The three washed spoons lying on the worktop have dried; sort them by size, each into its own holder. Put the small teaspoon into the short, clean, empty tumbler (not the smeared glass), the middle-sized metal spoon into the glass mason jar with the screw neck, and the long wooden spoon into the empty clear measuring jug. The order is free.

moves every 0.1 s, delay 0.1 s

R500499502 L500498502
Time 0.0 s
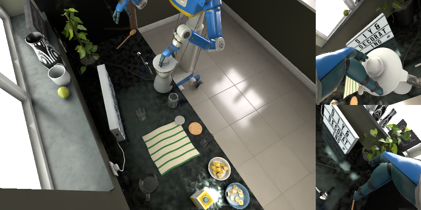C564 R438716525500600500420500439096t515488623i521606624m504606625e463728596 L516735445500600500580500561096t515512623i521394624m504394625e603731479

Lm500502500
Li498500500m500519499
Li496500500m500544485
Li495500500m501555462
Lm502542456
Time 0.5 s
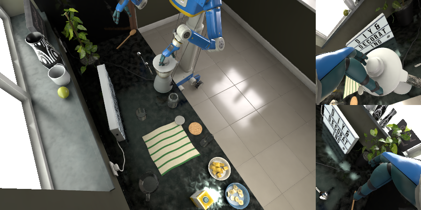C564 R438716525500600500420500439096t515488623i521606624m504606625e463728596 L516735445500600500579500561087t515512623i518395624m504426618e603731479

Li498500500m502519468
hold
Lm500501493
Lt500499500i499501500m500500495
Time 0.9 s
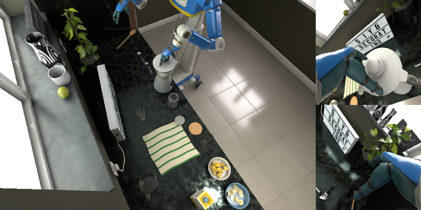C564 R438716525500600500420500439096t515488623i521606624m504606625e463728596 L516735445500600500579500561072t515512623i516395624m506456579e603731479

L501491502t500489501i499511501
L501480502499501500500t500486501
L499465506497502499500t500486499i500515496
L496455513496504497500t500489493i500513489
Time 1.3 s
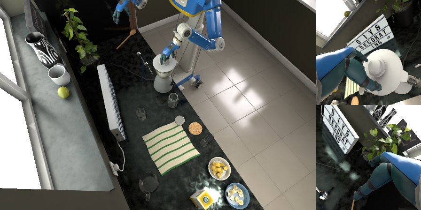C564 R438716525500600500420500439096t515488623i521606624m504606625e463728596 L517731445500600500580500560055t515501624i515405625m506456574e602730478

L490463525494507496500t500487485i501514483e488472473
L485485536493509495500t500489485i501511487e491479481
L480510543493509495500t501489489i502510493
R501498502 L477523545493508496500t501488495i501510499
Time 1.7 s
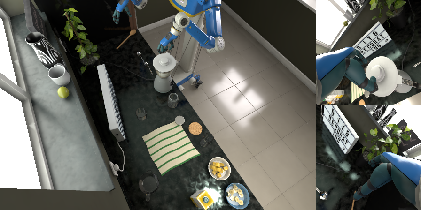C564 R438716525500600500420500439096t515488623i521606624m504606625e463729596 L513721453505599491585500553030t516485610i516424608m506456574e598722469

L474531542494506497500t501492498i501505500
L473534539495505498500t500497499i500504500
L473538536497504499500
L473540533498503499500
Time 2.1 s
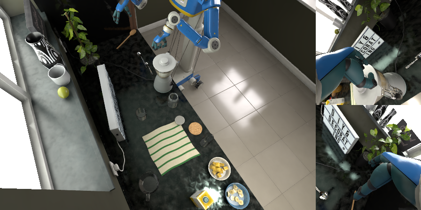C564 R438716525500600500420500439096t515488623i521606624m504606625e463728596 L503733468509598483589500546018t516476607i517431608m506456574e592725471

L474541530t501498500
L474543528t501497500
L476544525t500500499i500502499
L477547523t500498499i501505498m500500498e489521525
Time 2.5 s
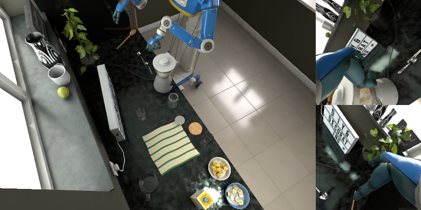C564 R438716525500600500420500439096t515488623i521606624m504606625e463728596 L493749478509598482590500545016t517475606i517432608m506456574e585732477

L479549520t500499500i500502500m500501500e492521526
L481551518t500496499i500503499m500500498
L485552515t500500501i499497501m500500501
L487553512
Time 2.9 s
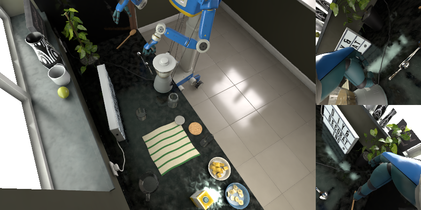C564 R438716525500600500420500439096t515488623i521606624m504606625e463728596 L484768486509598482590500545012t517473606i518435607m506457573e582739486

L491554509t500501501
L493556506i500499500m500500501
L497550504
L499540502
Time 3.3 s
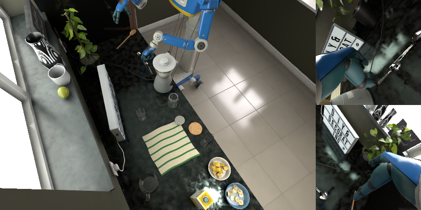C564 R438716525500600500420500439096t515488623i521606624m504606625e463728596 L480789489509598482590500545014t517474607i517432608m506457574e581744493

L500524501
L501511501
hold
hold
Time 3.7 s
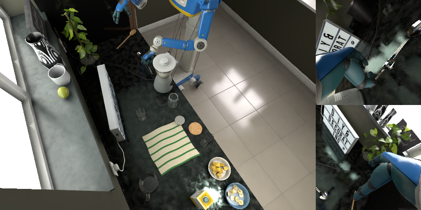C564 R438716525500600500420500439096t515488623i521606624m504606625e463728596 L480798489509598482590500544014t517474607i517432608m506457574e581746496

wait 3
L501497500
hold
hold
L501498501
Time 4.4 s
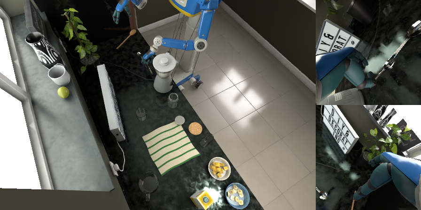C564 R438716525500600500420500439096t515488623i521606624m504606625e463728596 L480798489509598482590500544014t517474607i517432608m506457574e581746496

hold
hold
L503507497e500498497
L505516493
L508528488
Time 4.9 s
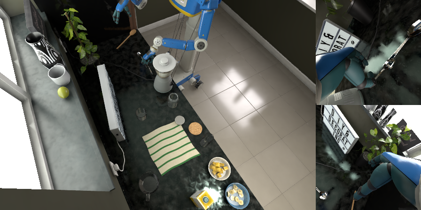C564 R438716525500600500420500439096t515488623i521606624m504606625e463728596 L481799488509598482590500544014t517474607i517432608m506457574e581745496

L508534486
L507533489
L504525495
L501517499
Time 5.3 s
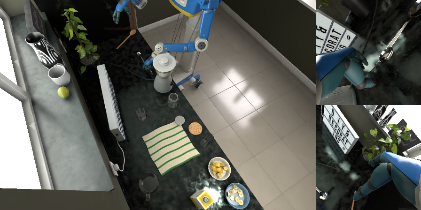C564 R438716525500600500420500439096t515488623i521606624m504606625e463728596 L483812484509598482590500544014t517474607i517432608m506457574e583746496

L501510500
L500504501
hold
L501503501
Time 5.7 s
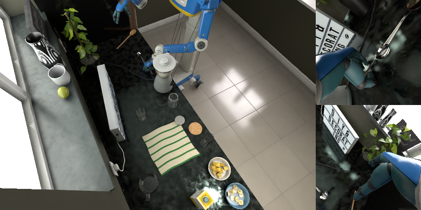C564 R438716526500600500420500439096t515488623i521606624m504606625e463728596 L483815483508598482590500545014t517473606i517433607m506457574e582746497

hold
Li500499502
L501501501t501495500i500504501
L501499501
L501499501t500501500
Lt500503500i500504501
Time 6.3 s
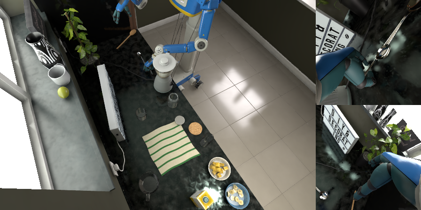C564 R438716525500600500420500439096t515488623i521606624m504606625e463728596 L483815483508598482590500544010t517470606i518435607m506457574e582746497

L502499501i501504501
Li500504501
Li500505500
Li500505500
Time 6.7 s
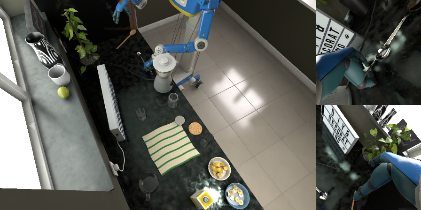C564 R438716525500600500420500439096t515488623i521606624m504606625e463728596 L483814483508598482590500544010t517473606i518439608m506457574e582746497

Li501505500
Li501504500
Li500504500
Li500504500
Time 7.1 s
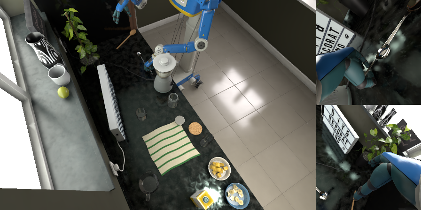C564 R438716525500600500420500439096t515488623i521606624m504606625e463728596 L483815483509598482590500544008t517473606i519444607m506457574e582746497

Lt500499500i500499500
Lt500497499i500501499m500500499
Lt501494498i501503498m500500497
hold
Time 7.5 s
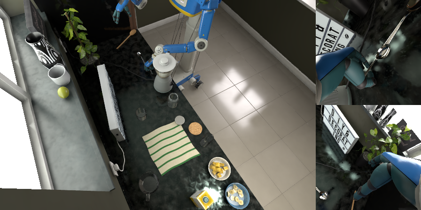C564 R438716525500600500420500439096t515488623i521606624m504606625e463728596 L483815483509598482590500544006t517472606i519446607m506457574e582746497

Lt500496499i500503499m500500497
Lt500498500i500502500m500500497
Lt500498500i500503500m500500497
Lm500500497
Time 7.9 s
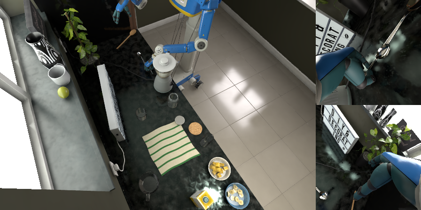C564 R438716525500600500420500439096t515488623i521606624m504606625e463728596 L483815483509598482590500544000t518467605i519449606m506457570e582746497

L500496501t500498500i501504499m500500497
L501493501t500497499i501505498m500500497
L500488501499500500500m500500497
L500484502498500499500t500496498i501506497m500500497
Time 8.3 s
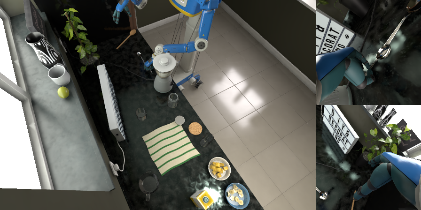C564 R438716525500600500420500439096t515488623i521606624m504606625e463728596 L483814484509598482590500544000t518466606i520449607m506456566e583746497

L498480505497500499500t500498499i501505498m500499498
L498478507496500498500e494498497
L497476509495500497500t500497498i499503498m500499501e492498498
L496475509494500497500e490499498
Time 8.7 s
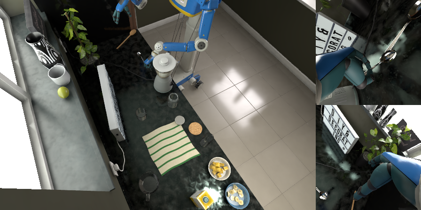C564 R438716525500600500420500439096t515488623i521606624m504606625e463728596 L483808485510597479590500544000t518466607i521451607m506456564e582746496

L497480508495500498500m500500502
L499488505
hold
Lt501496498i501504498m500500499
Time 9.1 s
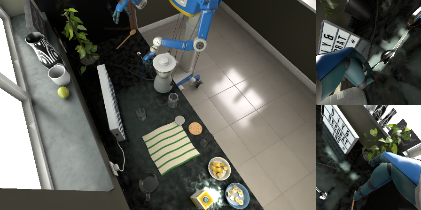C564 R438716525500600500420500439096t515488623i521606624m504606625e463728596 L482800487513595473590500544000t518465606i520451607m506456565e580746496

hold
L500497501
L500487501
L500474501499501499500t500497498i500502499
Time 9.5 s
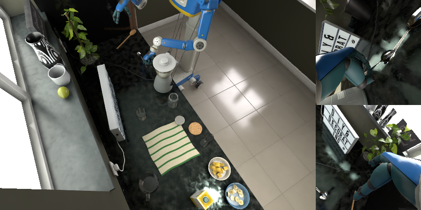C564 R438716525500600500420500439096t515488623i521606624m504606625e463728596 L482800487513595473590500544000t518465607i520451607m507456564e580746496

L501458501497503498500
L502447501496505498500m500500501
L503442500495506498500e494488482
L503441499495506498500e491486480
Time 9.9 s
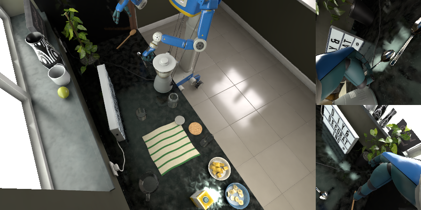C564 R438716525500600500420500439096t515488623i521606624m504606625e463728596 L482787487514594470591500541000t518465607i520451607m507456564e579744493

L503441498494506498500
L503442497494507497500
L504442495493508497500
L505443493493509497500
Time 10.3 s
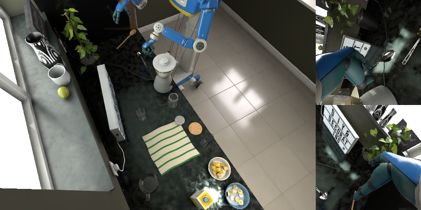C564 R438716525500600500420500439096t515488623i521606624m504606625e463728596 L483765486513592462594501533000t518465607i520451607m506456565e577739486

L506444490492510498500
L506446488491510498500
L507449485490510498500
L507451483490511498500e498472474
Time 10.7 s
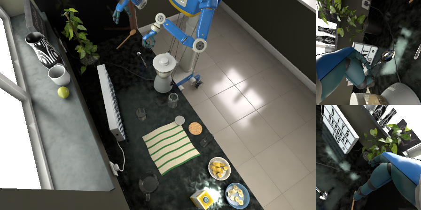C564 R438716525500600500420500439096t515488623i521606624m504606625e463728596 L484744482510587452598500521000t518465607i520451607m506456565e573732478

L508454480490512498500
L507456477489512499500
L507458473489512500500
L507462470489512500500
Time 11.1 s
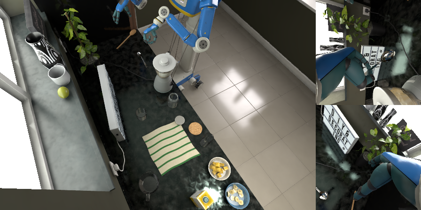C564 R438716525500600500420500439096t515488623i521606624m504606625e463728596 L486727474503579439600500506000t518465607i520451607m506456565e575721468

L507465467489512500500
L507468465488512501500
L507472462488513502500
L507474459489513502500
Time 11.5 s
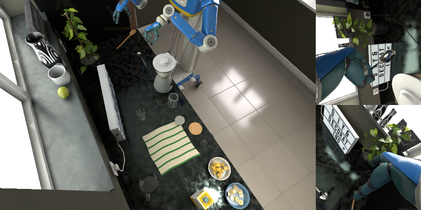C564 R438716525500600500420500439096t515488623i521606624m504606625e463728596 L488713461493570428599500490000t518465607i520451607m506456565e584712461

L506478457489513502500
L505480456489512503500
L505484456489512504500
L504486455490512504500
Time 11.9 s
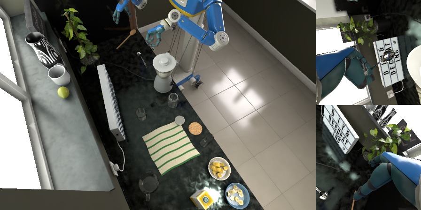C564 R438716525500600500420500439096t515488623i521606624m504606625e463728596 L490705444479558422596500473000t518465607i520451607m506456565e598703459

L504490462491511503500
L502494472493508503500
L501497486
L500498496498502501500
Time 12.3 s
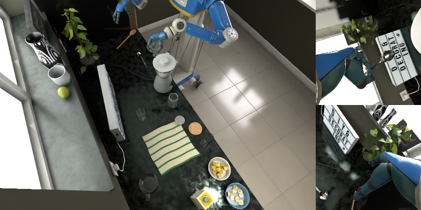C564 R438716525500600500420500439096t515488623i521606624m504606625e463728596 L491701429465548419592500460000t518465607i520451607m506456565e608697459

hold
hold
hold
hold
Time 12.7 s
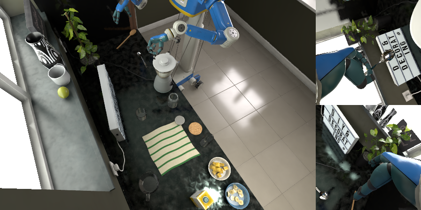C564 R438716525500600500420500439096t515488623i521606624m504606625e463728596 L491701427463546419591500459000t518465607i520451607m506456565e609696459

hold
L500499504
hold
hold
hold
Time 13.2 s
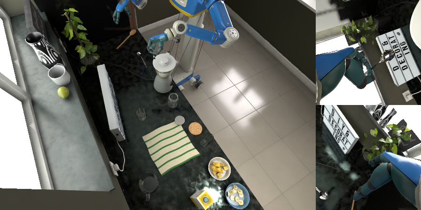C564 R438716525500600500420500439096t515488623i521606624m504606625e463728596 L491701428463546419591500459000t518465607i520451607m506456565e609696459

hold
B501505497
B502515492
B503526485
B505537479
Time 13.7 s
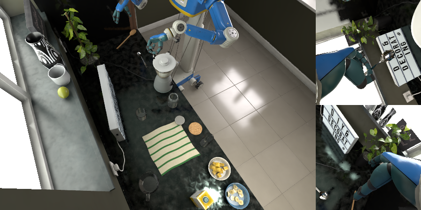C564 R438716526500600500420500440096t515488623i521606624m504606625e464728595 L490700428463546419591499458000t518465607i520451607m506456565e609696457

B506546474
B508555469
B509560465
B510565462
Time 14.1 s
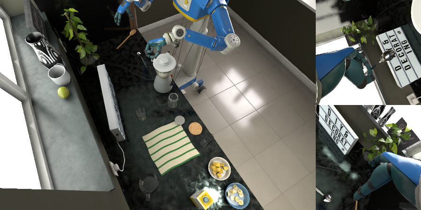C564 R442716519500600500416500446096t515488623i521606624m504606625e473728586 L487700418457546422587499451000t518465607i520451607m506456565e609696439

B510569460
B511571459
B511571459
B511568461
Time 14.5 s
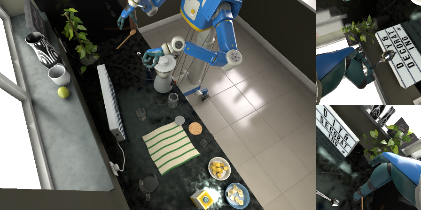C564 R449716508500600500410500456096t515488623i521606624m504606625e487728572 L482701402449546428581500442000t518465607i520451607m506456565e604696410

B510565463
B509559466
B507552470
B506543475
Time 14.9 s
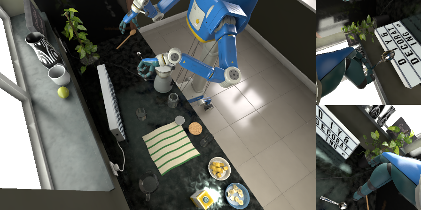C564 R453716495500600501406500466096t515488623i521606624m504606625e498728557 L475701387441546434575500434000t518465607i520451607m506456565e597696383

B505534480
B503523486
B501512493
hold
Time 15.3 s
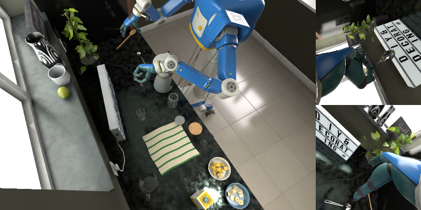C564 R455716489500600501404500471096t515488623i521606624m504606625e503729549 L470701379437547438571500429000t518465607i520451607m506456565e591697368

hold
hold
hold
hold
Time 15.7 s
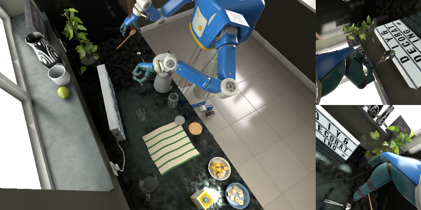C564 R455716491500600500404500472096t515488623i521606624m504606625e504729548 L470700381437546438570500429000t518465607i520451607m506456565e591697368

hold
hold
hold
hold
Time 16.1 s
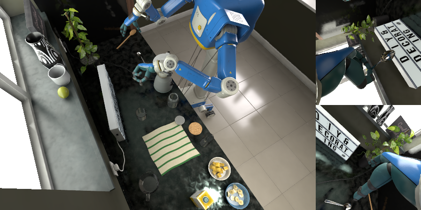C564 R455716490500600500404500472096t515488623i521606624m504606625e503728547 L470701380437546438570500429000t518465607i520451607m506456565e592696367

hold
hold
L501499502
R501503501e500504499 L501502501e499504500
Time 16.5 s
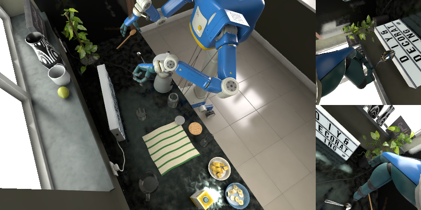C564 R455716490500600500404500472096t515488623i521606624m504606625e503728547 L470701380437546438570500429000t518465607i520451607m506456565e592696367

R501509501e500510499 L501509501e499511500
R501517501e500518499 L501516501e499519500
R501523501e501523501 L501523501e499524501
R501528501e502526502 L501528501e500527501
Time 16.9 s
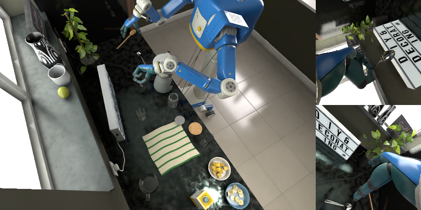C564 R455720490500600500404500472096t515488623i521606624m504606625e504732547 L470704380437546438570500429000t518465607i520451607m506456565e592700368

R501527502e501525501 L501526502e499526501
R501525502e501525500 L501524502e499526500
R501523502e500524499 L501521502e498524500
R501522501e500523499 L501522502e498524500
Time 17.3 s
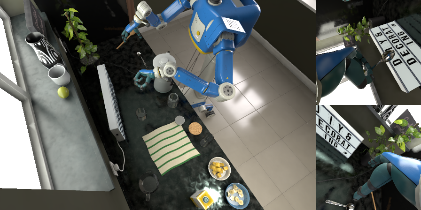C564 R455730490500600500404500472096t515488623i521606624m504606625e504742548 L470715380437546438570500429000t518465607i520451607m506456565e592710368

R501522501e499523500 L501521502e499523500
R501521501e499523499 L501521502e498524500
R501522502e499523500 L501521502e498524500
R501521502e499523499 L501521502e498524500
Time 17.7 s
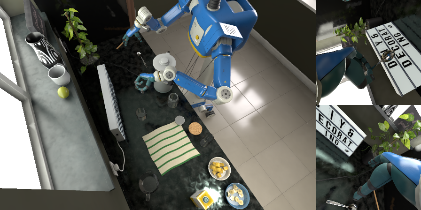C564 R455739490500600500404500472096t515488623i521606624m504606625e504751548 L470724380437546438570500429000t518465607i520451607m506456565e592719368

R501523502e500524500 L501522502e499524500
R501521502e499523499 L501521501e499523500
R501518502e497521498 L501517501e498521499
R501510501e496514498 L501510501e498515499
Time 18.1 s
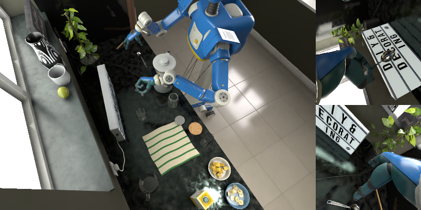C564 R455748490500600500404500472096t515488623i521606624m504606625e504760548 L470733380437546438570500429000t518465607i520451607m506456565e592727368

hold
hold
hold
hold
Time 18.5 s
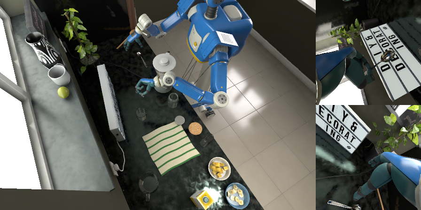C564 R455751490500600500404500472096t515488623i521606624m504606625e503763547 L470735380437546438570500429000t518465607i520451607m506456565e592731367

hold
L496503494498503502500
L492508485497506504500
L488521478495509506500
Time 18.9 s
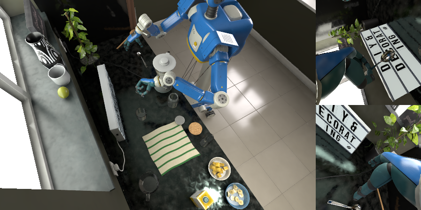C564 R455751490500600500404500472096t515488623i521606624m504606625e503763547 L470736380436545438570500428000t518465607i520451607m506456565e592731367

L487534476495511507500
L488548482495510506500
L490551488496508506500
L494547497497506504500
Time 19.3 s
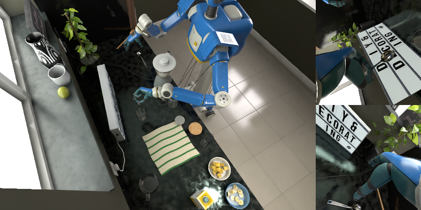C564 R455751490500600500404500472096t515488623i521606624m504606625e503763547 L464747371426537444560500420000t518465607i520451607m506456565e595731367

L497535501498504503500
L500519503
L501507503499501501500
hold
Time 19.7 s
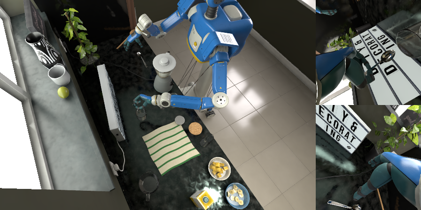C564 R455751490500600500404500472096t515488623i521606624m504606625e503763547 L462762370421532448555500417000t518465607i520451607m506456565e594735369

R501499502
hold
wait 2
L500497501
hold
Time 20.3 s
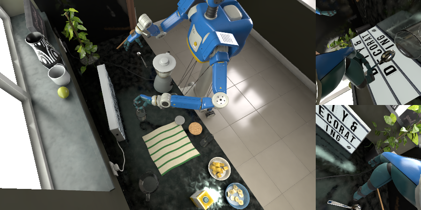C564 R455751490500600500404500472096t515488623i521606624m504606625e503763547 L462762370421531448555500416000t518465607i520451607m506456565e594735369

hold
hold
L502505501
L503513500
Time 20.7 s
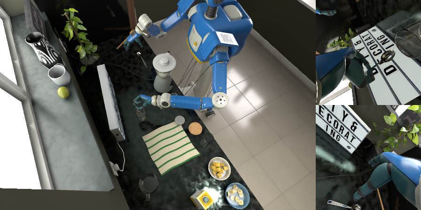C564 R455751490500600500404500472096t515488623i521606624m504606625e503763547 L462762370421531448555500416000t518465607i520451607m506456565e594735369

L504523500
L503529500
L503532502
L503533504
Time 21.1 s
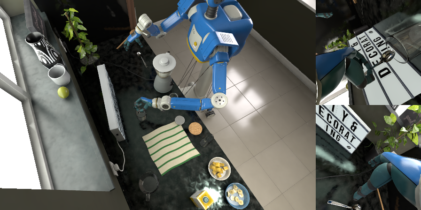C564 R455751490500600500404500472096t515488623i521606624m504606625e503763547 L463771369421531448555500416000t518465607i520451607m506456565e594738370

L504532504
L505532504
L505526504
L504519504
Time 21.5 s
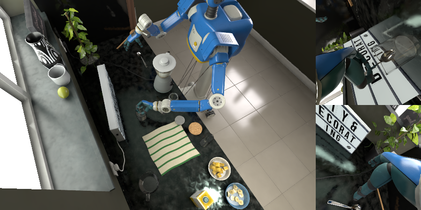C564 R455751490500600500404500472096t515488623i521606624m504606625e503763547 L464784370421531448555500416000t518465607i520451607m506456565e594744372

L502509503
hold
L501499501
hold
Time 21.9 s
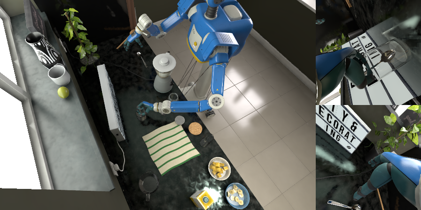C564 R455751490500600500404500472096t515488623i521606624m504606625e503763547 L464788371421531448555500416000t518465607i520451607m506456565e594747374

hold
Lt501498499i500501500
Lt499500500i500501500
Lt500502500i500498501
Lt500505500i500496501
Lt500510499i499484500m500500502
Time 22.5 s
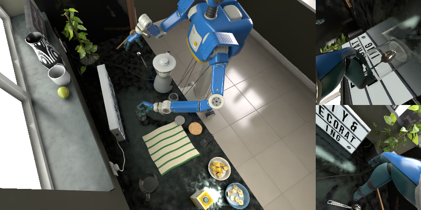C564 R455751490500600500404500472096t515488623i521606624m504606625e503763547 L464788371421531448555500416000t517466607i520450608m506456565e594747374

Lt499513500i498480500m500501505
Lt499507500i497485500m500500506
Lt500501500i498493500m500500506
Lm500500504
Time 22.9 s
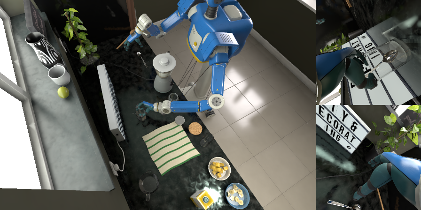C564 R455751490500600500404500472096t515488623i521606624m504606625e503763547 L464788371421531448555500416019t517478607i518432608m506456570e594747374

Lt500498500
hold
Lm500500501
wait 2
Rm500499500
Ri498500500m500485500
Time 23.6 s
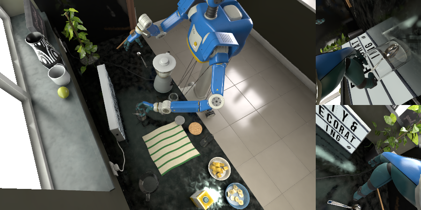C564 R455751490500600500404500472096t515488623i521606624m504606625e503763547 L464788371421531448555500416018t517476607i517430608m506456574e594747374

Ri496500500m500453485
Ri495500500m501445465
Rm502458453
Ri498500500m502482464
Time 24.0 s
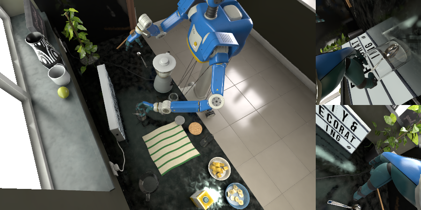C564 R455751490500600500404500472077t515488623i517605624m505554602e503763547 L464788371421531448555500416018t517476607i517430608m506456574e594747374

hold
Rm501498494
Rm500499498
R495499501500499500500t500511501i499489501 L505494505
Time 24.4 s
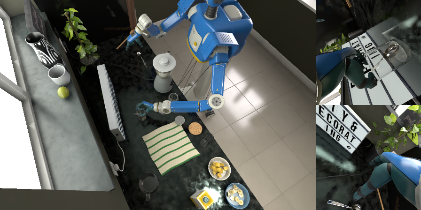C564 R455751490500600500404500472072t515488623i516605624m506544575e503763547 L464788371421531448555500416018t517476607i517430608m506456574e594747374

R483500501500497500500 L512487509
R468501501500496500500t500513501i500487500 L521477514
R454503501499495500500t500510497i500487490 L526464518e531506505
R445506502499494500500t500511490i500487485 L526454518e530502504
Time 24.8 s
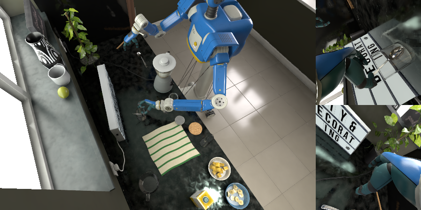C564 R447752489501600501405501468052t515501624i515591625m506543574e502761548 L469783374421531448555500416018t517476607i517430608m506456574e599748374

R442509503499494501500t501513483i501489484 L522447515e523495500
R447516506500493501500t500509485i501491491 L516443511e515486495
R455525510500492501500t501511491i502490497 L513441509e510481492
R479531515499492501500t501511496i501494499 L510440507501499499500e504477490
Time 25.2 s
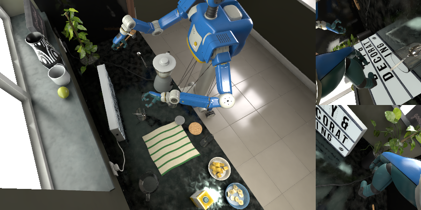C564 R426756490501600501408501460029t516515608i516575608m506543574e497755548 L477764379421531448555500416018t517476607i517430608m506456574e609747375

R512532519499495501500t500504499i501496498m500500499 L506441504501498498500e497474488
R539530519499497501500t500501500i500498500m500501500 L503438501502497497500e491470486
R552527517t499500500m500501500 L502438498503496496500e487466486
R555525515t500502500i500499501m500500501 L501439495504495495500e486462486
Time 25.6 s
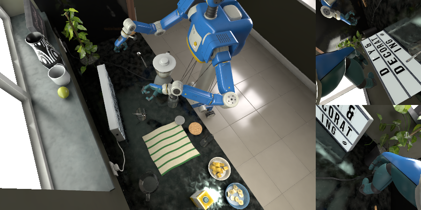C564 R431768496500600500411500454020t517522607i517569607m506544574e502762555 L479742380423535446557500418018t517476607i517430608m506456574e609737371

R555525514t500502499i500498499m500499500 L499439491505494494500e481460488
R555526513t501508498i501491497m500500497 L497441488506493493500
R553527512t500502499i500498499m500500499 L497443486507492492500
R551531511t501500501i500502501m500500501 L497448485507492491500
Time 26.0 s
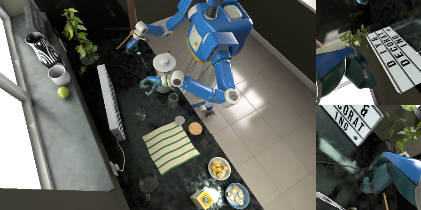C564 R451778501500600500411499454012t517527605i518564606m506544573e517774563 L478720376431545443564500423018t517476607i517430608m506456574e603722366

R547536511t500498501m500500502 L496451482508491490500
R538537509 L495458481510490490500
R524533506 L493466481511488490500
R511524503 L492478482512488489500
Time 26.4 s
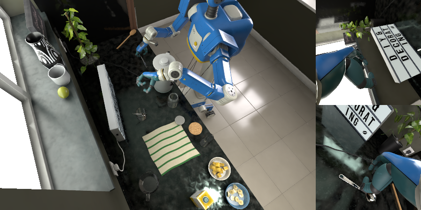C564 R467792505500600500411500454015t517526606i517568608m506544574e535782571 L477704368445560442573500431018t517476607i517430608m506456574e594709364

L490489483512488489500
L491498487511490491500
R500499501 L493503492509491493500
L496503496506494496500
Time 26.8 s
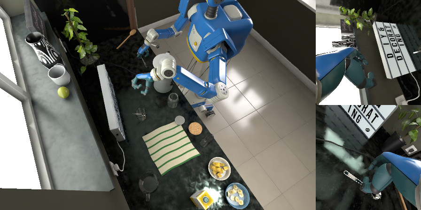C564 R469796505500600500411500454016t517526606i517568608m506544574e540783573 L474701362462575446582500442018t517476607i517430608m506456574e582705365

hold
L501499501
hold
hold
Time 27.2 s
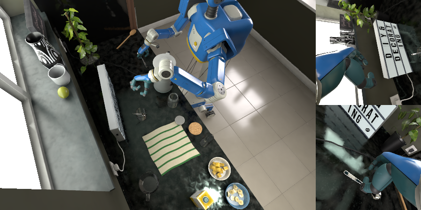C564 R469796505500600500411500454016t517526606i517568608m506544574e540783573 L474702361466578447584500446018t517476607i517430608m506456574e578705366

hold
hold
hold
R501498502
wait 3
R501508501
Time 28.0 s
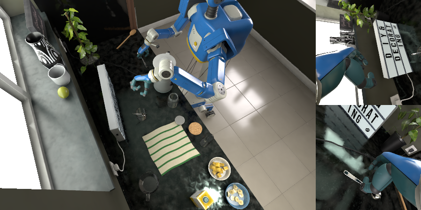C564 R469796505500600500411500454016t517526606i517568608m506544574e540783573 L474702361466578447584500446018t517476607i517430608m506456574e579705365

R501518502
R502531502
R501536501
R502535501
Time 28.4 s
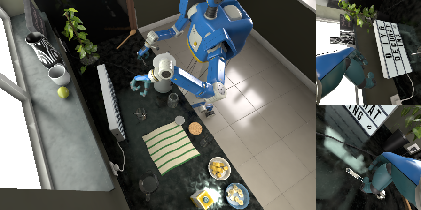C564 R469804505500600500411500454016t517526606i517568608m506544574e543784574 L474702361466578447584500446018t517476607i517430608m506456574e579705365

R501528501
R501518501
R501511501
hold
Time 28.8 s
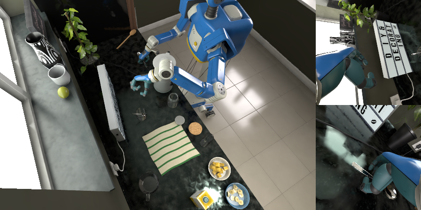C564 R469814505500600500411500454016t517526606i517568608m506544574e547785574 L474702361466578447584500446018t517476607i517430608m506456574e579705365

hold
hold
Rt501505500i500496500
hold
R501499501i500496501
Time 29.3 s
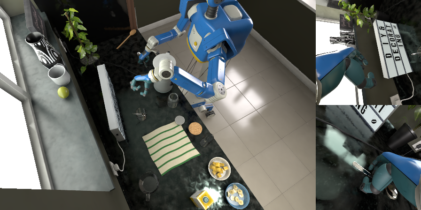C564 R469815505500600500411500454015t517526606i517568607m506544574e548785574 L474702361466578447584500446018t517476607i517430608m506456574e579705365

Ri500496501
Ri501496500
Rt500497500i501495500
Rt499496500i500495500
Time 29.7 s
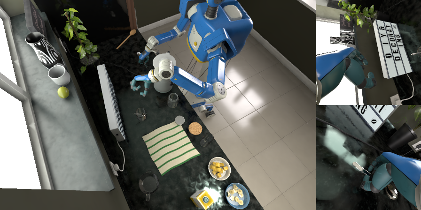C564 R469815505500600500411500454008t518531606i518563608m506544574e548785574 L474702361466578447584500446018t517476607i517430608m506456574e579705365

Ri500496500
Ri500496500
Ri501495500
hold
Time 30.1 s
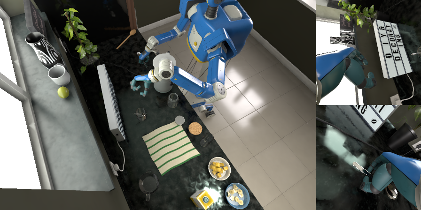C564 R469815505500600500411500454009t517527606i518558607m506544574e548785574 L474702361466578447584500446018t517476607i517430608m506456574e579705365

Ri500496500
Ri499500500
Rt500503499i500499499m500500499
Rt501505498i501497498m500500497
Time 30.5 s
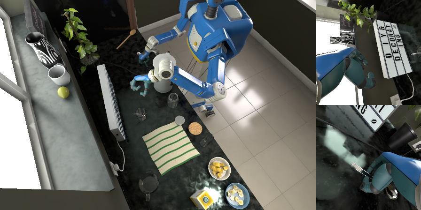C564 R469815505500600500411500454007t517527606i519554607m506544574e548785574 L474702361466578447584500446018t517476607i517430608m506456574e579705365

Rt501505498i501496498
Rt501504499m500500497
Rt500503500i500496499m500500497
Rt500503500m500500497
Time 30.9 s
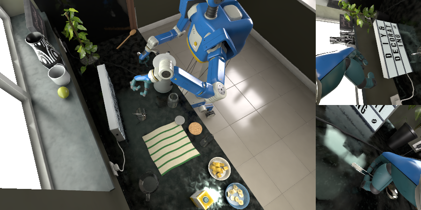C564 R469815505500600500411500454002t518531605i520552606m506544571e548785574 L474702361466578447584500446018t517476607i517430608m506456574e579705365

Rm500500497
R500496501i501495498m500500497
R500491502m500500497
R501487502499500500500
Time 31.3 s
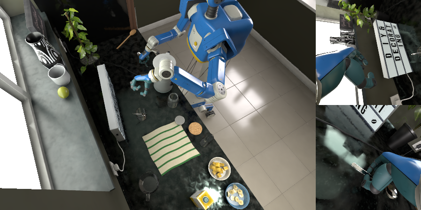C564 R469814505500600500411500454000t518533606i519553608m506544568e548785574 L474702361466578447584500446018t517476607i517430608m506456574e579705365

R503482503498500500500t500500499i501497498m500501497
R508473505496500498500
R512464508493500497500m500501500
R515458509492500496500t499503499i500496499m500500502
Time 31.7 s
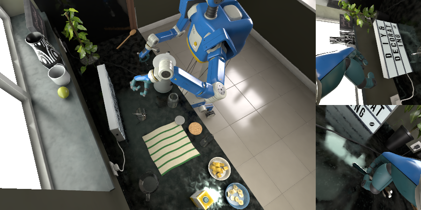C564 R470808506501600498411500454001t518532606i520551607m506545564e547785575 L474702361466578447584500446018t517476607i517430608m506456574e579705366

R515457510491500495500
R515457509492500495500
R514459509492500496500
R509473506495500497500
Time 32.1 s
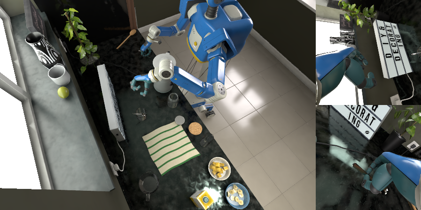C564 R476793508507599487411500454000t518533607i519551608m506545566e547784578 L474702361466578447584500446018t517476607i517430608m506456574e579705365

R505487504
hold
hold
hold
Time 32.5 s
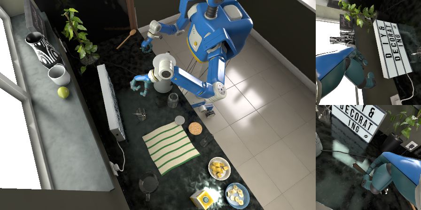C564 R478786509509598482411500454000t518533607i519551608m506545566e546783578 L474702361466578447584500446018t517476607i517430608m506456574e579705365

B500498498
B498491492
R500498502 B496480484
B494469475
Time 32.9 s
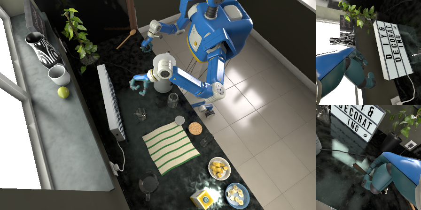C564 R478786512509598483410500455000t518533607i519551608m506545566e546783580 L472703363465578448583500445018t517476607i517430608m506456574e577705367

B492459466
B490450458
B488443452
B487437447
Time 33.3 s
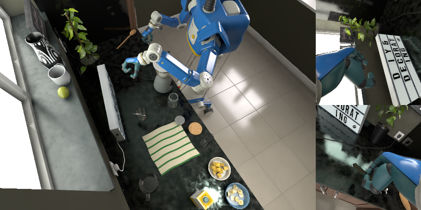C564 R478786543507598482406500465000t518533607i519551608m506545566e553783601 L456703396460578452577500436018t517476607i517430608m506456574e563705385

B486434444
B485431441
B484430440
B484432441
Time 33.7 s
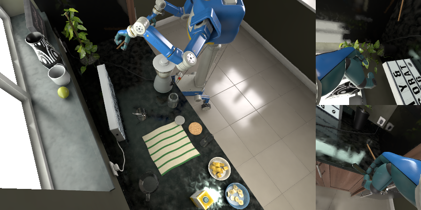C564 R485786591504598480402500480000t518533607i519551608m506545566e567783634 L439702449453578459566500425018t517476607i517430608m506456574e544705420

B485435444
B487439448
B489447455
B490454461
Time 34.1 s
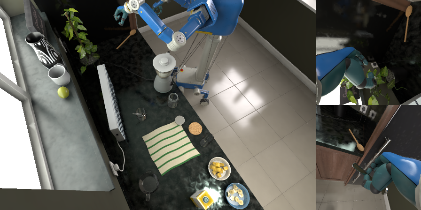C564 R499786635501598479400500496000t518533607i519551608m506545566e586783664 L432702502447577466553500415018t517476607i517430608m506456574e530705457

B492463468
B495473477
B498485487
R499498494
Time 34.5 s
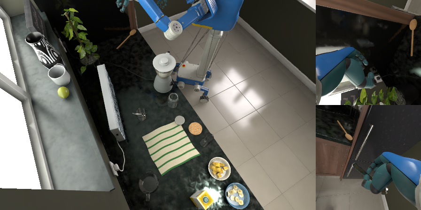C564 R509786657499598479400500504000t518533607i519551608m506545566e600783681 L432701531444577470546499411018t517476607i517430608m506456574e525705479

hold
hold
hold
hold
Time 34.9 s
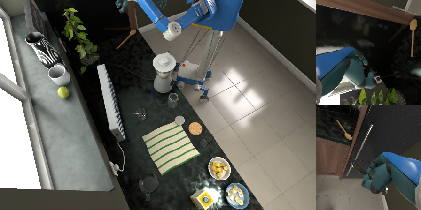C564 R509786656499598480400500504000t518533607i519551608m506545566e601783682 L431703529444578471546500411018t517476607i517430608m506456574e525705481

hold
hold
hold
hold
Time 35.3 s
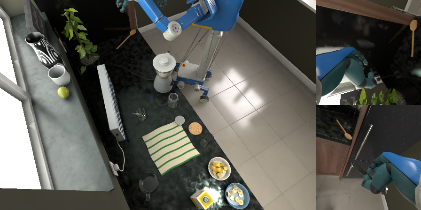C564 R509786657499598480400500504000t518533607i519551608m506545566e602783682 L431702530444578471546500411018t517476607i517430608m506456574e524705482

hold
hold
L496504506501498498500
L490510513502496496500i500501500
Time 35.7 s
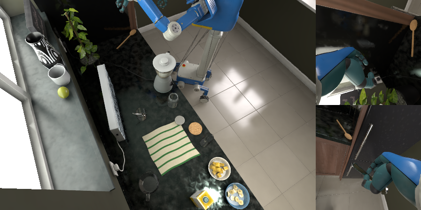C564 R509786656499598480400500504000t518533607i519551608m506545566e602783682 L431702530444578471546500411018t517476607i517430608m506456574e524705482

L485520522504493492500
L483526526507491489500
L484532529508490487500
L486535530508489488500
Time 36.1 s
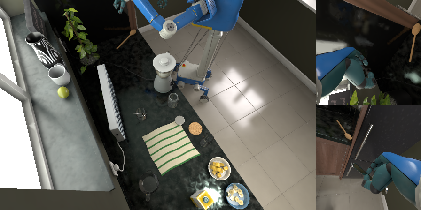C564 R509786656499598480400500504000t518533607i519551608m506545566e602783682 L425711537456585472554500416017t517476607i517431608m506456574e518708488

L490538531508489489500
L493540531509489489500
L496542530509490490500
L497544530509490491500
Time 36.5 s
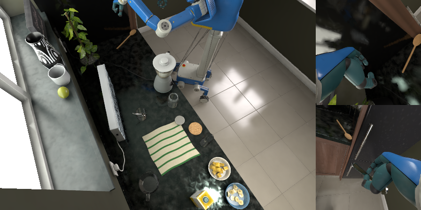C564 R509786656499598480400500504000t518533607i519551608m506545566e602783682 L422726549474594477566500424017t517476607i517431608m506456574e510713497

L499547530509491492500
L500548528509492492500
L501551527508492492500
L502552525508492493500
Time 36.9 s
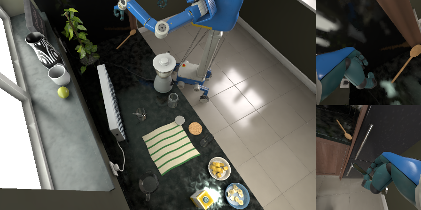C564 R509786656499598480400500504000t518533607i519551608m506545566e602783682 L421745560487598486574500432017t517476607i517431608m506456574e508722503

L502554523507493494500
L503556520507494495500
L503558517506495496500
L503559513506495497500
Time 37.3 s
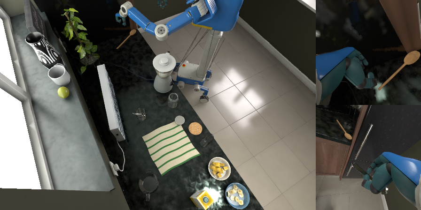C564 R509786656499598480400500504000t518533607i519551608m506545566e602783682 L422766569496600494580499440017t517476607i517431608m506456574e508732509

L503559509504496497500e507525510
L503557506503497498500e506522510
L502549503
L502536502
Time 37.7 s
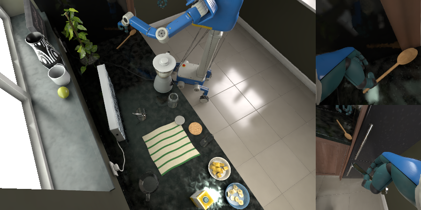C564 R509786656499598480400500504000t518533607i519551608m506545566e602783682 L422789572500600499582499443017t517476607i517431608m506456574e510742512

L502520501
hold
hold
hold
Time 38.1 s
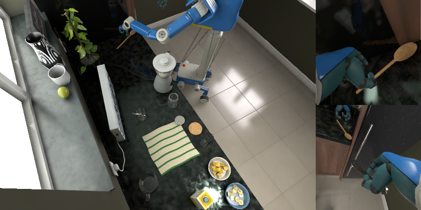C564 R509786656499598480400500504000t518533607i519551608m506545566e602783682 L422796573500600500583500444017t517476607i517431608m506456574e512746514

L500507500500499500500
L500517500
L500531501500498500500
L499536501
L500535500
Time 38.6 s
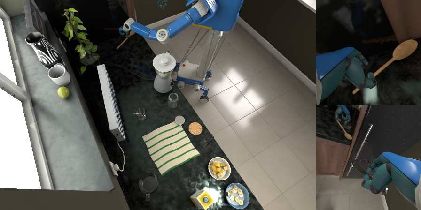C564 R509786656499598480400500504000t518533607i519551608m506545566e602783682 L422802573500600500583500445017t517476607i517431608m506456574e512748516

L500527500500499500500
L501517500
L501510500
hold
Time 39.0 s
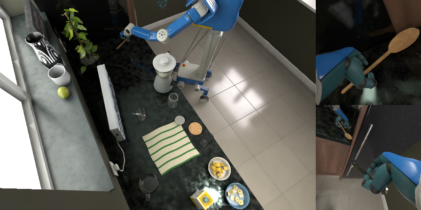C564 R509786656499598480400500504000t518533607i519551608m506545566e602783682 L421814573500600500584499446017t517476607i517431608m506456574e513752520

hold
hold
Lt501495500i501504501
hold
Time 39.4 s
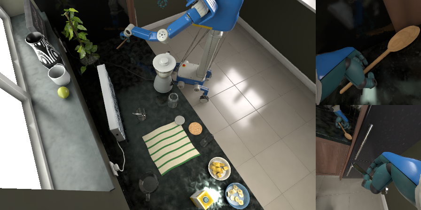C564 R509786656499598480400500504000t518533607i519551608m506545566e602783682 L421815573500600500584500446017t517476607i517432607m506456574e513752521

L502499500i500505501
Li500505500
Lt500498500i500505500
Lt500498500i501505500
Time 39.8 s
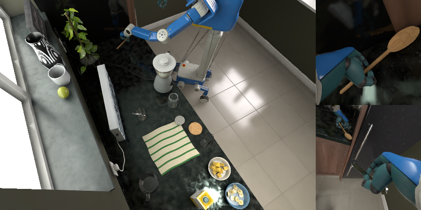C564 R509786657499598480400500504000t518533607i519551608m506545566e602783682 L422815573500600500584500446009t518471607i518437608m506456574e513752521

Lt500497500i501505501
Lt500497500i501505501
Lt500497500i500505500
Li500501500
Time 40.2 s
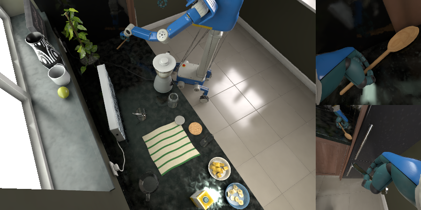C564 R509786656499598480400500504000t518533607i519551608m506545566e602783682 L422815573500600500584500446003t518467607i519443608m507456574e513752521

Lt500499498i500502498m500500499
L501500499t501497497i501504497m500500497
Lt501495497i501506497
Li501505498m500500497
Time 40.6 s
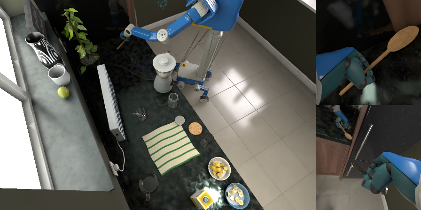C564 R509786657499598480400500504000t518533607i519551608m506545566e602783682 L422815573500600500584500446001t518466606i519444607m507456572e513752521

Li501506498m500500497
Lt500495498m500500497
Lm500500497
Lm500500497
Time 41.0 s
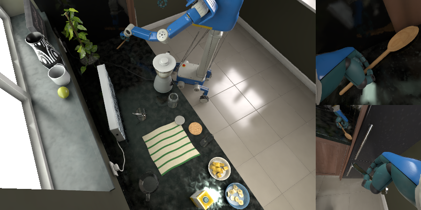C564 R509786657499598480400500504000t518533607i519551608m506545566e602783682 L422815573500600500584500446000t518466606i519444608m507456569e513752521

hold
L501499500m500500497
L501495500
L501490499m500500497
L502484498499500501500
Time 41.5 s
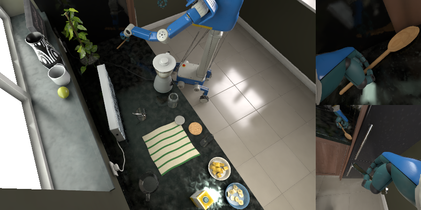C564 R509786657499598480400500504000t518533607i519551608m506545566e602783682 L422815573500600500584500446000t518466606i519444608m507456565e513752521

L504481495498500502500
L506477493497500503500
L507474490496500503500
L508473489495500503500
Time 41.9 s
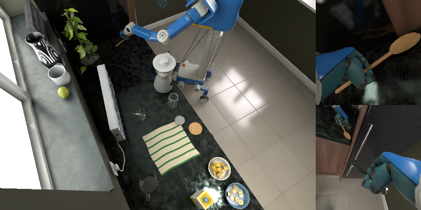C564 R509786656499598480400500504000t518533607i519551608m506545566e602783682 L422809571498600497584500446000t518465606i519444608m507456563e514751516

L507475489495500503500
L505483493
L503490497
L502497500
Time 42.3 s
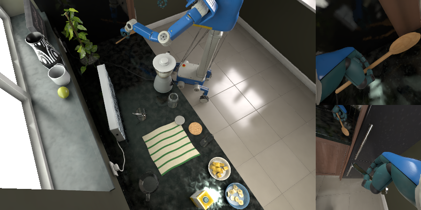C564 R509786656499598480400500504000t518533607i519551608m506545566e602783682 L424800567494599492584500446000t518465606i519444608m507456563e515748510

hold
hold
hold
L501486500
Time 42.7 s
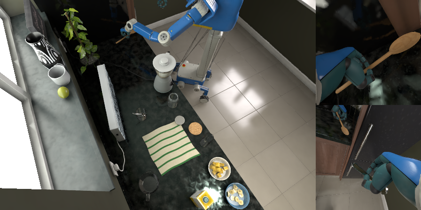C564 R509786656499598480400500504000t518533607i519551608m506545566e602783682 L424800567495599492584500446000t518465606i519444608m507456563e515748510

L501473500
L500456499499499501500
L501448498497499502500e491477492
L501442496495498503500
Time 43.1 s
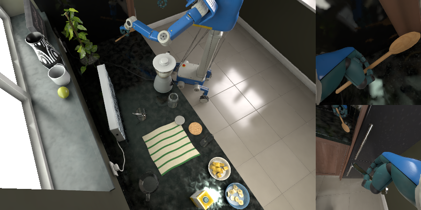C564 R509786656499598480400500504000t518533607i519551608m506545566e602783682 L424792567494599491584500446000t518465606i519444608m507456563e514745509

L501441493494498504500t500496499i501507496m500499499
L501442490493497504500
L500443488492496504500
L499445485491496505500
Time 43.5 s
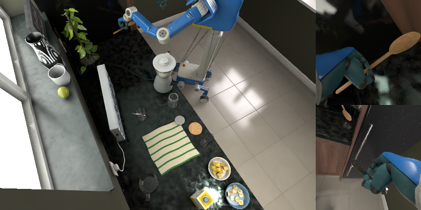C564 R509786656499598480400500504000t518533607i519551608m506545566e602783682 L424771564490598484586501449001t518466606i519444608m507455562e511736505

L498446483491496505500
L498447479490496506500
L498449477489495506500
L498452474488495506500
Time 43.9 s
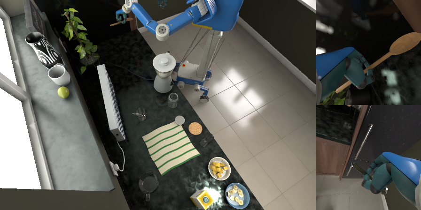C564 R509786656499598480400500504000t518533607i519551608m506545566e602783682 L423751557485595472588500453001t517466606i519445608m507455562e509726503

L498455473488495505500
L497457471487495505500
L496458470487494506500
Rt500503497 L496461468487494506500
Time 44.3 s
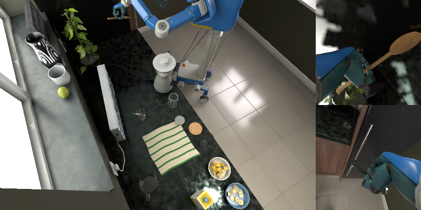C564 R509786656499598480400500504000t518533607i519551608m506545566e602783682 L421734546480588456591500459001t517466606i519445608m507455562e508717501

L496463467487494506500
L496465465486494505500
L495466463486494505500
L495469462486495505500
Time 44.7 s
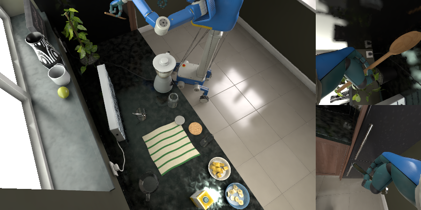C564 R509786656499598480400500504000t518533607i519551608m506545566e602783682 L419719533478577440594500466001t517466606i519445608m507455562e508710500

L495471462486495505500e505484493
L496476467488495504500e504487495
Re499500500 L498483476491496503500e502490497
L499490487
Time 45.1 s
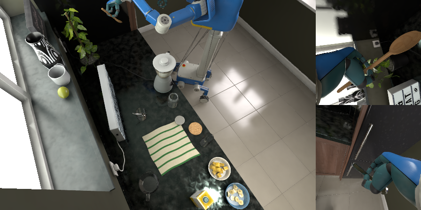C564 R509786656499598480400500504000t518533607i519551608m506545566e601784682 L417709519479564426596500473001t517466606i519445608m507455562e510704497

hold
L502498500499500500500
L502498501
hold
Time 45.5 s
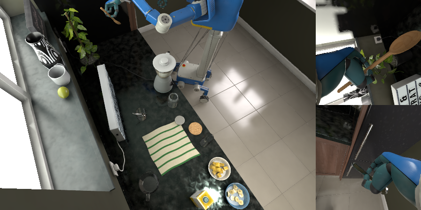C564 R509786656499598480400500504000t518533607i519551608m506545566e602783682 L416707515480561423597500474001t517466606i519445608m507455562e510702497

B499501500
B498504500
L502498500 B496509501
B493515501
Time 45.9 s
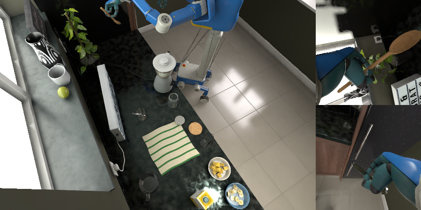C564 R509786656499598480400500504000t518533607i519551608m506545566e602783681 L417706515480560423597500474001t517466606i519445608m507455562e511702496

B490520502
B487525502
B485530503
B483535503
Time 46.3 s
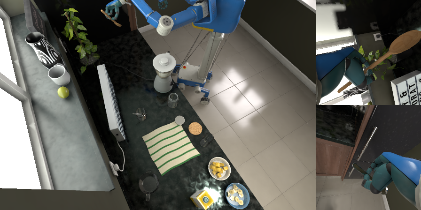C564 R511786648500598480400500504000t518533607i519551608m506545566e603783673 L419706506480560423597500475001t517466606i519445608m507455562e513702487

B480539503
B478543504
B476547504
B475550504
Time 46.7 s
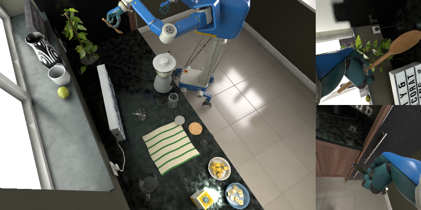C564 R514786629500598480400500503000t518533607i519551608m506545566e607783656 L424706487481560422597500476001t517466606i519445608m507455562e518702469

B473554505
B471558505
B470560505
B468562506
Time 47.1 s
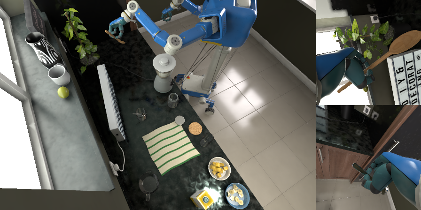C564 R520786604500598480400500502000t518533607i519551608m506545566e611783632 L431706460482560422597500477001t517466606i519445608m507455562e526702444

B467565506
B466567506
B466568506
B464570506
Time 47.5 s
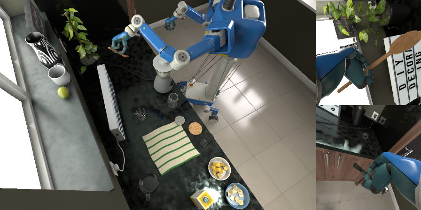C564 R527786574500598480400500500000t518533607i519551608m506545566e618783603 L440706428483560422598500479001t517466606i519445608m507455562e535702414

B465569506
B464571506
B465570506
B464570506
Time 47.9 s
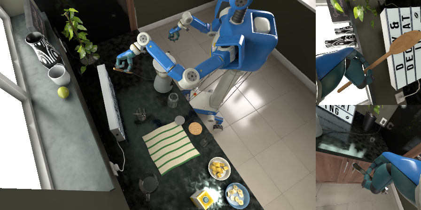C564 R535786541501598480400500498000t518533607i519551608m506545566e625783572 L451706393484560422598500480001t517466606i519445608m507455562e546702381

B465568506
B466566506
B467567506
B468564506
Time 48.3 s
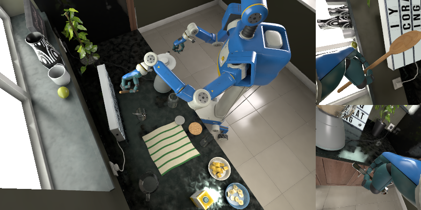C564 R543786508501598480400500496000t518533607i519551608m506545566e633783541 L462707360486561422598500482001t517466606i519445608m507455562e557702349

B469561506
B470558505
B472555505
B474551505
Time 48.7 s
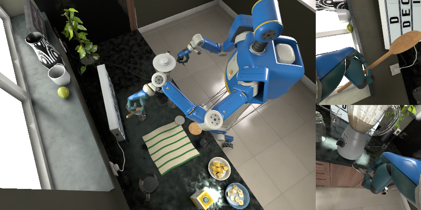C564 R551786479501598480400500495000t518533607i519551608m506545566e641783514 L472707329487561421599500484001t517466606i519445608m507455562e568702320

B476548504
B478544504
B480541504
B482536503
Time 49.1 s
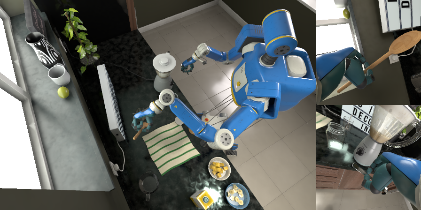C564 R558786456501598480400500494000t518533607i519551608m506545566e647783492 L481707306488561421599500485001t517466606i519445608m507455562e576702298

B485530502
B487526502
B489521502
B492516502
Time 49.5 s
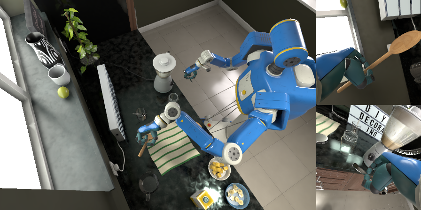C564 R562786441502598480400500493000t518533607i519551608m506545566e652783478 L487707290489561421599500486001t517466606i519445608m507455562e582702284

B495511501
hold
hold
hold
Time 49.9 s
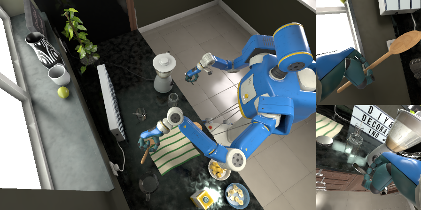C564 R564786436502598480400500493000t518533607i519551608m506545566e653783473 L489707284489561421599500486001t517466606i519445608m507455562e584702278

hold
hold
hold
hold
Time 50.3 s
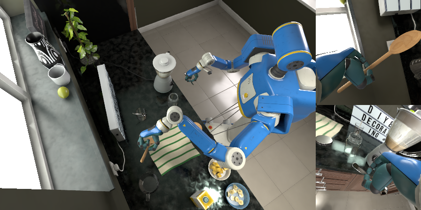C564 R564786437502598480400500493000t518533607i519551608m506545566e653783473 L489706286489560421599500486001t517466606i519445608m507455562e584702278

hold
hold
hold
hold
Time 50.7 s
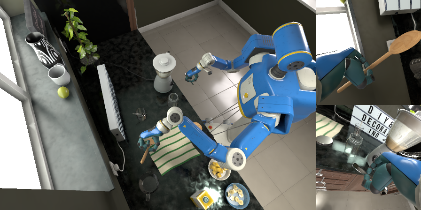C564 R564786436502598480400500492000t518533607i519551608m506545566e653783473 L489707285489560421599500486001t517466606i519445608m507455562e584702278

hold
L501493493497499501500
L499488484493498501500
L498483471489496501500
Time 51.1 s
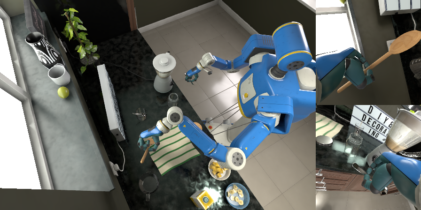C564 R564786436502598480400500493000t518533607i519551608m506545566e653783473 L489706284489560421599500486001t517466606i519445608m507455562e584702278

L496481464486495502500
L496480459484494502500
L495483456484494502500
L495487453486495501500
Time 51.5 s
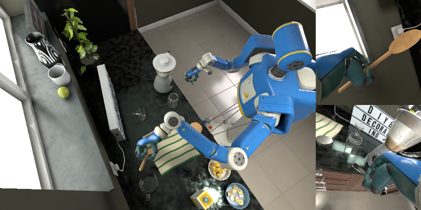C564 R564786436502598480400500493000t518533607i519551608m506545566e653783473 L487700271493545411600500492001t517466606i519445608m507455562e585700277

L494494451488497501500
L494510454
L494527461496500500500
L495542474
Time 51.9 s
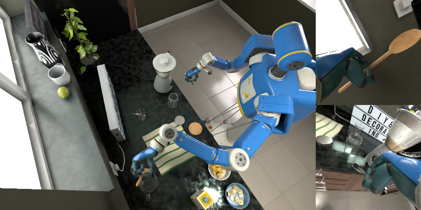C564 R564786436502598480400500493000t518533607i519551608m506545566e653783473 L485697253498531405600500497001t517466606i519445608m507455562e587700276

L496551486e504519496
L498555497e504520497
L499555503500501501500e501521499
L500545505e499519501
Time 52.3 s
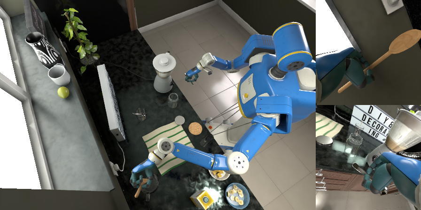C564 R564786436502598480400500493000t518533607i519551608m506545566e653783473 L483716245498530405600500497001t517466606i519445608m507455562e589707273

L501533505e498513502
L502518503e498509502
Le499503501
hold
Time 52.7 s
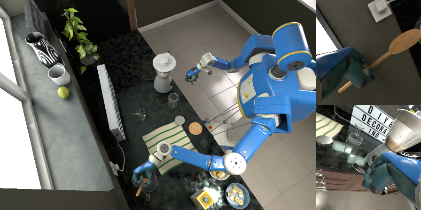C564 R564786436502598480400500493000t518533607i519551608m506545566e653783473 L482730246497530405600500497001t517466606i519445608m507455562e589712273

hold
L501497502
L504500499
L509504495
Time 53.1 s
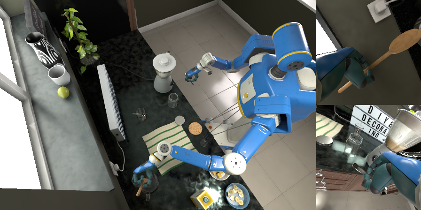C564 R564786436502598480400500493000t518533607i519551608m506545566e653784473 L482731246497530405600500497001t517466606i519445608m507455562e589712273

L513512490
L514521490
L511529493
L507535499
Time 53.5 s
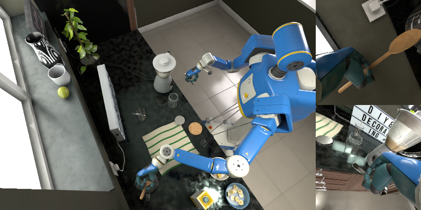C564 R564786436502598480400500493000t518533607i519551608m506545566e653784473 L486737243496530405600501496001t517466606i519445608m507455562e592713271

L503538504
L502539507
L502538507
L502537508
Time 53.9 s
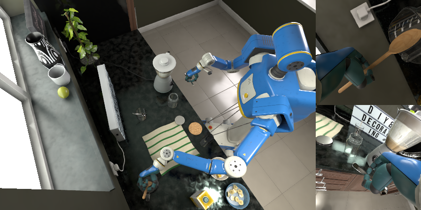C564 R564786436502598480400500493000t518533607i519551608m506545566e653784473 L487752244497530405600500497001t517466606i519445608m507455562e593720271

L503537507
L503537507
L503534507
L502528506
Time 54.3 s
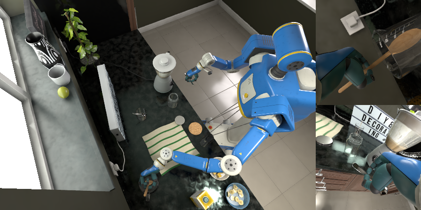C564 R564786436502598480400500493000t518533607i519551608m506545566e653784473 L487767246497530405600500497001t517466606i519445608m507455562e592727274

L502516504
L502507503
hold
hold
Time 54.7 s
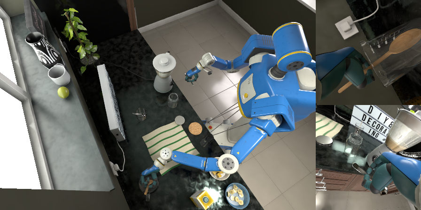C564 R564786436502598480400500493000t518533607i519551608m506545566e653784473 L488773247497530405600500497001t517466606i519445608m507455562e591732276

hold
Lt501498499i501503499
Lt501500500i500501500
Lt500502500i500498500
Lt499505501i499496499
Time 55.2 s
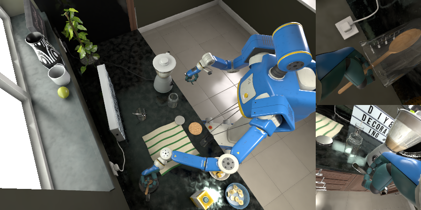C564 R564786436502598480400500493000t518533607i519551608m506545566e653784473 L487773247497530405600500497002t518466607i519444609m507455562e591732276

Lt498511500i498488499m500501503
Lt499510498i498485499m500502507
Lt500506499i499489500m500501509
Lm500501507
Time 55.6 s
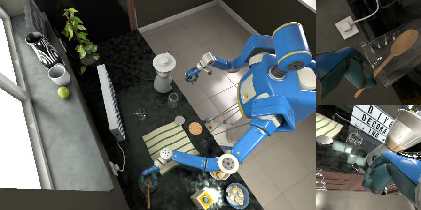C564 R564786436502598480400500493000t518533607i519551608m506545566e653784473 L488773247497530405600500497018t517477606i517431607m507457567e591732276

Lm500499505
hold
Li500501500
Lm500500501
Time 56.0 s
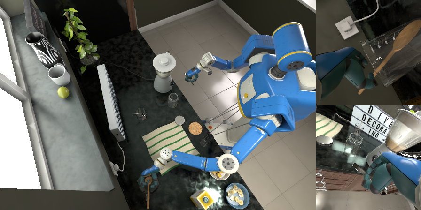C564 R564786436502598480400500493000t518533607i519551608m506545566e653784473 L488773247497530405600500497020t517477606i517429608m507456573e591732276

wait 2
R501487501499502500500 L502492509e497495501
R502474500497503500500 L502485518
R501458497494506500500 L502475529
R500451493492509500500 L503471536
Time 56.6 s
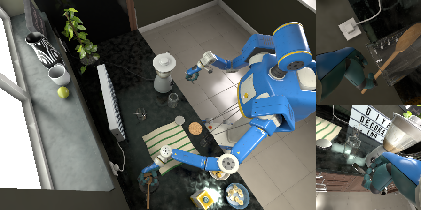C564 R564780436501598478400500495000t518533607i519551608m506545566e651783473 L488770251496530405600500496020t517477606i517429608m507456574e591730276

R498447488491511500500 L503465540
R497449484490512501500e457489499 L503465540
R496455481490513501500e459484509 L503464539
R495458478489513502500e461480515 L503465538
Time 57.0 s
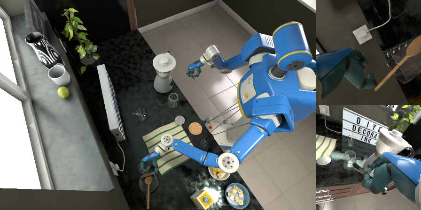C564 R563762431497594466400500510000t518533607i519551608m506545566e637781470 L488759265496530405600501496020t517477606i517429608m507456574e589727277

R494461476488514502500e462479511 L503469533
R493464475488514503500e465478508 L502477525
R491467474488514503500e466477506 L502487514
R490471474488514504500e469477505
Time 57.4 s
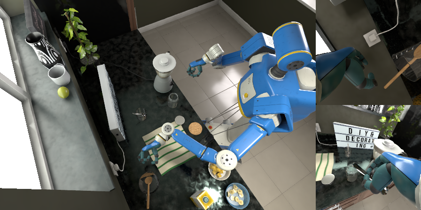C564 R559747421487588454404500528000t518533607i519551608m506545566e623773474 L488749277496530405600501496020t517477606i517429608m507456574e586724279

R488473474488515505500e470480500 L502498501
R487475475488515506500e473486488
R486477476488515506500e476493478
R484479477489515506500e480496473 L501498500
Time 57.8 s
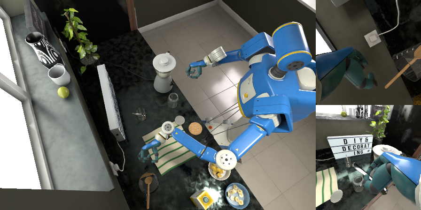C564 R554738411472579445411500545000t518533607i519551608m506545566e611766474 L489748277497530405600500497020t517477606i517429608m507456574e585724279

R482481478489515507500e483496474
R481483480489515508500
R480486482490515509500
R478488484490516509500
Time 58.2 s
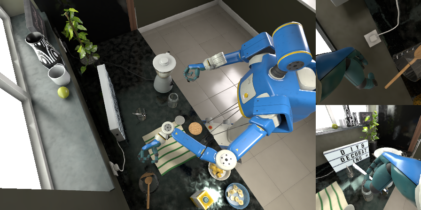C564 R546731402454568442422500562000t518533607i519551608m506545566e604765464 L488748277497530405600500497020t517477606i517429608m507456574e585724280

R476491486491516509500
R474494487491515510500
R474500489492515511500
R474509491492514510500e502504492
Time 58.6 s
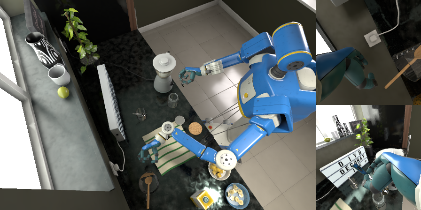C564 R535727396436554446435500576000t518533607i519551608m506545566e601764456 L488748277497530405600500497020t517477606i517429608m507456574e585724280

R477526495494511508500e507506503
R481539498497507505500e514511510
R490542501e518514510
R497534502499501501500e517512507
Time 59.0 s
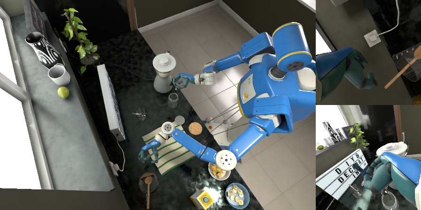C564 R526738394425545452446500584000t518533607i519551608m506545566e604767455 L488748277497530405600500497020t517477606i517429608m507456574e585724280

R501519502
hold
hold
hold
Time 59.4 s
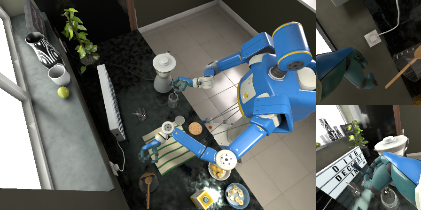C564 R526745394424544452446500584000t518533607i519551608m506545566e609770457 L489748277497530405600500497020t517477606i517429608m507456574e585724280

hold
hold
R502497502
hold
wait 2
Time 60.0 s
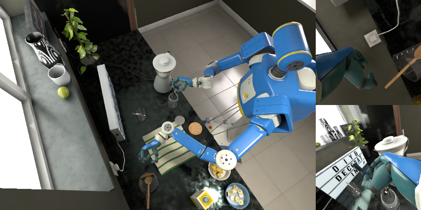C564 R526745394424544452446500584000t518533607i519551608m506545566e608770457 L489748277497530405600500497020t517477606i517429608m507456574e585724280

R499506501
R497514502
R497525503
R499531502e513508507
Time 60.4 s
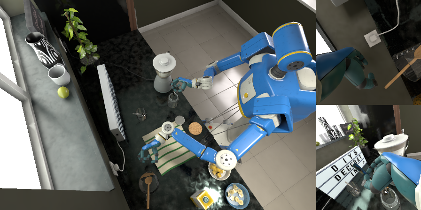C564 R525748395424544452447500584000t518533607i519551608m506545566e610771458 L488748277497530405600500497020t517477606i517429608m507456574e585724280

R501536503e516509508
R503536504e516509509
R504537506e518509508
R504535506e517508507
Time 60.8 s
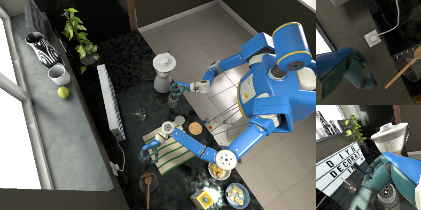C564 R524762396424544452447500585000t518533607i519551608m506545566e615774461 L488748277497530405600500497020t517477606i517429608m507456574e585724280

R504536506e517507506
R503535506e515507505
R503530505e512505504
R503521504e508504503
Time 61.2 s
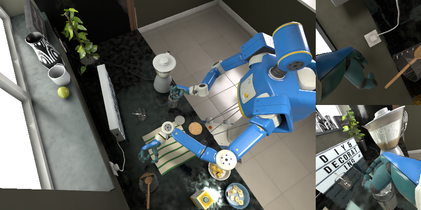C564 R525776397424544452447500585000t518533607i519551608m506545566e622777463 L489748277497530405600500497020t517477606i517429608m507456574e585724280

R502510502
hold
R501500501
hold
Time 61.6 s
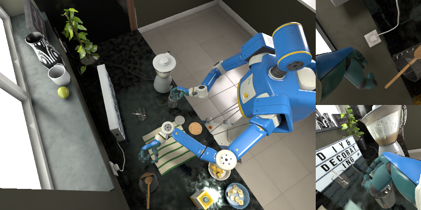C564 R525780398424544452446500584000t518533607i519551608m506545566e624778464 L489748277497530405600500497020t517477606i517429608m507456574e585724280

hold
Rt499501499i500498499
Rt501500500i500499500
Rt500498500i500502500
Rt500496500i499504500
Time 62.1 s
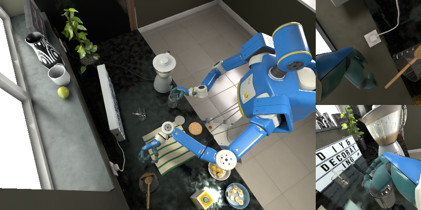C564 R525780398424544452446500584000t518533607i519552608m506545566e624778464 L489748277497530405600500497020t517477606i517429608m507456574e585724280

Rt499490499i498515499m500500502
Rt498485499i498518499m500498504
Rt499493500i498514500m500499504
Rt500499500m500500505
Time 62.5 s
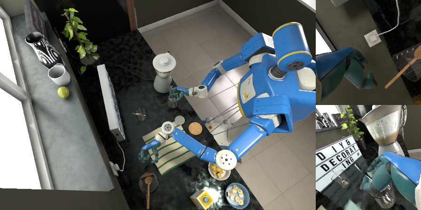C564 R525780398424544452446500584016t517524607i518564607m506544568e624778464 L489748277497530405600500497020t517477606i517429608m507456574e585724280

Rm500500504
hold
Rt500501500m500500502
hold
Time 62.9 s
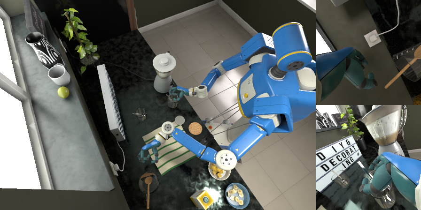C564 R525780398424544452446500584020t517523607i517571608m506543574e624778464 L489748277497530405600500497020t517477606i517429608m507456574e585724280

hold
R508492505
R515486509
R523480514
R526476516e511498516
R528471518e510497518
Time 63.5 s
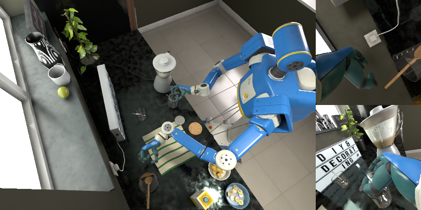C564 R530777400424544452446500584020t517523607i517571608m506544574e627779467 L488748277497530405600500497020t517477606i517429608m507456574e585724280

R529468518e509496517
R529467518e508497515
R527468517e507497513
R518478512
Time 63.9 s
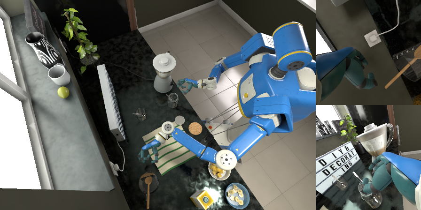C564 R540766407424544452446500584020t517523607i517571608m506544574e631778474 L489748277497530405600500497020t517477606i517429608m507456574e585724280

R509489506
hold
hold
hold
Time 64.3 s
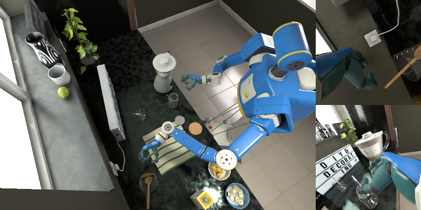C564 R545760410424544452446500584020t517523607i517571608m506544574e632777476 L489748277497530405600500497020t517477606i517429608m507456574e585724280

hold
hold
hold
hold
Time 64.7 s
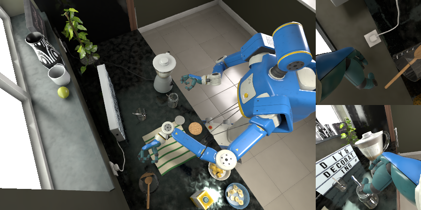C564 R545760410424544452446500584020t517523607i517571608m506544574e632777476 L489748277497530405600500497020t517477606i517429608m507456574e585724280

hold
hold
hold
hold
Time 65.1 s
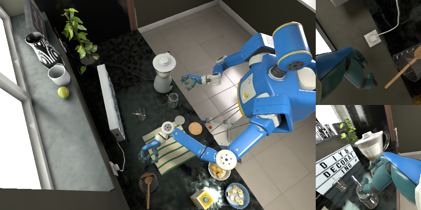C564 R545760410424544452446500584020t517523607i517571608m506544574e632777476 L489748277497530405600500497020t517477606i517429608m507456574e585724280

done
